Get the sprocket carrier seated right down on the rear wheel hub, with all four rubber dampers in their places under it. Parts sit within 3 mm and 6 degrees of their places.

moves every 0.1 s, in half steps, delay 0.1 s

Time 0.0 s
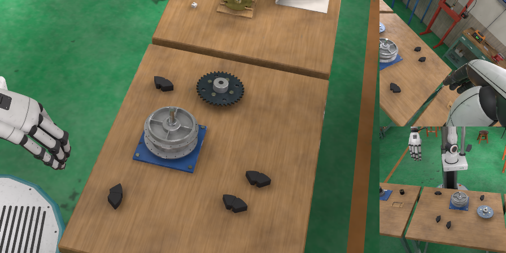C549 R425758454500600500600500498136t521485675i530648677m506649678r482650673l460647646e346700542

hold
B505502500
B517506500
B532511500
B541514500
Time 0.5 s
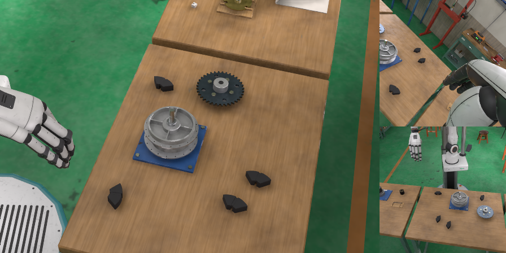C549 R429758455500600501600500498136t521485675i530648677m506649678r482650673l460647646e349700543

R505500503 B544514500
B537512500
B523508500
hold
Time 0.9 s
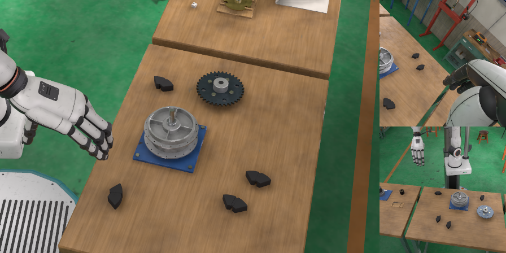C549 R448758461499600500600501498136t521485675i530649677m506649678r482650673l460647646e367700548

hold
hold
hold
hold
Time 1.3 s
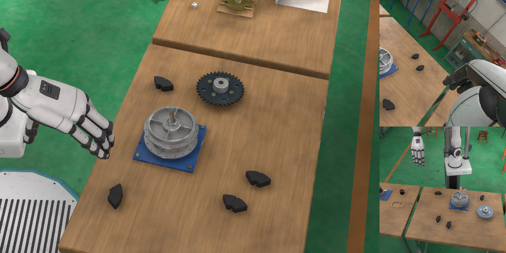C549 R447758461500600500600500498136t521485675i530648677m506649678r482650673l460647646e369700549

hold
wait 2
Ri499500500m500495500r500499500
Ri496500500m500466495r500478502l501493503
Ri494500500m501428470r501439488l503462509
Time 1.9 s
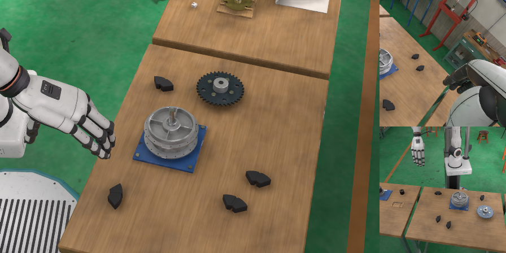C549 R447758461500600500600500498136t521485675i530649677m506648678r482650673l460647646e369700549

Ri493500499m502426443r503413448l509419487
Rm503453439r503433425l509417448
Rm502482463r502471437l506450435
Rm501496487r501497470l501490455
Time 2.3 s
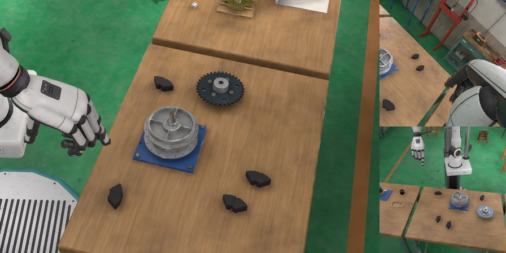C549 R447758461500600500600500498100t521484675i522645678m508567624r485560625l468566634e369700549

Rm500498492l500502482
Rt500501500i499500500r501500497l501501493
R503498506500498500500t500507501i500495500l501500496
R507498513500494500500t500512501i500490500r500500499
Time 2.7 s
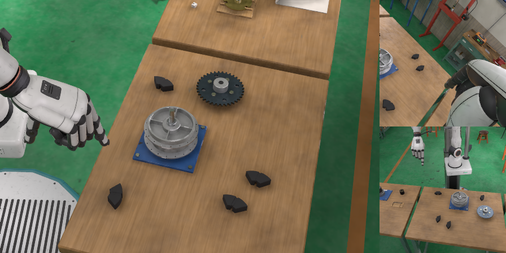C549 R447758461500600500600500498097t521485675i522643678m508562607r486557595l469555587e369700549

R514524521500490500500t500516501i500489500
R521562529500486500500t500513500i500490499
R524590535500484500500t500513500i500489500
R523598537500484500500t500513500i500488500
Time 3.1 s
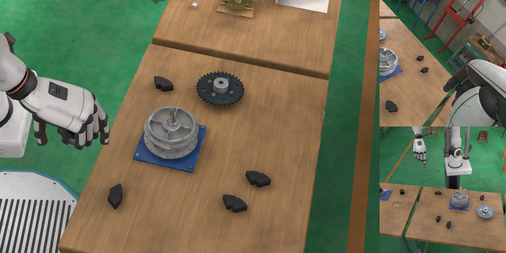C549 R450764465499600500600501505074t522501677i521630678m508562605r486557594l470555585e369700549

R523600537501484498500t500513500i500487500
R523600533499484497500t500511500i500488500
R523604533499484497500t500510500i500488500
R522606535499484497500t500510500i500490500
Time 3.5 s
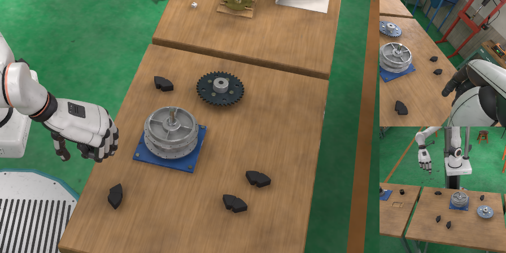C549 R456786473499600500598501518051t522516677i522615678m508562605r486557594l470555585e370700547

R521604534499486497500t500509500i500495500
R522600532499486497500t499500500i500497500
R522604532500486500500t500510499i501486498m500500497r500501498l501501498
R520604531500486500500t500502500i500498500m501500500r500501500l501500500
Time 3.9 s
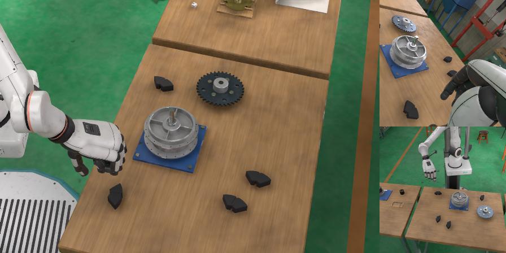C549 R461809480500600500596500529037t522526677i522606678m508562605r486557594l470555585e375701541

R519600528499486497500t501510499i501492499m500500499r500500499l500500499
R517594527499488497500t500498501i499506501m500500502r500500501l500500501
R512570520499492497500
R507546513499494497500r500500501
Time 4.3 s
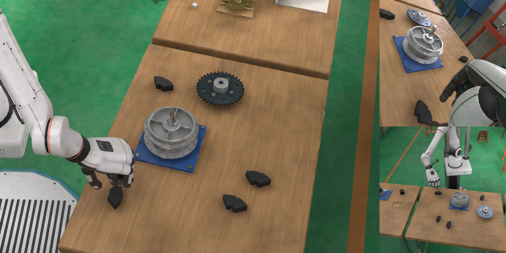C549 R466831486499600500592501539027t522532676i522599677m509562604r486557593l470556584e384703531

R502520505t500498500
R499506502
hold
hold
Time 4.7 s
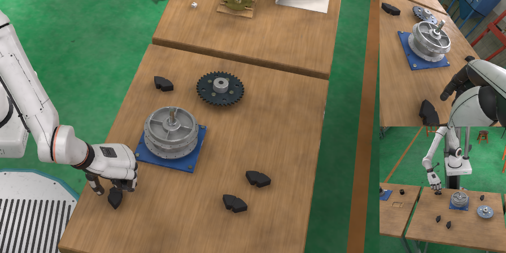C549 R467837488499600500591500541033t521529677i522604678m509562605r486557594l470556585e387704528

R500518500
R500540500
R500548500
R498540499t500504500i500497500
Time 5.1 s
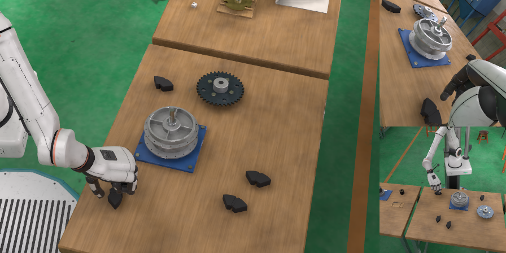C549 R467842488500600500591500541033t521528677i522604678m509562605r486557594l470556585e389706526

R497524501t500510500i500491500
R499510502t500513500i500488500
R500502500t500503499i500497499
Rt500506498i500494498m500500498r500500498l500500498
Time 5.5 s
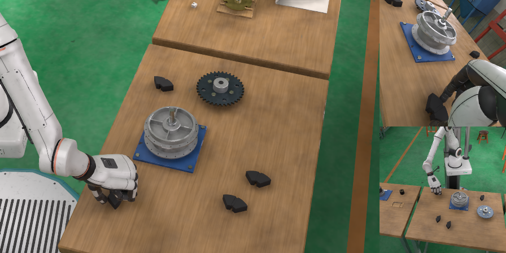C549 R467848488500600500591500541022t522536677i522597678m509562605r486557594l470556585e392707522

R499494502t501511497i501489497m500500495r500500496l501500496
R499486502t501515497i501485497r500500496
R497470501m500500495r500500496l501501496
R497462501t501515497i502486497m500500496r500500496l501501496
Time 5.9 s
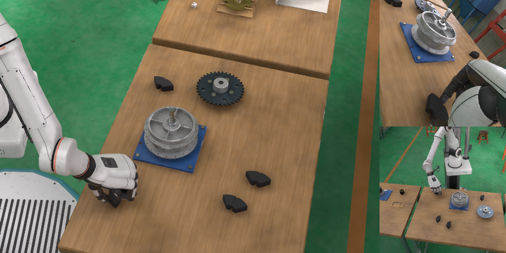C549 R467847488500600500591500541019t522538676i522595677m509562601r486557590l470556581e392707523

R499472502m500500496r500500496
R500490500500500500500m500500496r500501496l500501497
Ri502485496m500500496r500501496l500501497
Rm500500496r499501496l500501497
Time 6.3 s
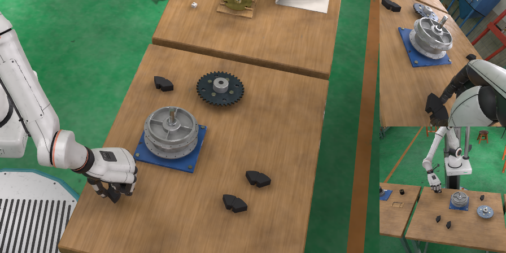C549 R467841488500600500591500541018t521539676i522595678m509562596r486557585l470557577e389705526

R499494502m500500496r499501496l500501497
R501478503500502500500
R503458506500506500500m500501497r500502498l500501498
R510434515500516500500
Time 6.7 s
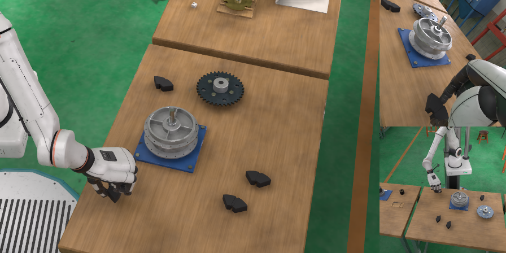C549 R467840488500600500591500540018t521539676i522595678m509562591r486558581l469559574e388705527

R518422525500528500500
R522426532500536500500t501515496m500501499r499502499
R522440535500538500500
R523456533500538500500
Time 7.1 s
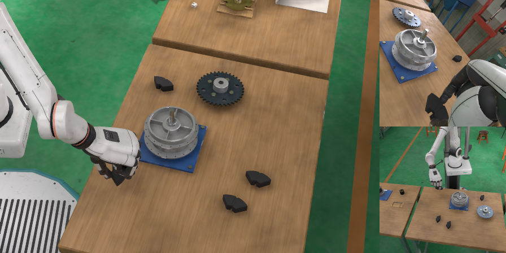C549 R470825492500600500598500522019t521539676i522595678m509563589r486560580l469559573e378701539

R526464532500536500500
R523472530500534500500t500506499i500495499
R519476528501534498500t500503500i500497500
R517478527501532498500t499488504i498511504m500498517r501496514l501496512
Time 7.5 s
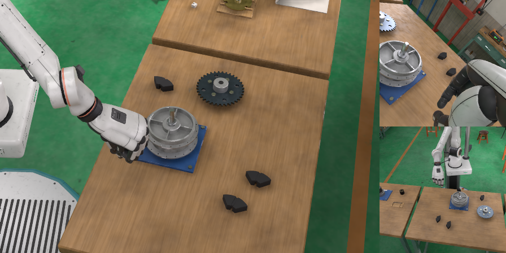C549 R476817499499600500600501494000t522553673i524580674m509564588r485561579l469559572e369700548

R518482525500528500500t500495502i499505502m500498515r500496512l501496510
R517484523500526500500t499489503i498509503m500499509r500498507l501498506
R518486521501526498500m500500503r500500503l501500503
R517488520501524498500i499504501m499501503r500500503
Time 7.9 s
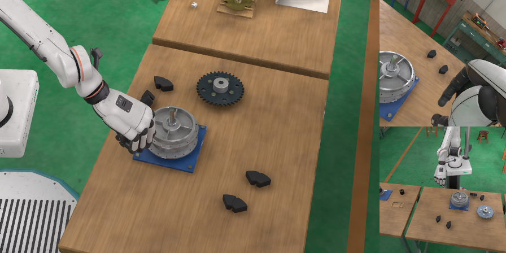C549 R480813505499600500596501472006t522547675i522587677m509561602r486557591l469555582e365701550

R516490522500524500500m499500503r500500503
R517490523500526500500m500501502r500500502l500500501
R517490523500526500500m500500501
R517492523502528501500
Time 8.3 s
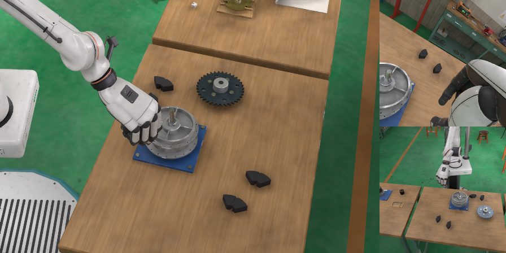C549 R484810509500600501589500455013t521542676i522591678m509562605r486557593l470555584e363701550

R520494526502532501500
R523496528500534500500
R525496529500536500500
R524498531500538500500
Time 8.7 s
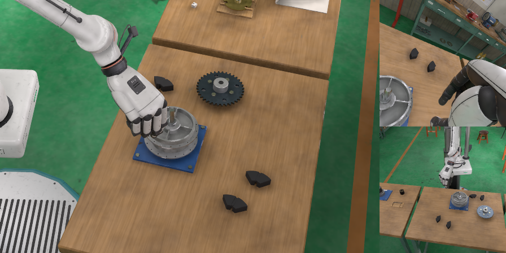C549 R488809515500600501576501435014t521542676i522591678m509562605r486557594l470555584e367700548

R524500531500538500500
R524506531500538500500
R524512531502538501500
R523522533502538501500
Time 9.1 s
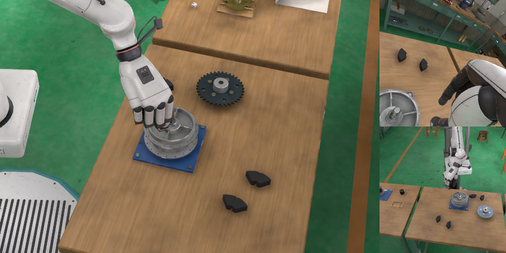C549 R493809521501600501557500418014t521542676i522591678m509562605r486557594l470555584e377701548

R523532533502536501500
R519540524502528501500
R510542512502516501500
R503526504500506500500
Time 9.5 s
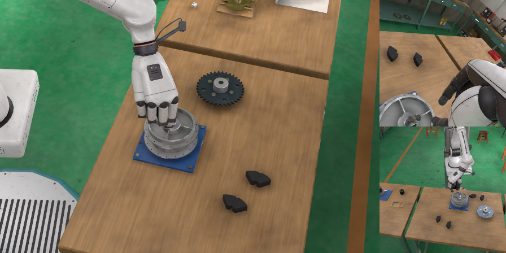C549 R499816529502600501529501404014t521542676i522591678m509562605r486557594l470555584e391703550

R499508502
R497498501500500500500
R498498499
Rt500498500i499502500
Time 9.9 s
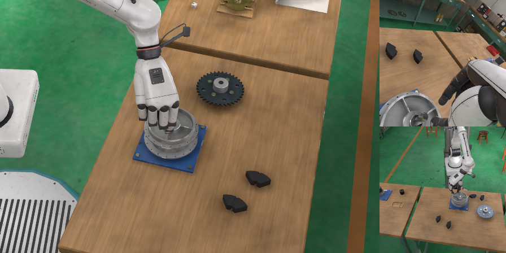C549 R500820529501600501526501404014t521542676i522591678m509562605r486557594l470555584e395704551

R497494505500504500500t500492500i499507500
R495486513500512500500t500487500i500513500
R492486528500522500500
R489494542500530500500i500507500
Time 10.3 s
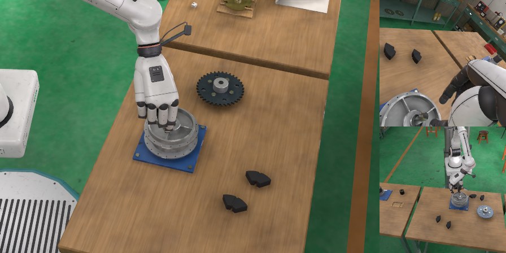C549 R500819530502600501524501403020t521537677i521595678m509562606r486557594l470555584e395704551

R489502551499536502500
R488510553501538503500
R486514552501540503500
R487514550501538503500
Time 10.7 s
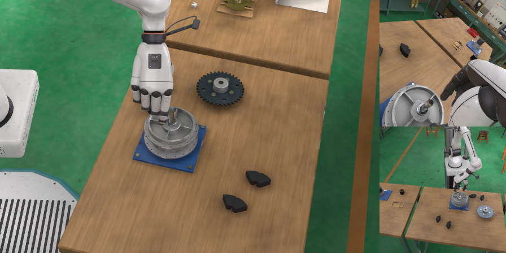C549 R498818539502600500500500400033t521529676i522605678m509562606r486557594l470555584e401707555

R487516550502538501500
R487518550502538501500
R487518550504538502500
R487520550504538502500
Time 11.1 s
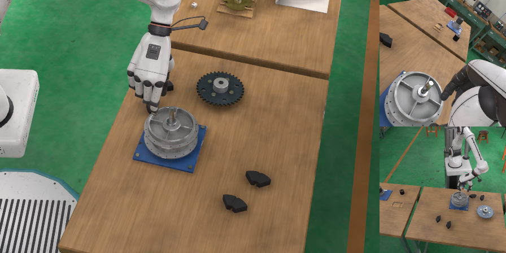C549 R495822552502600499468500405033t521528676i522605678m509562606r486557594l470555584e410711560

R487522550501538503500
R487522550501538503500
R488526553504538502500
R486526552504538500500
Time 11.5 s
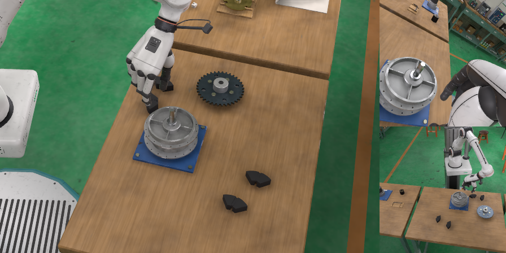C549 R492826563501600498442499419033t521528676i522605678m509562606r486557594l470555584e418717565

R487530550502538501500
R488532548502536501500
R490532536504528500500
R492530523504520500500
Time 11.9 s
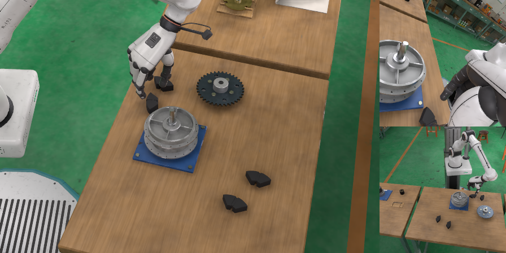C549 R490833575500600498421499438033t521528676i522605678m509562606r486557594l470555584e425723569

R494518511503510499500
hold
hold
hold
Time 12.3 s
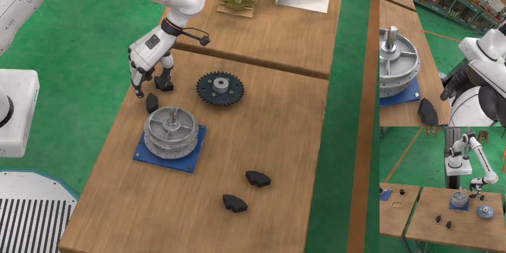C549 R489838578500600499416500446033t521528676i522605678m509562606r486557594l470555584e427725570

hold
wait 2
R497496496
hold
R497498496
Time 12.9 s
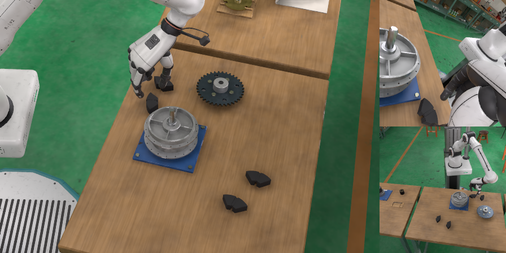C549 R489837578500600500416500446033t521528676i522605678m509562606r486557594l470555584e427725569

hold
hold
R500518496500502500500
R502540492
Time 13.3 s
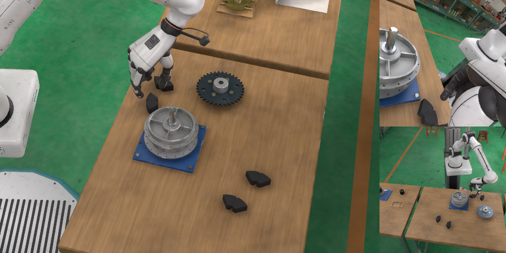C549 R489838578500600500416500446033t521528676i522605678m509562606r486557594l470555584e427725569

R502546492502502501500
R498540495t501503500i500497500
R496524498t501509500i500492500
R498510499t500512500i500488500
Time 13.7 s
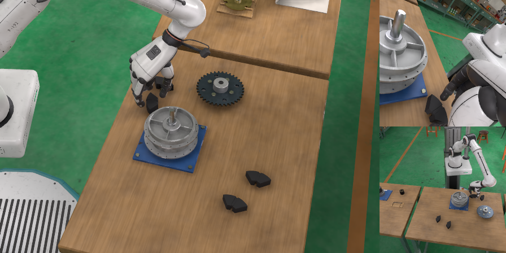C549 R490846577499600500415500447033t521529676i522604678m509562606r486557594l470555584e431729570

Rt500502500i500496500
Rt500503499i500495499m500500499r500500499l500500499
R497492496t501509498i501490497m500500496r500500496l501501497
R496486498t501516496i502485496m500499495l501501496
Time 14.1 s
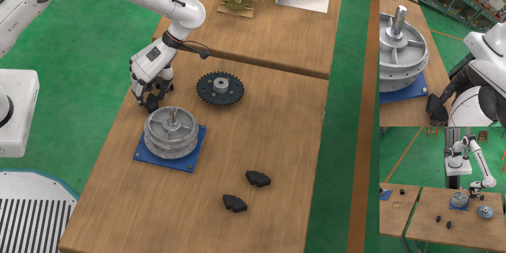C549 R490848577500600500415500447022t522536676i522596678m509562605r486557593l470555584e431729570

R498470499m500500495r500500496l501501496
R498462499t501515497i502486497m500500495r500500496l501501496
R498472499m500500495r500500496
Rm500500496r500501496l500501497
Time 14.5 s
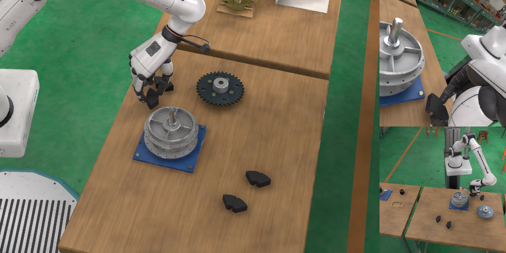C549 R490843577500600500415500447019t521538676i522595678m509562599r486557589l470557579e429727569

Rm500500496r500501496l500501497
Rm500500496r500501496l500501497
R497494496m500500496r500501496l500501497
R498482495500498500500m500501496l500501497
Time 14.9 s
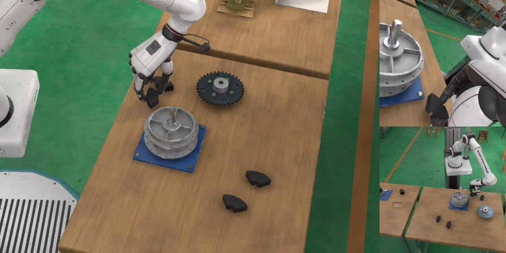C549 R490842577500600500415500447019t521538676i522595678m509561593r486558583l470558575e429727569

R501466489500494500500r499501497
R502444474500482500500
R505426460500472500500m500502499r499502499
R507422452500466500500
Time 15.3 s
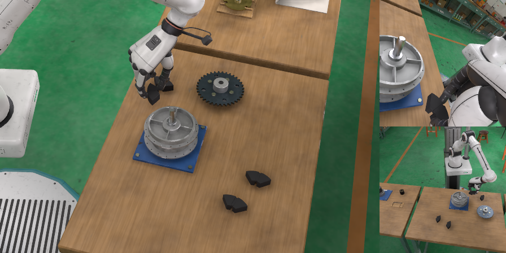C549 R490833573500600501421500439019t521538676i522595678m509563590r486559580l469559573e426724568

R508430450498462499500
R508440450498462499500
R509444448497462501500
R508448447497462501500
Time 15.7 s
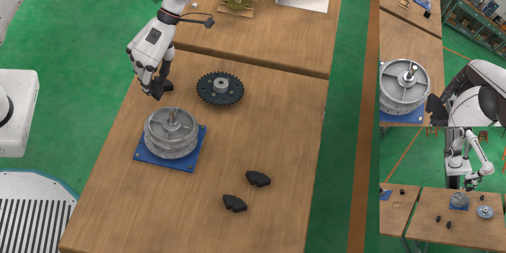C549 R492819564500600502438501421020t521538676i522595678m509564589r486560580l469559573e416715563

R508452447498462499500
R508456447498462499500
R508464450498462499500
R509468448498460499500
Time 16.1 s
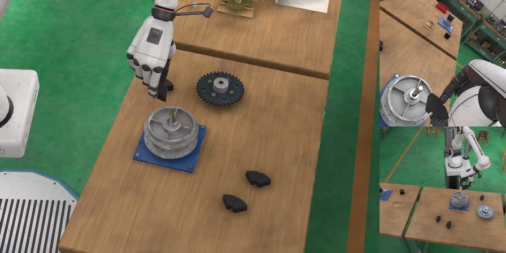C549 R495808552499600502467501406020t521538676i522595678m509564589r486560580l469559573e408710559

R509472448498462499500
R508480447499464497500
R508490450499462497500
R508502447499460497500
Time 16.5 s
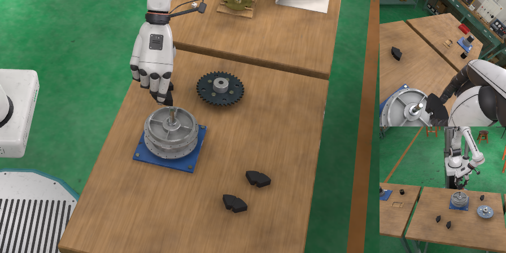C549 R497803541499600502495502400020t521538676i522595678m509564589r486560580l469559573e398706554

R508520450499464497500
R506550458499470497500
R506574467499476497500
R501568480499486497500
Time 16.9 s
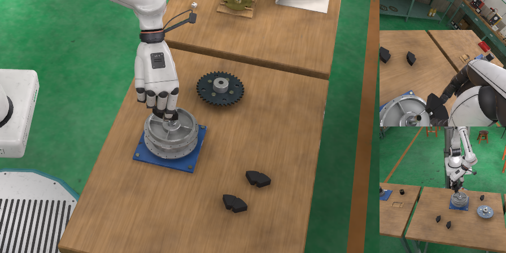C549 R499811531499600502521502402020t521538676i522595678m509564589r486560580l469559573e393704551

R499546493
R498522499
hold
hold
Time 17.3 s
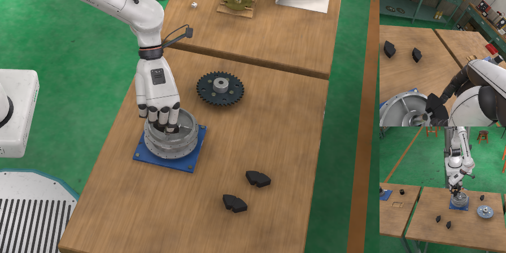C549 R500820529499600502525502403020t521538676i522595678m509564589r486560580l469559573e396704551

R502510496498500499500
R504524493498502499500
R503528495
R499522497
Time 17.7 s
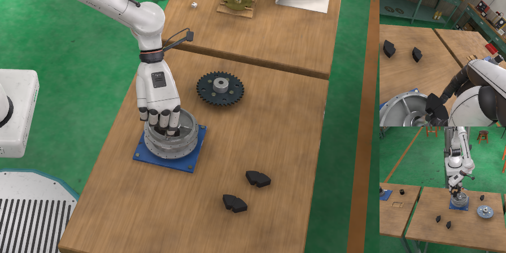C549 R500823528500600501524501403020t521538676i522595678m509564589r486560580l469559573e398705551

R498514499
R498512499t502511498i501489498r500501499
R498510499t500504499i500496499
R498508499t500499500i500501500r500499500
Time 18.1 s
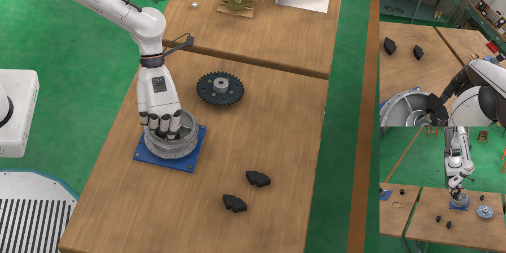C549 R501827528500600501524501403020t521538676i522595678m509564589r486560580l469559572e400706551

Rt500499500i500501500r500499500
Rt501498500i501502500
Rt500497500i500502500
Rt500496500i500503500
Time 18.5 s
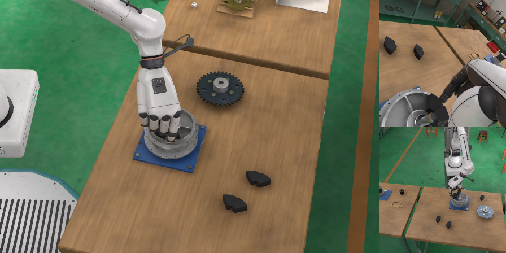C549 R501827528500600501524501403023t521537676i522597678m509564589r486559580l469559572e401706551

Rt501496500
Rt501496500i500501500
R498496499t501495500i500501500m500500501r500500501l500500501
R498480499t500493501i500504500m500499507r500497504l500499502
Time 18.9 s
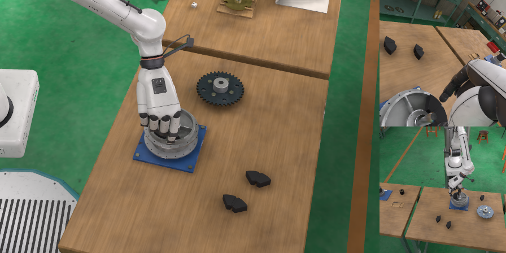C549 R501827528500600501524501403028t522533676i522600678m509564589r486559580l469559572e401706551

R499456497m500499508r500498509l501497507
R500426496t500498500m500500508r500499507l501498505
R505408491500502500500i499502500m500500508r500500504l501497505
R527412476498504499500t500501500m500499507r500500503l501498504
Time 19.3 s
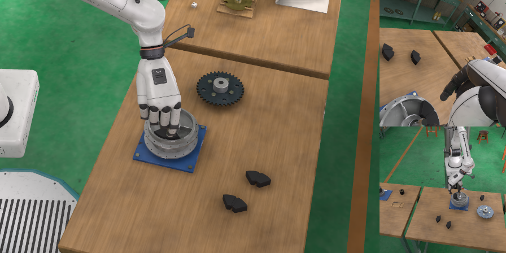C549 R501816528500600501524501403035t521527677i522604678m509563598r486557588l469557579e396705551

R548438456497508501500m500498506r500500503l501498504
R565484442497508501500m500500502r500500503l501500503
R575520431497508501500m500500502r500500503
R578542430497508501500r500500503l500501502
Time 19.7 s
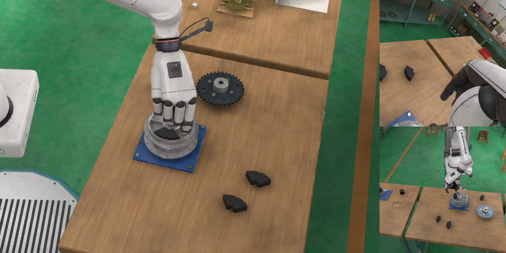C549 R512806518500600499519499402034t521528677i521605678m509562604r486557591l470555583e400706549

R576550434496508498500
R573554435496508495500
R571556434496506495500
R568556436497506496500
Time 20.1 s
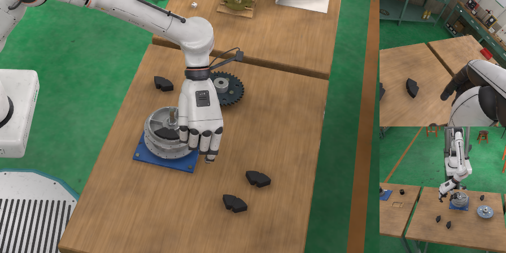C549 R529817503499600498512498401034t521528677i521605678m509562605r486557594l470555584e420716545

R568558436497508496500
R567560438495508497500
R563560445495506497500
R545550458496506495500
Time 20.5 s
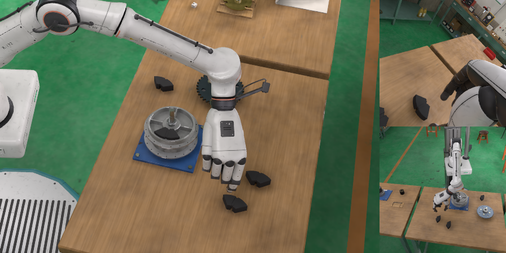C549 R544830489499600496507496400034t521528677i521605678m509562605r486557594l470555584e437732539

R525538475
R512518490497502496500
hold
R500498500
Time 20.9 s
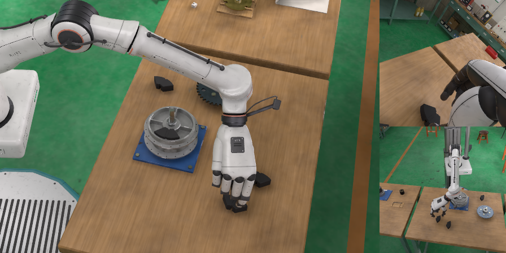C549 R549837485499600495504495400034t521528677i521605678m509562605r486557594l470555584e444743536

hold
R498502499
R499518497500502500500
R498538495
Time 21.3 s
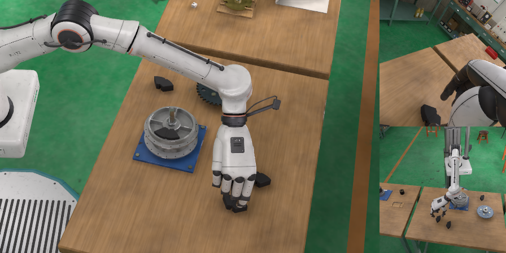C549 R549838484500600495504495400034t521528677i521605678m509562605r486557594l470555584e444743537

R498548495500502500500
R499542497t500503500i500497500
R498524499t500509500i500491500
R497510501t500512500i500488500
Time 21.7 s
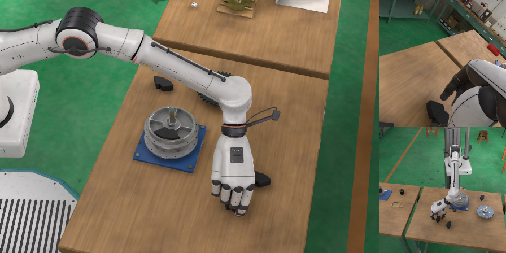C549 R549847484500600495503495400032t522529677i521604678m509562605r486557594l470555584e447748536

Rt500503500i500496500
Rt500505499i500495499m500500499r500500499l500500499
R498494499t500509498i501490498m500500495r500500496l501501497
R498486499t501513497i502487497l501501496
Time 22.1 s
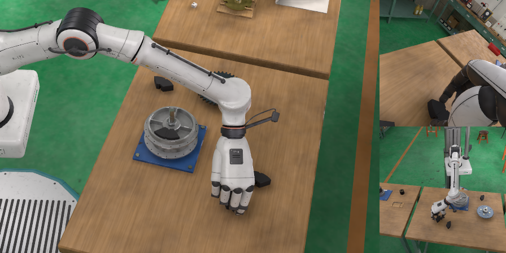C549 R549848484500600495503495400020t522537676i521596678m509562605r486557593l470555584e447748536

R497470501t501506499i501494499m500500495r500500496l501501496
R497460501t501507499i501494499m500500496r500500496l501501496
R497470501m500500496r500500496
Rt500509498i500492498m500500496r500501496l500501497
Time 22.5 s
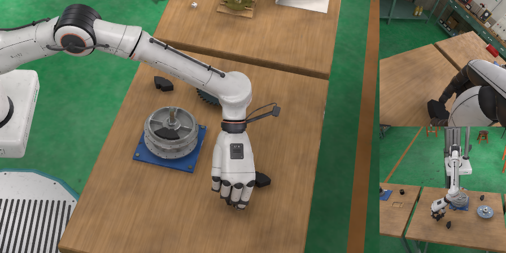C549 R549842484500600495503495400019t522538676i522594678m509562598r486557588l470557579e446746536

Rm500500496r500501496l500501497
Rt501509498i501491498m500500496r500501496l500501497
Rm500500496r499501496l500501497
Rt501510498i501490498m500500496r499501497l500501497
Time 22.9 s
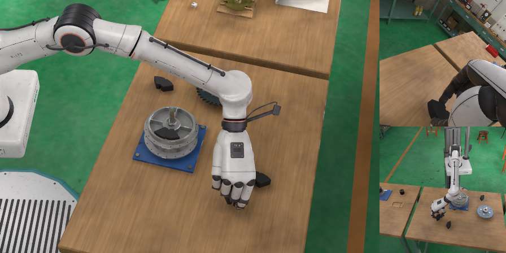C549 R549842484500600495503495400018t521539676i522594678m510562593r486558583l470558575e446745536

Rm500501497r499501497
R499498502m500502498r500502498
Rt501511498
Ri501489498r500502499
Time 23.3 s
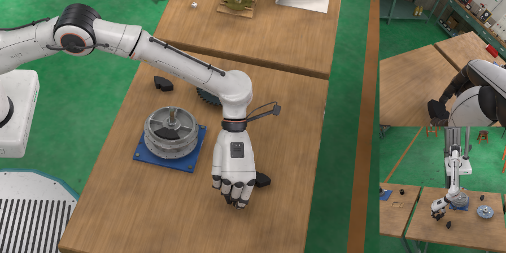C549 R549842484500600495503495400019t521539676i521594678m510564590r486560580l469559572e446745536

Ri502489497
Rt501511497i502488497
R495492502500496500500t501512497
R493482505500488500500t501513497
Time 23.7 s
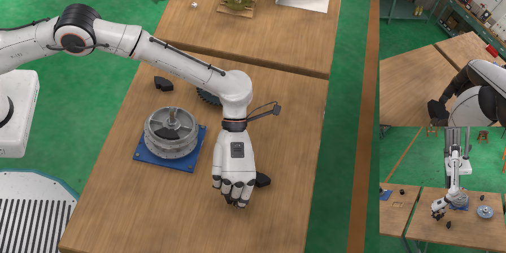C549 R549842484500600495503495400019t521539677i522593678m510564589r486561579l469559572e446746536

R487472511500478500500
R477468522500468500500t502514497i502487497
R467464532500462500500t502516496i502485496
R461462540500462500500t502517496i502484496
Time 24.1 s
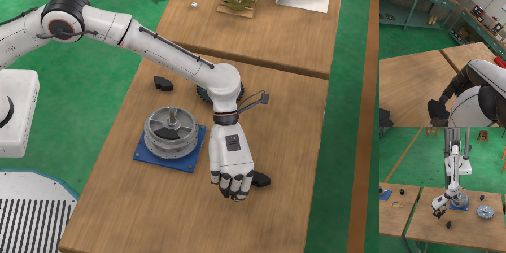C549 R546836487500600494522495403019t522539676i522593678m510564589r486561579l469559572e440736537

R457460543500462500500
R455458546502462501500
R452458547502462501500
R451458549502462501500
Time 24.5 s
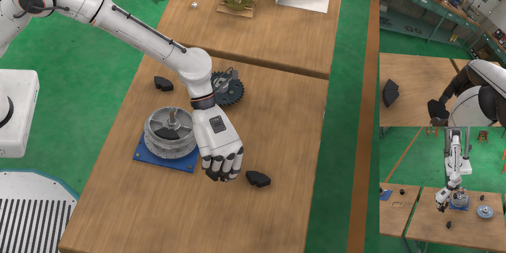C549 R537828497502600494550494413018t522539676i521593678m510564589r486561579l469559572e425720540

R450458551502464501500
R448456552502462501500
R448456552502462501500
R448458552502462501500
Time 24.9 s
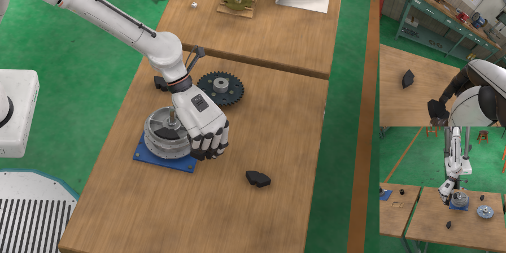C549 R526819508503600494572494431018t522539676i521593678m510564589r486561579l469559572e407709543

R447458553502462501500
R448458552501462503500
R450462551503462504500
R450464551504462502500
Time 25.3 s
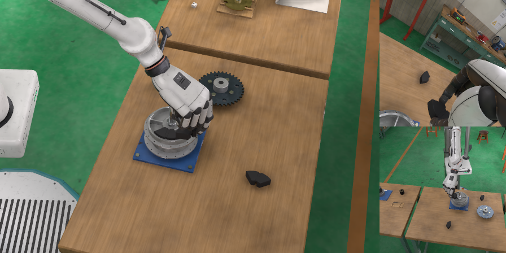C549 R517811519504600494587493452018t522539676i521593678m510564589r486561579l469559572e390703546

R451468549504462502500
R453470550504462502500
R456476549503462504500
R457482547503460504500
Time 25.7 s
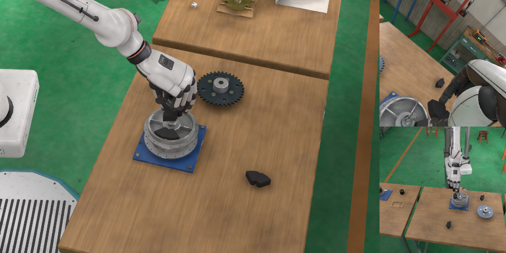C549 R505804531505600496598494482018t522539676i521593678m510564589r486561579l469559572e375701547

R460492542504460502500
R464504538504462502500
R472530532504464502500
R480562525504466502500
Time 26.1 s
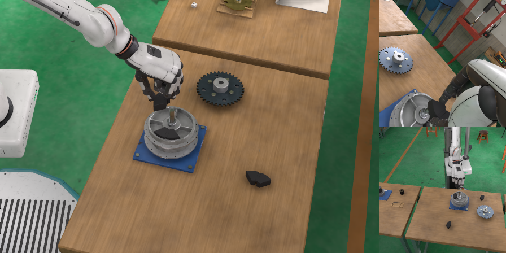C549 R497804540506600496599495511018t522540676i521593678m510564589r486561579l469559572e366700549

R488576514504474502500
R494568506504486502500
R497546501
R500518500
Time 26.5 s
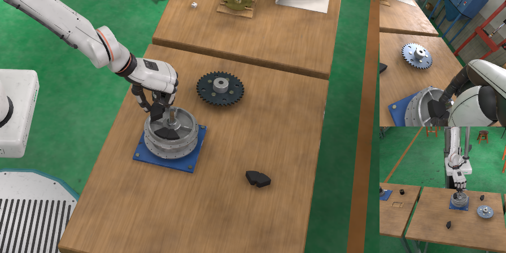C549 R494819543504600498596496527018t522540676i521593678m510564589r486561579l469559572e373700547

R500502500
R500498500501500498500
hold
hold
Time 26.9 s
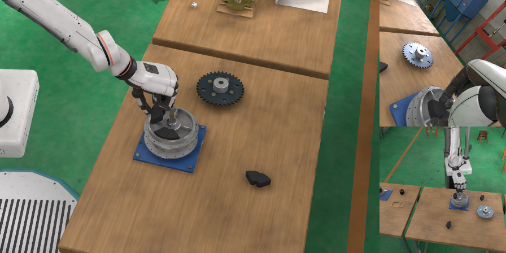C549 R494820543505600499596495527018t522540676i521593678m510564589r486561579l469559572e375701547

hold
R497510501
R496520503502500501500
R496524503
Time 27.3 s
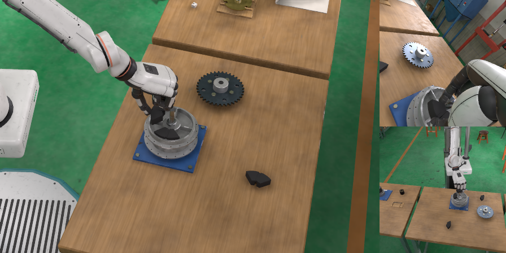C549 R494821543505600499596495527018t522540676i521593678m510564589r486561579l469559572e375701547

R497520501
R497516501
R500512500t501512497i502488497
R500508500t500504499i500496499
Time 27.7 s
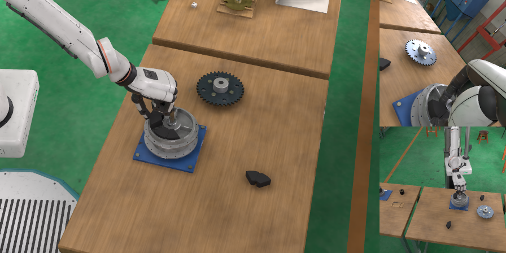C549 R494826544505600499596496527018t522540676i521593678m510564589r486561579l469559572e378701546

R498506499t500499500i500501500
Rt500499500i500501500
Rt500498500i500502500
Rt500498500i500502500
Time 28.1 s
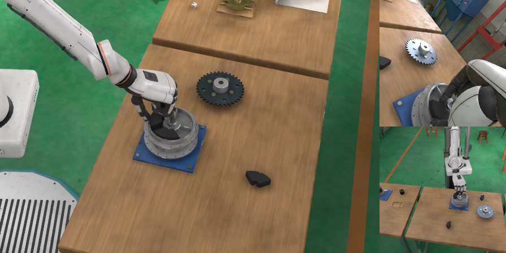C549 R494827544505600499596496527021t521538677i521595678m510564589r486561579l469559572e379701546

Rt500495500i500505500m500499502r500499502l500499502
Rt500495500m499501506r500496504l501497504
Rm499499510r500497508l501497507
R500496500m499496512r500499505l500499505
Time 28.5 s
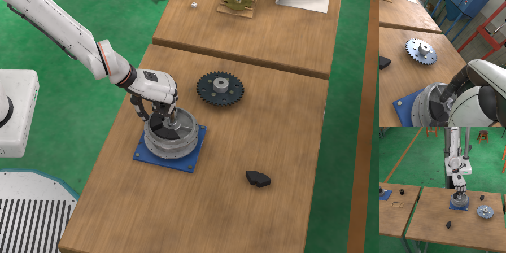C549 R494827544505600499596496527028t521533677i521600678m509564593r486558583l469557575e379701546

R498486499m500498512r500500504l500499503
R498470499t500498500i500502500m500499506r500500503l500500502
R501442498t500496500i500503500m500501502l501500502
R507418495500498500500m500501500r500500503l501500502
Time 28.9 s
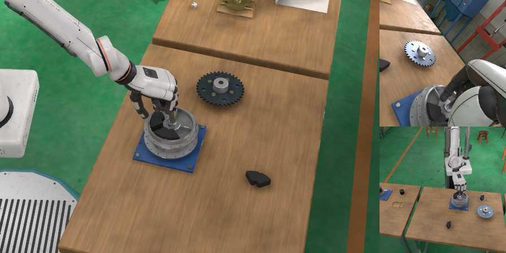C549 R494823544505600499596495527029t521531677i522602678m509561605r486557589l469556580e377701546

R524406485500496500500r500500503l501500502
R543412475501494503500r500500503l500500503
R566436465500490504500r500500503
R584466456501488503500l500500502
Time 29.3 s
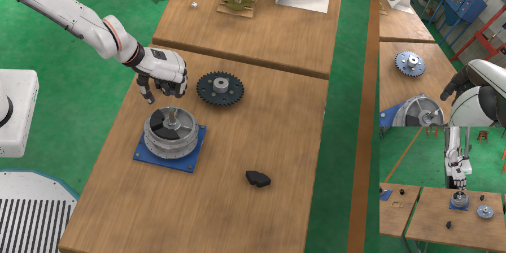C549 R499805541505600499595495529033t521528677i522604678m509562605r486557592l470556582e373700547

R594494450501488503500
R595516449499488502500
R592532449500488500500
R589542452501488498500
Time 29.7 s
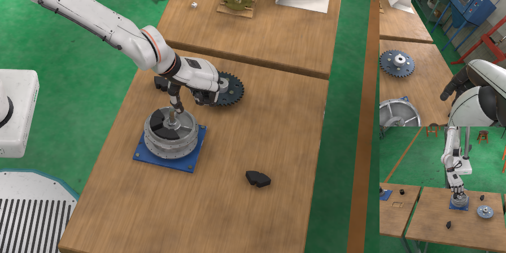C549 R518803531502600500592498538034t521528677i522604678m509562605r486557594l469556584e394704541

R586548453501490498500
R585554455499490497500
R582558455499490497500
R580560456499490497500
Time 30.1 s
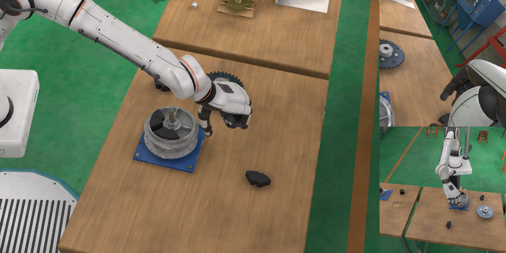C549 R540815519500600500588500547034t521528677i522604678m509562605r486557594l469556584e417716532

R578562460499490497500
R574564462499490497500
R566562465499492497500
R557556469500494496500
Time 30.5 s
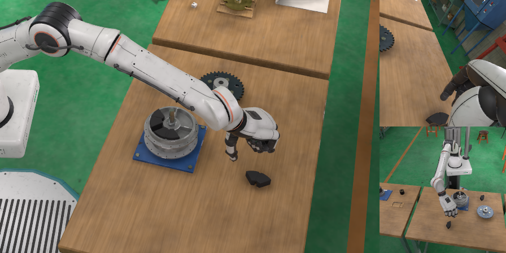C549 R556829510499600500584501554034t521528677i522604678m509562605r486557594l469556584e436735524

R540540480500496496500
R524526490
R511510497
R502502501499500497500
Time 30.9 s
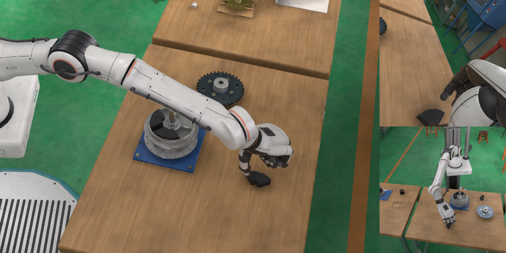C549 R564837506499600500583501556034t521528677i522604678m509562605r486557594l469556584e445751520

hold
hold
R496518498
R495540497500502500500
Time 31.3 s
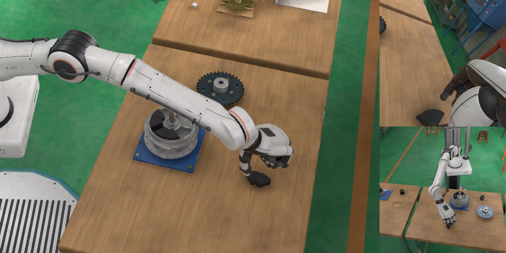C549 R564838506500600500582500557034t521528677i522604678m509562605r486557594l469556584e445752520

R494550499
R497540501t500503500i500496500
R497524501t500508500i500491500
R497512501t500512500i500487500
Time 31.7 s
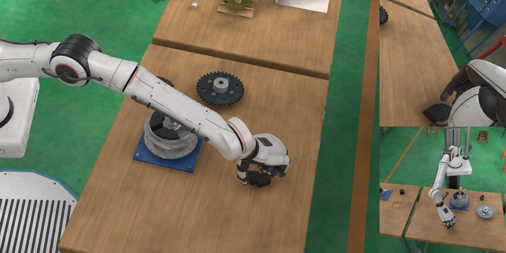C549 R564847506499600500583501556031t521530677i522603678m509562605r486557594l469556584e446754519

Rt500511500i500494500
Rt500503500i500499499
R497492501t500501499i500495498
R499484502t501506498i501487497m500500496r500500497l501500497
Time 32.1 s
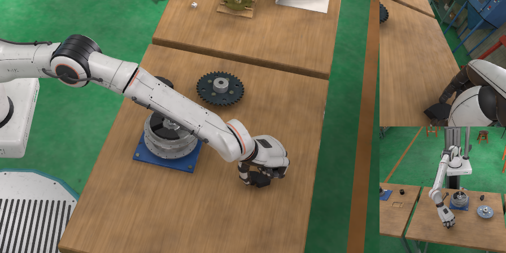C549 R563848506500600500583500556020t521538677i522596678m509562605r486557594l469556584e446755519

R499470502t501513496i502482496r500500496l501501496
R497460501t501516496m500500495r500500496
R497470501m500500495r500500496l501501496
Rr500500496
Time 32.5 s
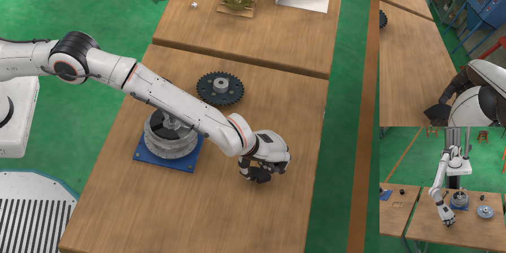C549 R564842506500600500583500556018t522537676i522592678m509562601r486557590l470557581e445752519

Rm500500496r500500496l501501497
Rm500500496r500501496l500501497
R497494501
R492484502500504500500m500500496r499501496l500501497
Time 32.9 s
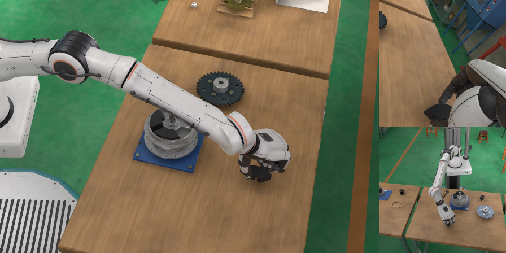C549 R564842506500600500583500556018t521538676i522592678m509562595r486558585l470558576e445752519

R484474509500512500500m500500496r499501496l500501497
R472466519498522499500
R461460527498532499500m500501497r500502498l500501498
R452460531498536499500
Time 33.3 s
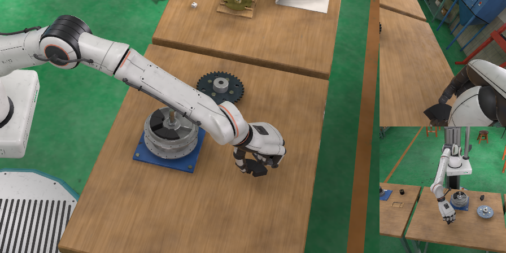C549 R560837509500600500589500545018t521538676i522592678m509562591r486559581l469559573e440743522

R449466532497538501500
R451470533499538502500m500501499r499502499
R454472532499538502500
R455474530497536501500
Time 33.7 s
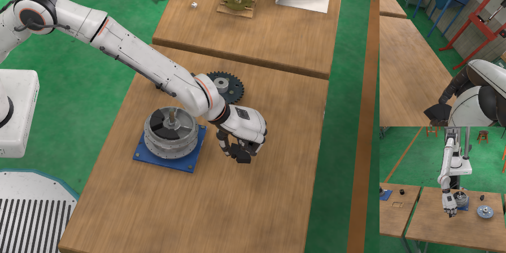C549 R549830515500600500599500517019t521538676i522592678m509564589r486561580l469560572e428724531

R455476528496534503500
R457478529498532504500
R462482525498530504500
R463482523498530504500
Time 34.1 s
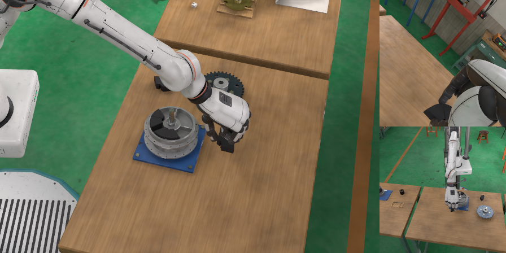C549 R540825522500600499600500491019t521538676i522592678m509564589r485561579l469560572e416715538

R463482523496530503500
R462482525496532503500
R458484528498534504500
R455484528498536504500
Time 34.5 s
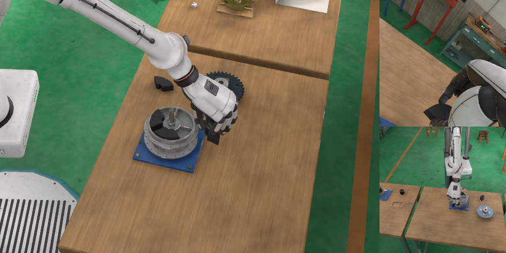C549 R533822526499600499596500471019t521538676i522592678m509564589r485561579l469560572e408710543

R455484528498538504500
R455484528498538504500
R454488528496538503500
R457494525496536503500
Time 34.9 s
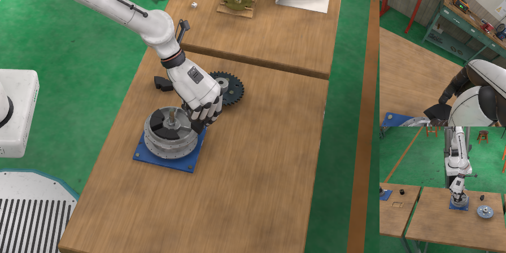C549 R522818534498600499582501442019t521538676i522592678m509564589r485561579l469560572e401706548

R467502519498528504500
R481508510500518504500
R491508504
hold
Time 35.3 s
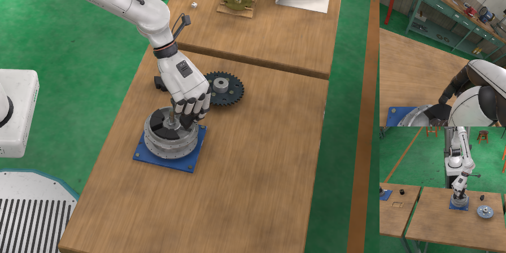C549 R516819538497600499569501428019t521538676i522592678m509564589r485561579l469560572e399705551

R498498499499500502500
hold
R498500499499500502500
R500512496
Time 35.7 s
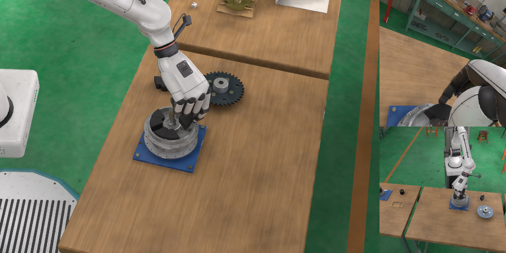C549 R516819538496600499569501428019t521538676i522592678m509564589r485561579l469560572e400706551

R501522494501502503500
R500524496
R498520499
R496516500
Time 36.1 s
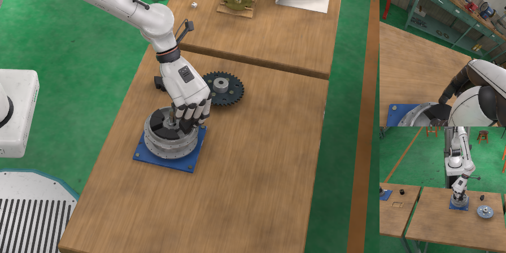C549 R516824537494600499569503427019t521538676i522592678m509564589r485561579l469560572e403707551

R498510499t501512498i501489498
R498508499t500504499i500496499
R498506499t500499500i500501500
Rt500498500
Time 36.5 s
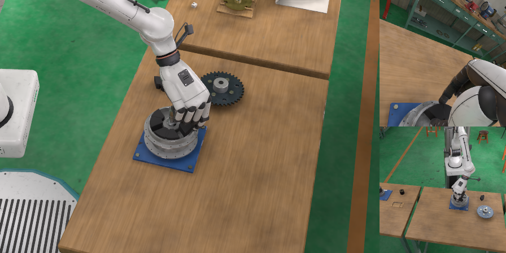C549 R516827537495600499569503427020t521537676i522593678m509564589r485561579l469560572e404708551

Rt500498500i500502500
Rt500498500i500502500
Rt500496500i500504500
Rt500497500i500505500m500498507r500500504l500499502
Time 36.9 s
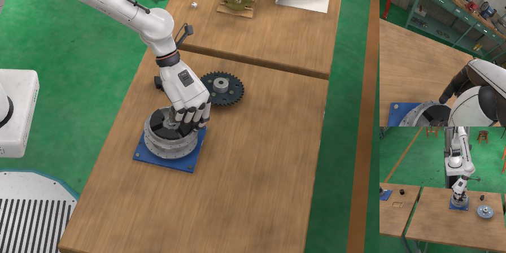C549 R516827537495600499569503427024t521535676i522595678m509564589r485561579l469560572e404708551

Rm500499508r500499506l501497507
R498494499i500503500m500499508r500498505l501498505
R496476503t500496500i500505500m499500509r500497508l501498508
R494456511500504500500m500500503r500499505l501499506
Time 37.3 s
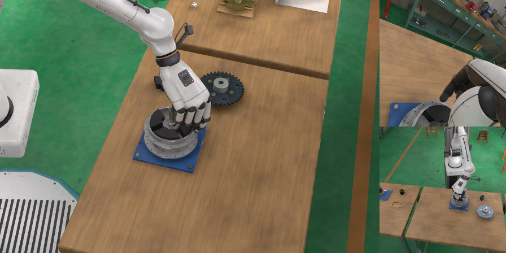C549 R516827537495600499569503427028t521532676i522600678m509563597r486560585l469557578e404708551

R483458545499518497500m500500503r500501504l501499506
R473476581499530497500m500500503r500500503
R467498600497536496500m500499505
R467516605496538498500m500500503
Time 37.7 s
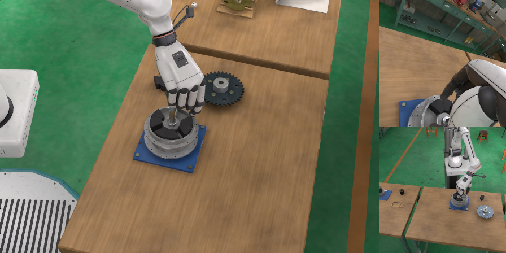C549 R513820547497600499559501419033t521529676i522604678m509562602r486559591l470556584e401706554

R467528605498538499500m500500502r500499501
R468532603498538499500r500499501
R467534600498536499500r500499501
R466538602500536500500
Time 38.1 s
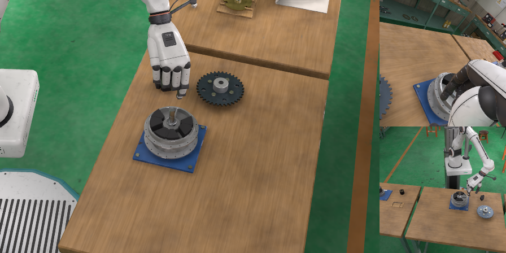C549 R506825572500600497530497405033t521529676i522605678m509562605r486558593l470556584e407711565

R467542600500536500500
R469544597498534499500
R475540577500528500500
R483532550502518501500
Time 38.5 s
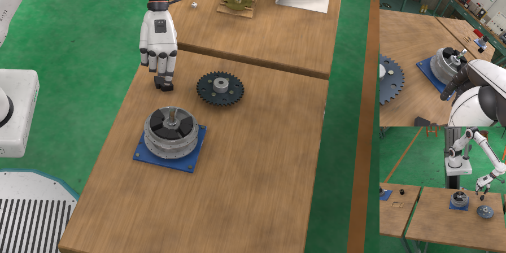C549 R500834593501600494504494400033t521529676i522605678m509562605r486557593l470556584e416720578

R490518524502510501500
hold
hold
hold
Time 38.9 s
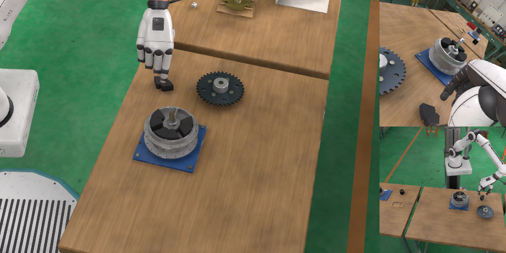C549 R498837598500600494498494400033t521529676i522605678m509562605r486557593l470556584e419724583

hold
hold
R499498497
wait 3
R503518495
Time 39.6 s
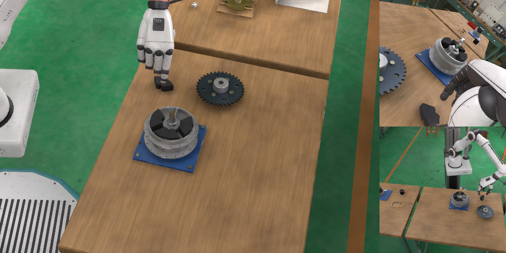C549 R498838598500600495498495400033t521529676i522605678m509562605r486557593l470556584e419724583

R507538490
R506546492
R501536498t500502501i499497500
R496522498t500508501i499492500
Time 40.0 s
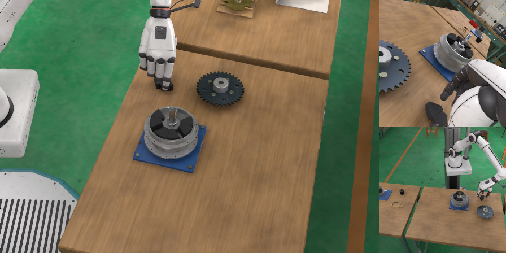C549 R500846597500600494498494400033t521529676i522604678m509562605r486557593l470556584e422727584

R496510498t500511500i500488500
Rt500503500i500496500
Rt501505499i501494499m500500499r500500499l500500499
R498492499t501510498i501490498m500500496r500500496l500500496
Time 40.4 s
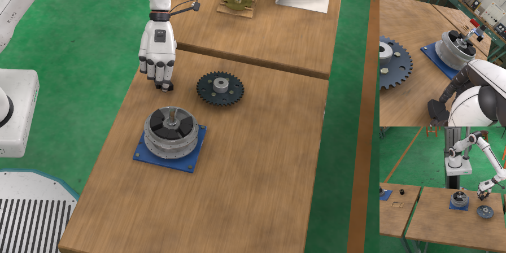C549 R499848597500600495498495400022t521536677i521596678m509562605r486557593l470556584e423728585

R498486499t501513497i501488497m500499495l501500496
R499470497t501509498i501492498m500500495r500500496l501501496
R497460496t501510498i501491498m500500495r500500496l501501496
R498470499m500500496r500501496
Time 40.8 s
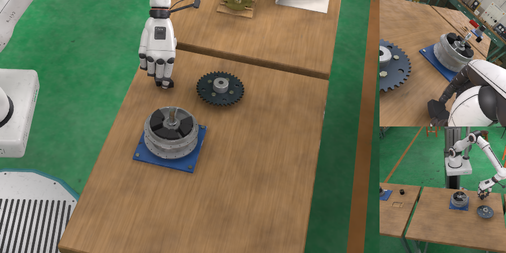C549 R500844597500600495498495400018t522539676i522594678m509562600r486557589l470556580e422727584

R498490499i501490498m500500496r500501496l501501497
Rt501511498i501489498m500500496r500501496l500501497
Rt501512497i501489497m500500496r500501496l500501497
R497496496i501488497m500500496r500501496l500501497
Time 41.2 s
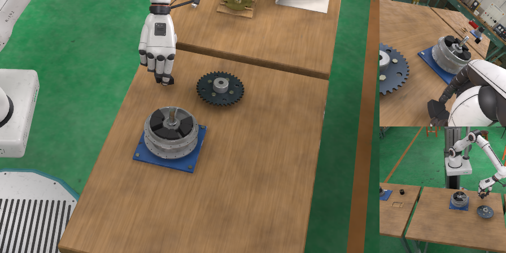C549 R500841597500600495498495400018t522539676i522594678m509562594r486558584l470558576e421726583

R498484490t501513497m500501496l500501497
R502470479500496500500r499502498l500501498
R510456451500492500500t501514497i502487497m500502498
R513448423501488503500i502486497r499502499
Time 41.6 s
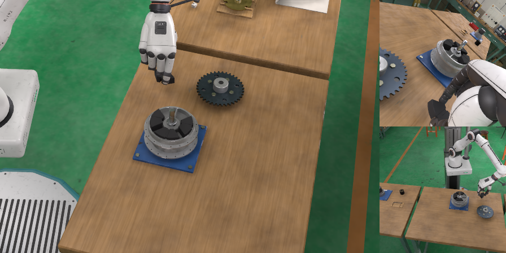C549 R500838595500600495499495400018t522539676i521593678m510563590r486559580l469559573e419724582

R516446406501484503500t501516496i502485496
R518450401500484500500
R519456399500484500500
R518460398499484502500
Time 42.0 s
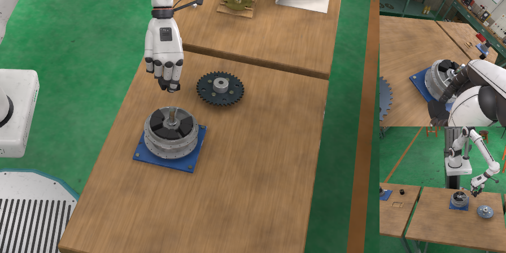C549 R504828576499600496510496401018t521539676i521593678m510564589r485561580l469559572e413715571

R519464397499482502500
R517468403499484502500
R512480427498488499500
R507492456498492499500
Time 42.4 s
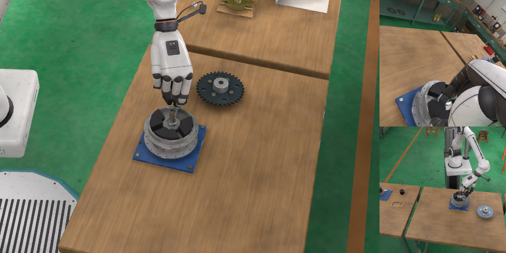C549 R509820553498600497524497403018t521539676i521593678m510564589r485561580l469559572e408710560

R502500479
hold
hold
hold
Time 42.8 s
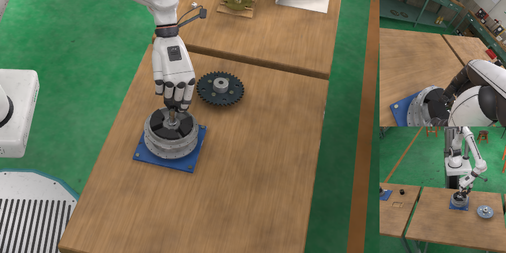C549 R509820549498600496527497404018t521539676i521593678m510564589r485561580l469559572e407709558

R498510499499500497500
R498522499
R498524499
R498518499
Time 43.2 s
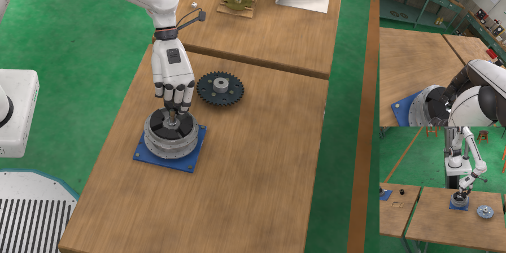C549 R509823549499600496527496404018t521539676i521593678m510564589r485561580l469559572e408710559

R498516499
R498514499t501512497i502488497
R498508499t500504499i500496499
R496504498t500499500i500501500
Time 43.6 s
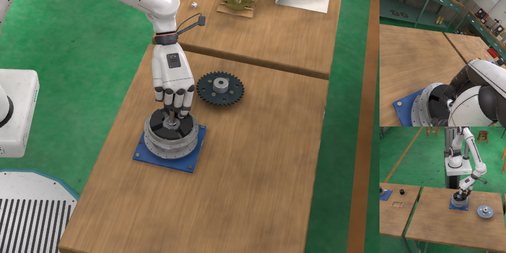C549 R510827549499600496527496404019t521539676i521593678m510564589r485561580l469559572e410711559

R497502501t500499500i500502500
Rt500499500i500503500
R497500501t500498500i500503500
Rt500495500i500506500m500499502r500499502l500499502
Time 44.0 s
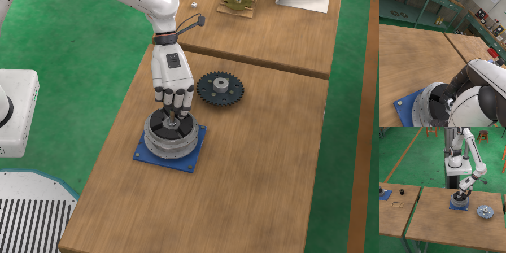C549 R509827550499600495527496404021t521537676i521595678m510564589r485561580l469559572e410711559

Ri500507500m500499508r501496504
Ri500508501m500497511r500498508l501497507
R499496497t500498500i500508501m500497507r500499506l501499504
R500478500t500493500i500515501m499498507r500500504l502497505
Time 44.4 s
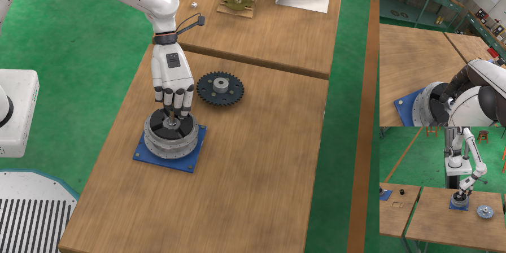C549 R509827550499600496527496404026t521532676i522598677m510561598r486558586l469557577e410711560

R508462506i500517500m499500505r500500503l501498504
R532466537501502498500i500513500m499502506r500500503l501498504
R554484569503504499500i500499500m500502503r500500503
R567504587502504501500t501499500i500494500r500500503l500500502
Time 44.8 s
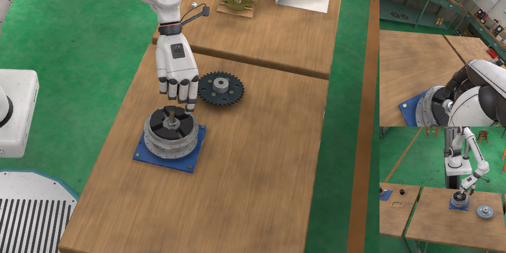C549 R514821556500600496525496403041t521526676i522615678m508561605r486558590l470555582e410711560

R568514586502504501500r500500503l500501502
R566520585503504499500
R565524582505504498500
R564528584506504497500
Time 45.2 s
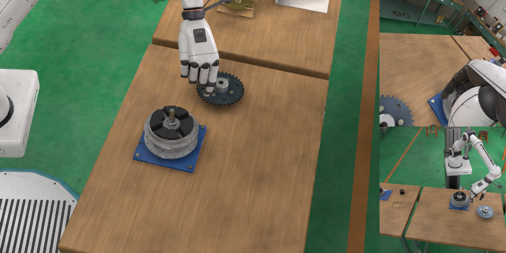C549 R529824575499600497522497402039t522525676i522609678m509562606r486558593l470555584e425723570

R563530578505504496500
R548528559504502497500
R531524539
R515512519504500497500
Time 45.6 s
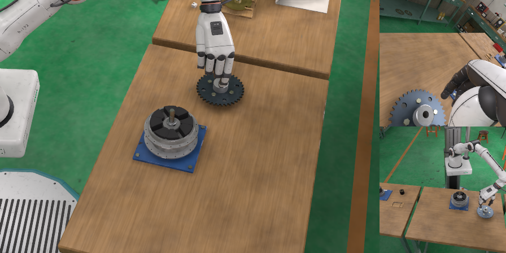C549 R541831590499600499519499402039t522525676i522609678m509562606r486558593l470555584e437741579

R504502505
hold
hold
R504518493
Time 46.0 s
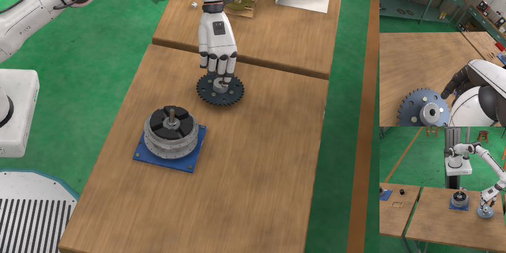C549 R542832591500600500519500402039t522525676i522609678m509562606r486558593l470555584e439745581

R506538489500502500500
R503546490
R500536496t500502500i500498500
R498522499t500508500i500492500
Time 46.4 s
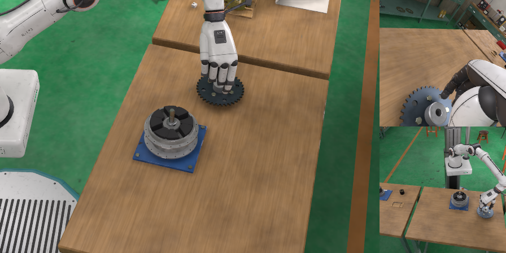C549 R543840590499600500518500402039t522525676i522609678m509562606r486558593l470555584e441748581

R498510499t500512500i500489500
Rt500511500i500489500
Rt500505500
Rt500505499i500496499m500500498r500500499l501500499
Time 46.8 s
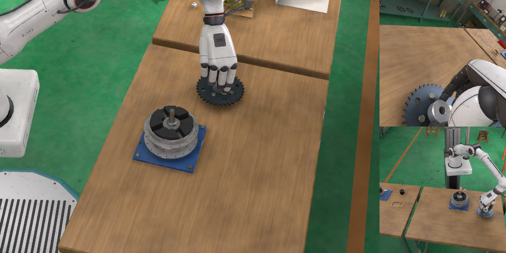C549 R543842590500600500518500402025t522534677i522598678m509562605r486558593l470555584e441749581

R497498496t501518496i502485496m500500496r500500496l501501497
R497492496t503530491i504473491m500500495l501501496
R497484496t503531490i504473491m500500495r500500496
R499468497t503534490i504469490m500500495r500500496l501501496
R500452500t502533490m500500496r500500496
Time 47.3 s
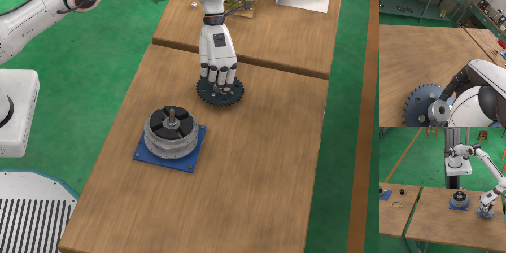C549 R543842590499600500518500402023t522535676i523597677m509562601r486558590l470556581e441749581

R498458499m500500496r500501496l500501497
R496474498m500500496r500501496l500501497
hold
Rm500500496r499501496l500501497
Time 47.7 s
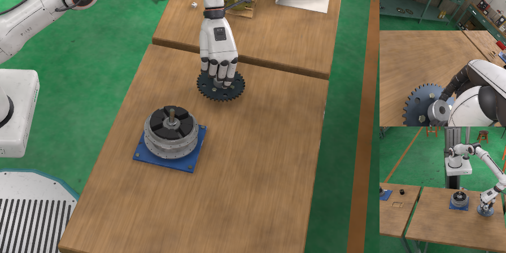C549 R543836590500600500518500402022t521536676i522597678m509562595r486558585l470558576e440746581

R496490498
R493478492500502500500t504533490m500501497r499501497l500501498
R489462483500504500500
R474440464500508500500m500502498r500502498l500501499
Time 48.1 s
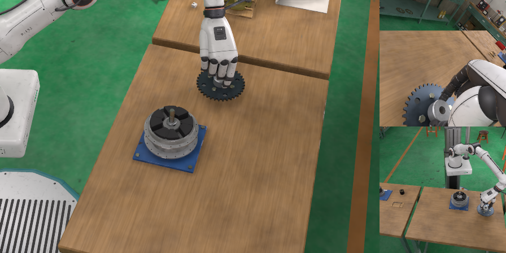C549 R543835590500600500517500402022t521536676i522597678m509562591r486559581l469559573e440746580

R460426447500512500500
R450420433499516502500
R445424428501518503500
R445428424501520503500
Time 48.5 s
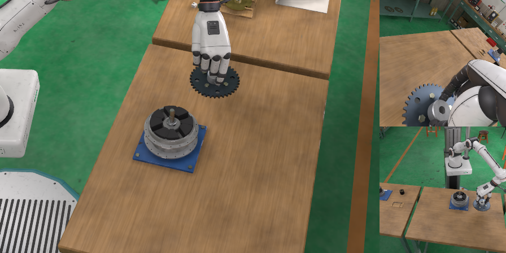C549 R536822580500600500509500400023t522536676i522597678m509564589r486561579l469560572e433733574

R442430422498520504500
R442436422498520504500
R439438418498522504500
R438444415498522504500
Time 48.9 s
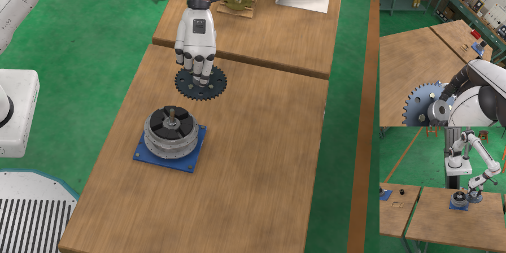C549 R524808564500600501495501400023t522536676i522597678m509564589r486561579l469560572e423721566

R438454417498522504500
R438474417498522504500
R444494423500520504500
R462514448498514504500
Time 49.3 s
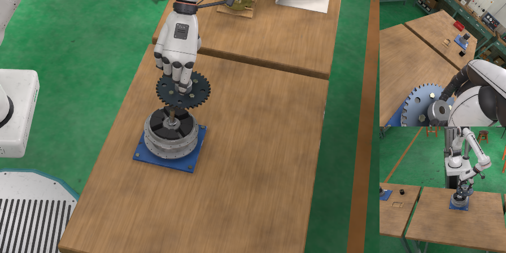C549 R511800546499600501478501402023t522536676i522597678m509564589r486561579l469560572e414713558

R482524475498506504500
R494516494
hold
hold
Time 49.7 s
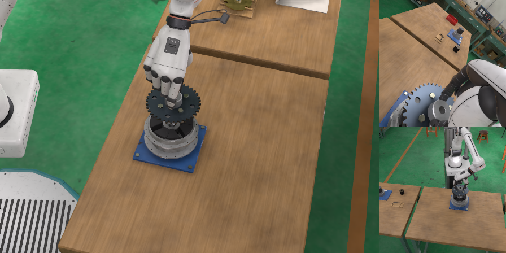C549 R506804539498600501473501404023t522536676i522597678m509564589r486561579l469560572e412712555

hold
R496504498
R496514495499498502500
R496518495
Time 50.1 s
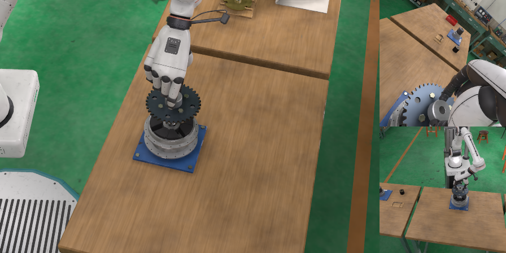C549 R506805539497600501473500404023t522536676i522597678m509564589r486561579l469560572e413712555

R496514498
R496512498
R498512499
R498518499
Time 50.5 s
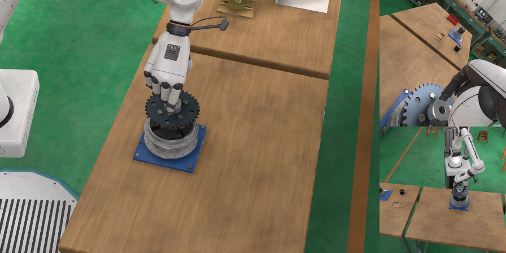C549 R505810538496600500473499404023t522536676i522597678m509564589r486561579l469560572e414713556

R496526498
R496524498
R499514497
R499512497
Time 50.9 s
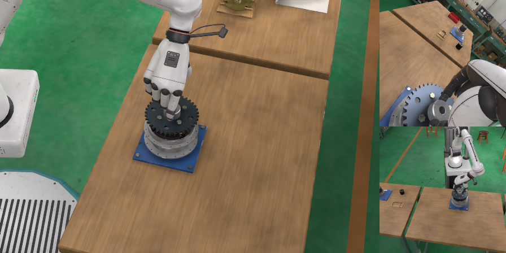C549 R505817538496600500473499404023t522536676i522597678m509564589r486561579l469560572e416714556

R499512497
R499512497
R499508497
R498502499
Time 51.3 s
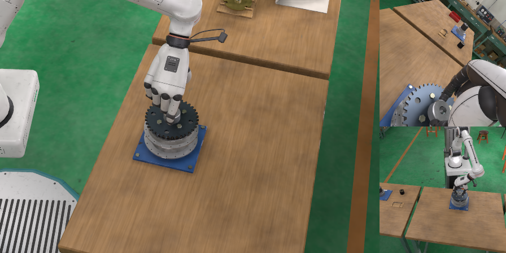C549 R505821538496600500473499404023t522536676i522597678m509564589r486561579l469560572e417715556

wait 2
R499500497t502517496i502484496
R499498497t500501500i500499500
Rt500499500i500501500
R496496498t500499500i500502500
R492478498t500499500i500502500
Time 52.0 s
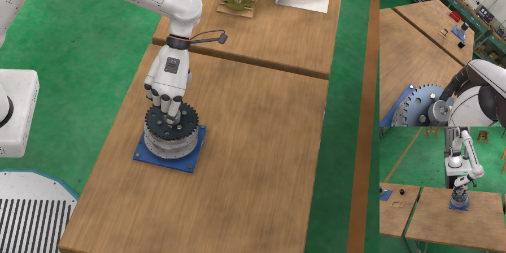C549 R506821538497600500473499404026t521534677i522599678m509564589r486561579l469560572e417715556

R484456501t500498500i500502500
R462432503t500491499i500508500m500498506r500500504l501497503
R439422504t500489500i500510500m500497510r500498505l500498504
R419424503m500497511r500497510l501497508
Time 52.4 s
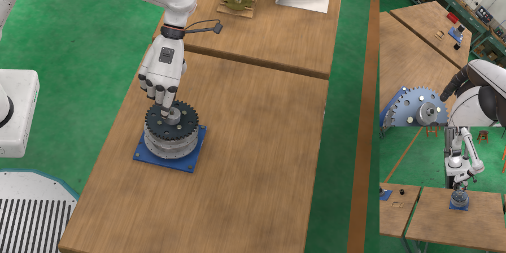C549 R502813539497600500473500404031t521531677i522602678m509564590r486561580l469559573e411711555

R412438503t500497500m500500509l501499505
R426458504m500501506r500500505
R446474503m500501504r500500503l500500502
R470488502r500500503l500500502
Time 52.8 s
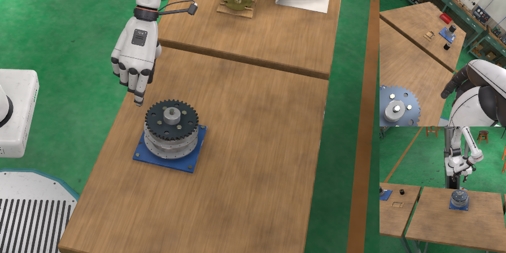C549 R484798540498600501474500404042t521523676i522610678m509562603r486558590l469556580e393704553

Rm500500501l500500502
Rm500500501r500499502l501500502
Rl501500502
hold
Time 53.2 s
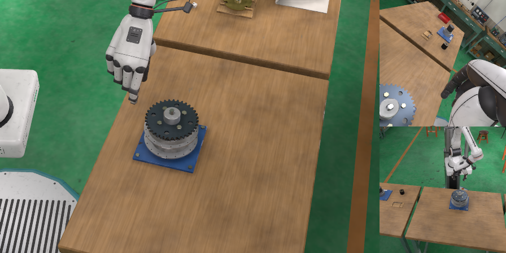C549 R482798540497600500473500404041t521523676i522610678m509562605r486557593l469556583e390703553

Rr500500501l500499501
Rl500499501
hold
hold
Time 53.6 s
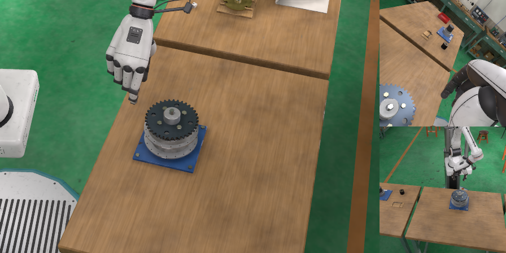C549 R482798540497600500473499404041t521523676i522610678m509562605r486557594l469555584e390703553

hold
hold
hold
hold
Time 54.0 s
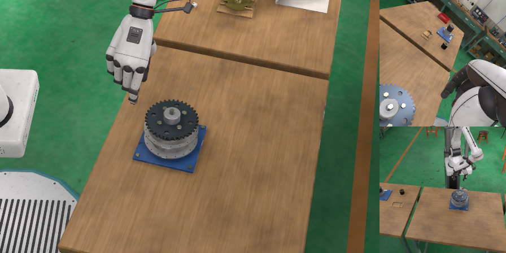C549 R482798540497600500473499404041t521523676i522610678m509562605r486557594l469555585e390703553

done
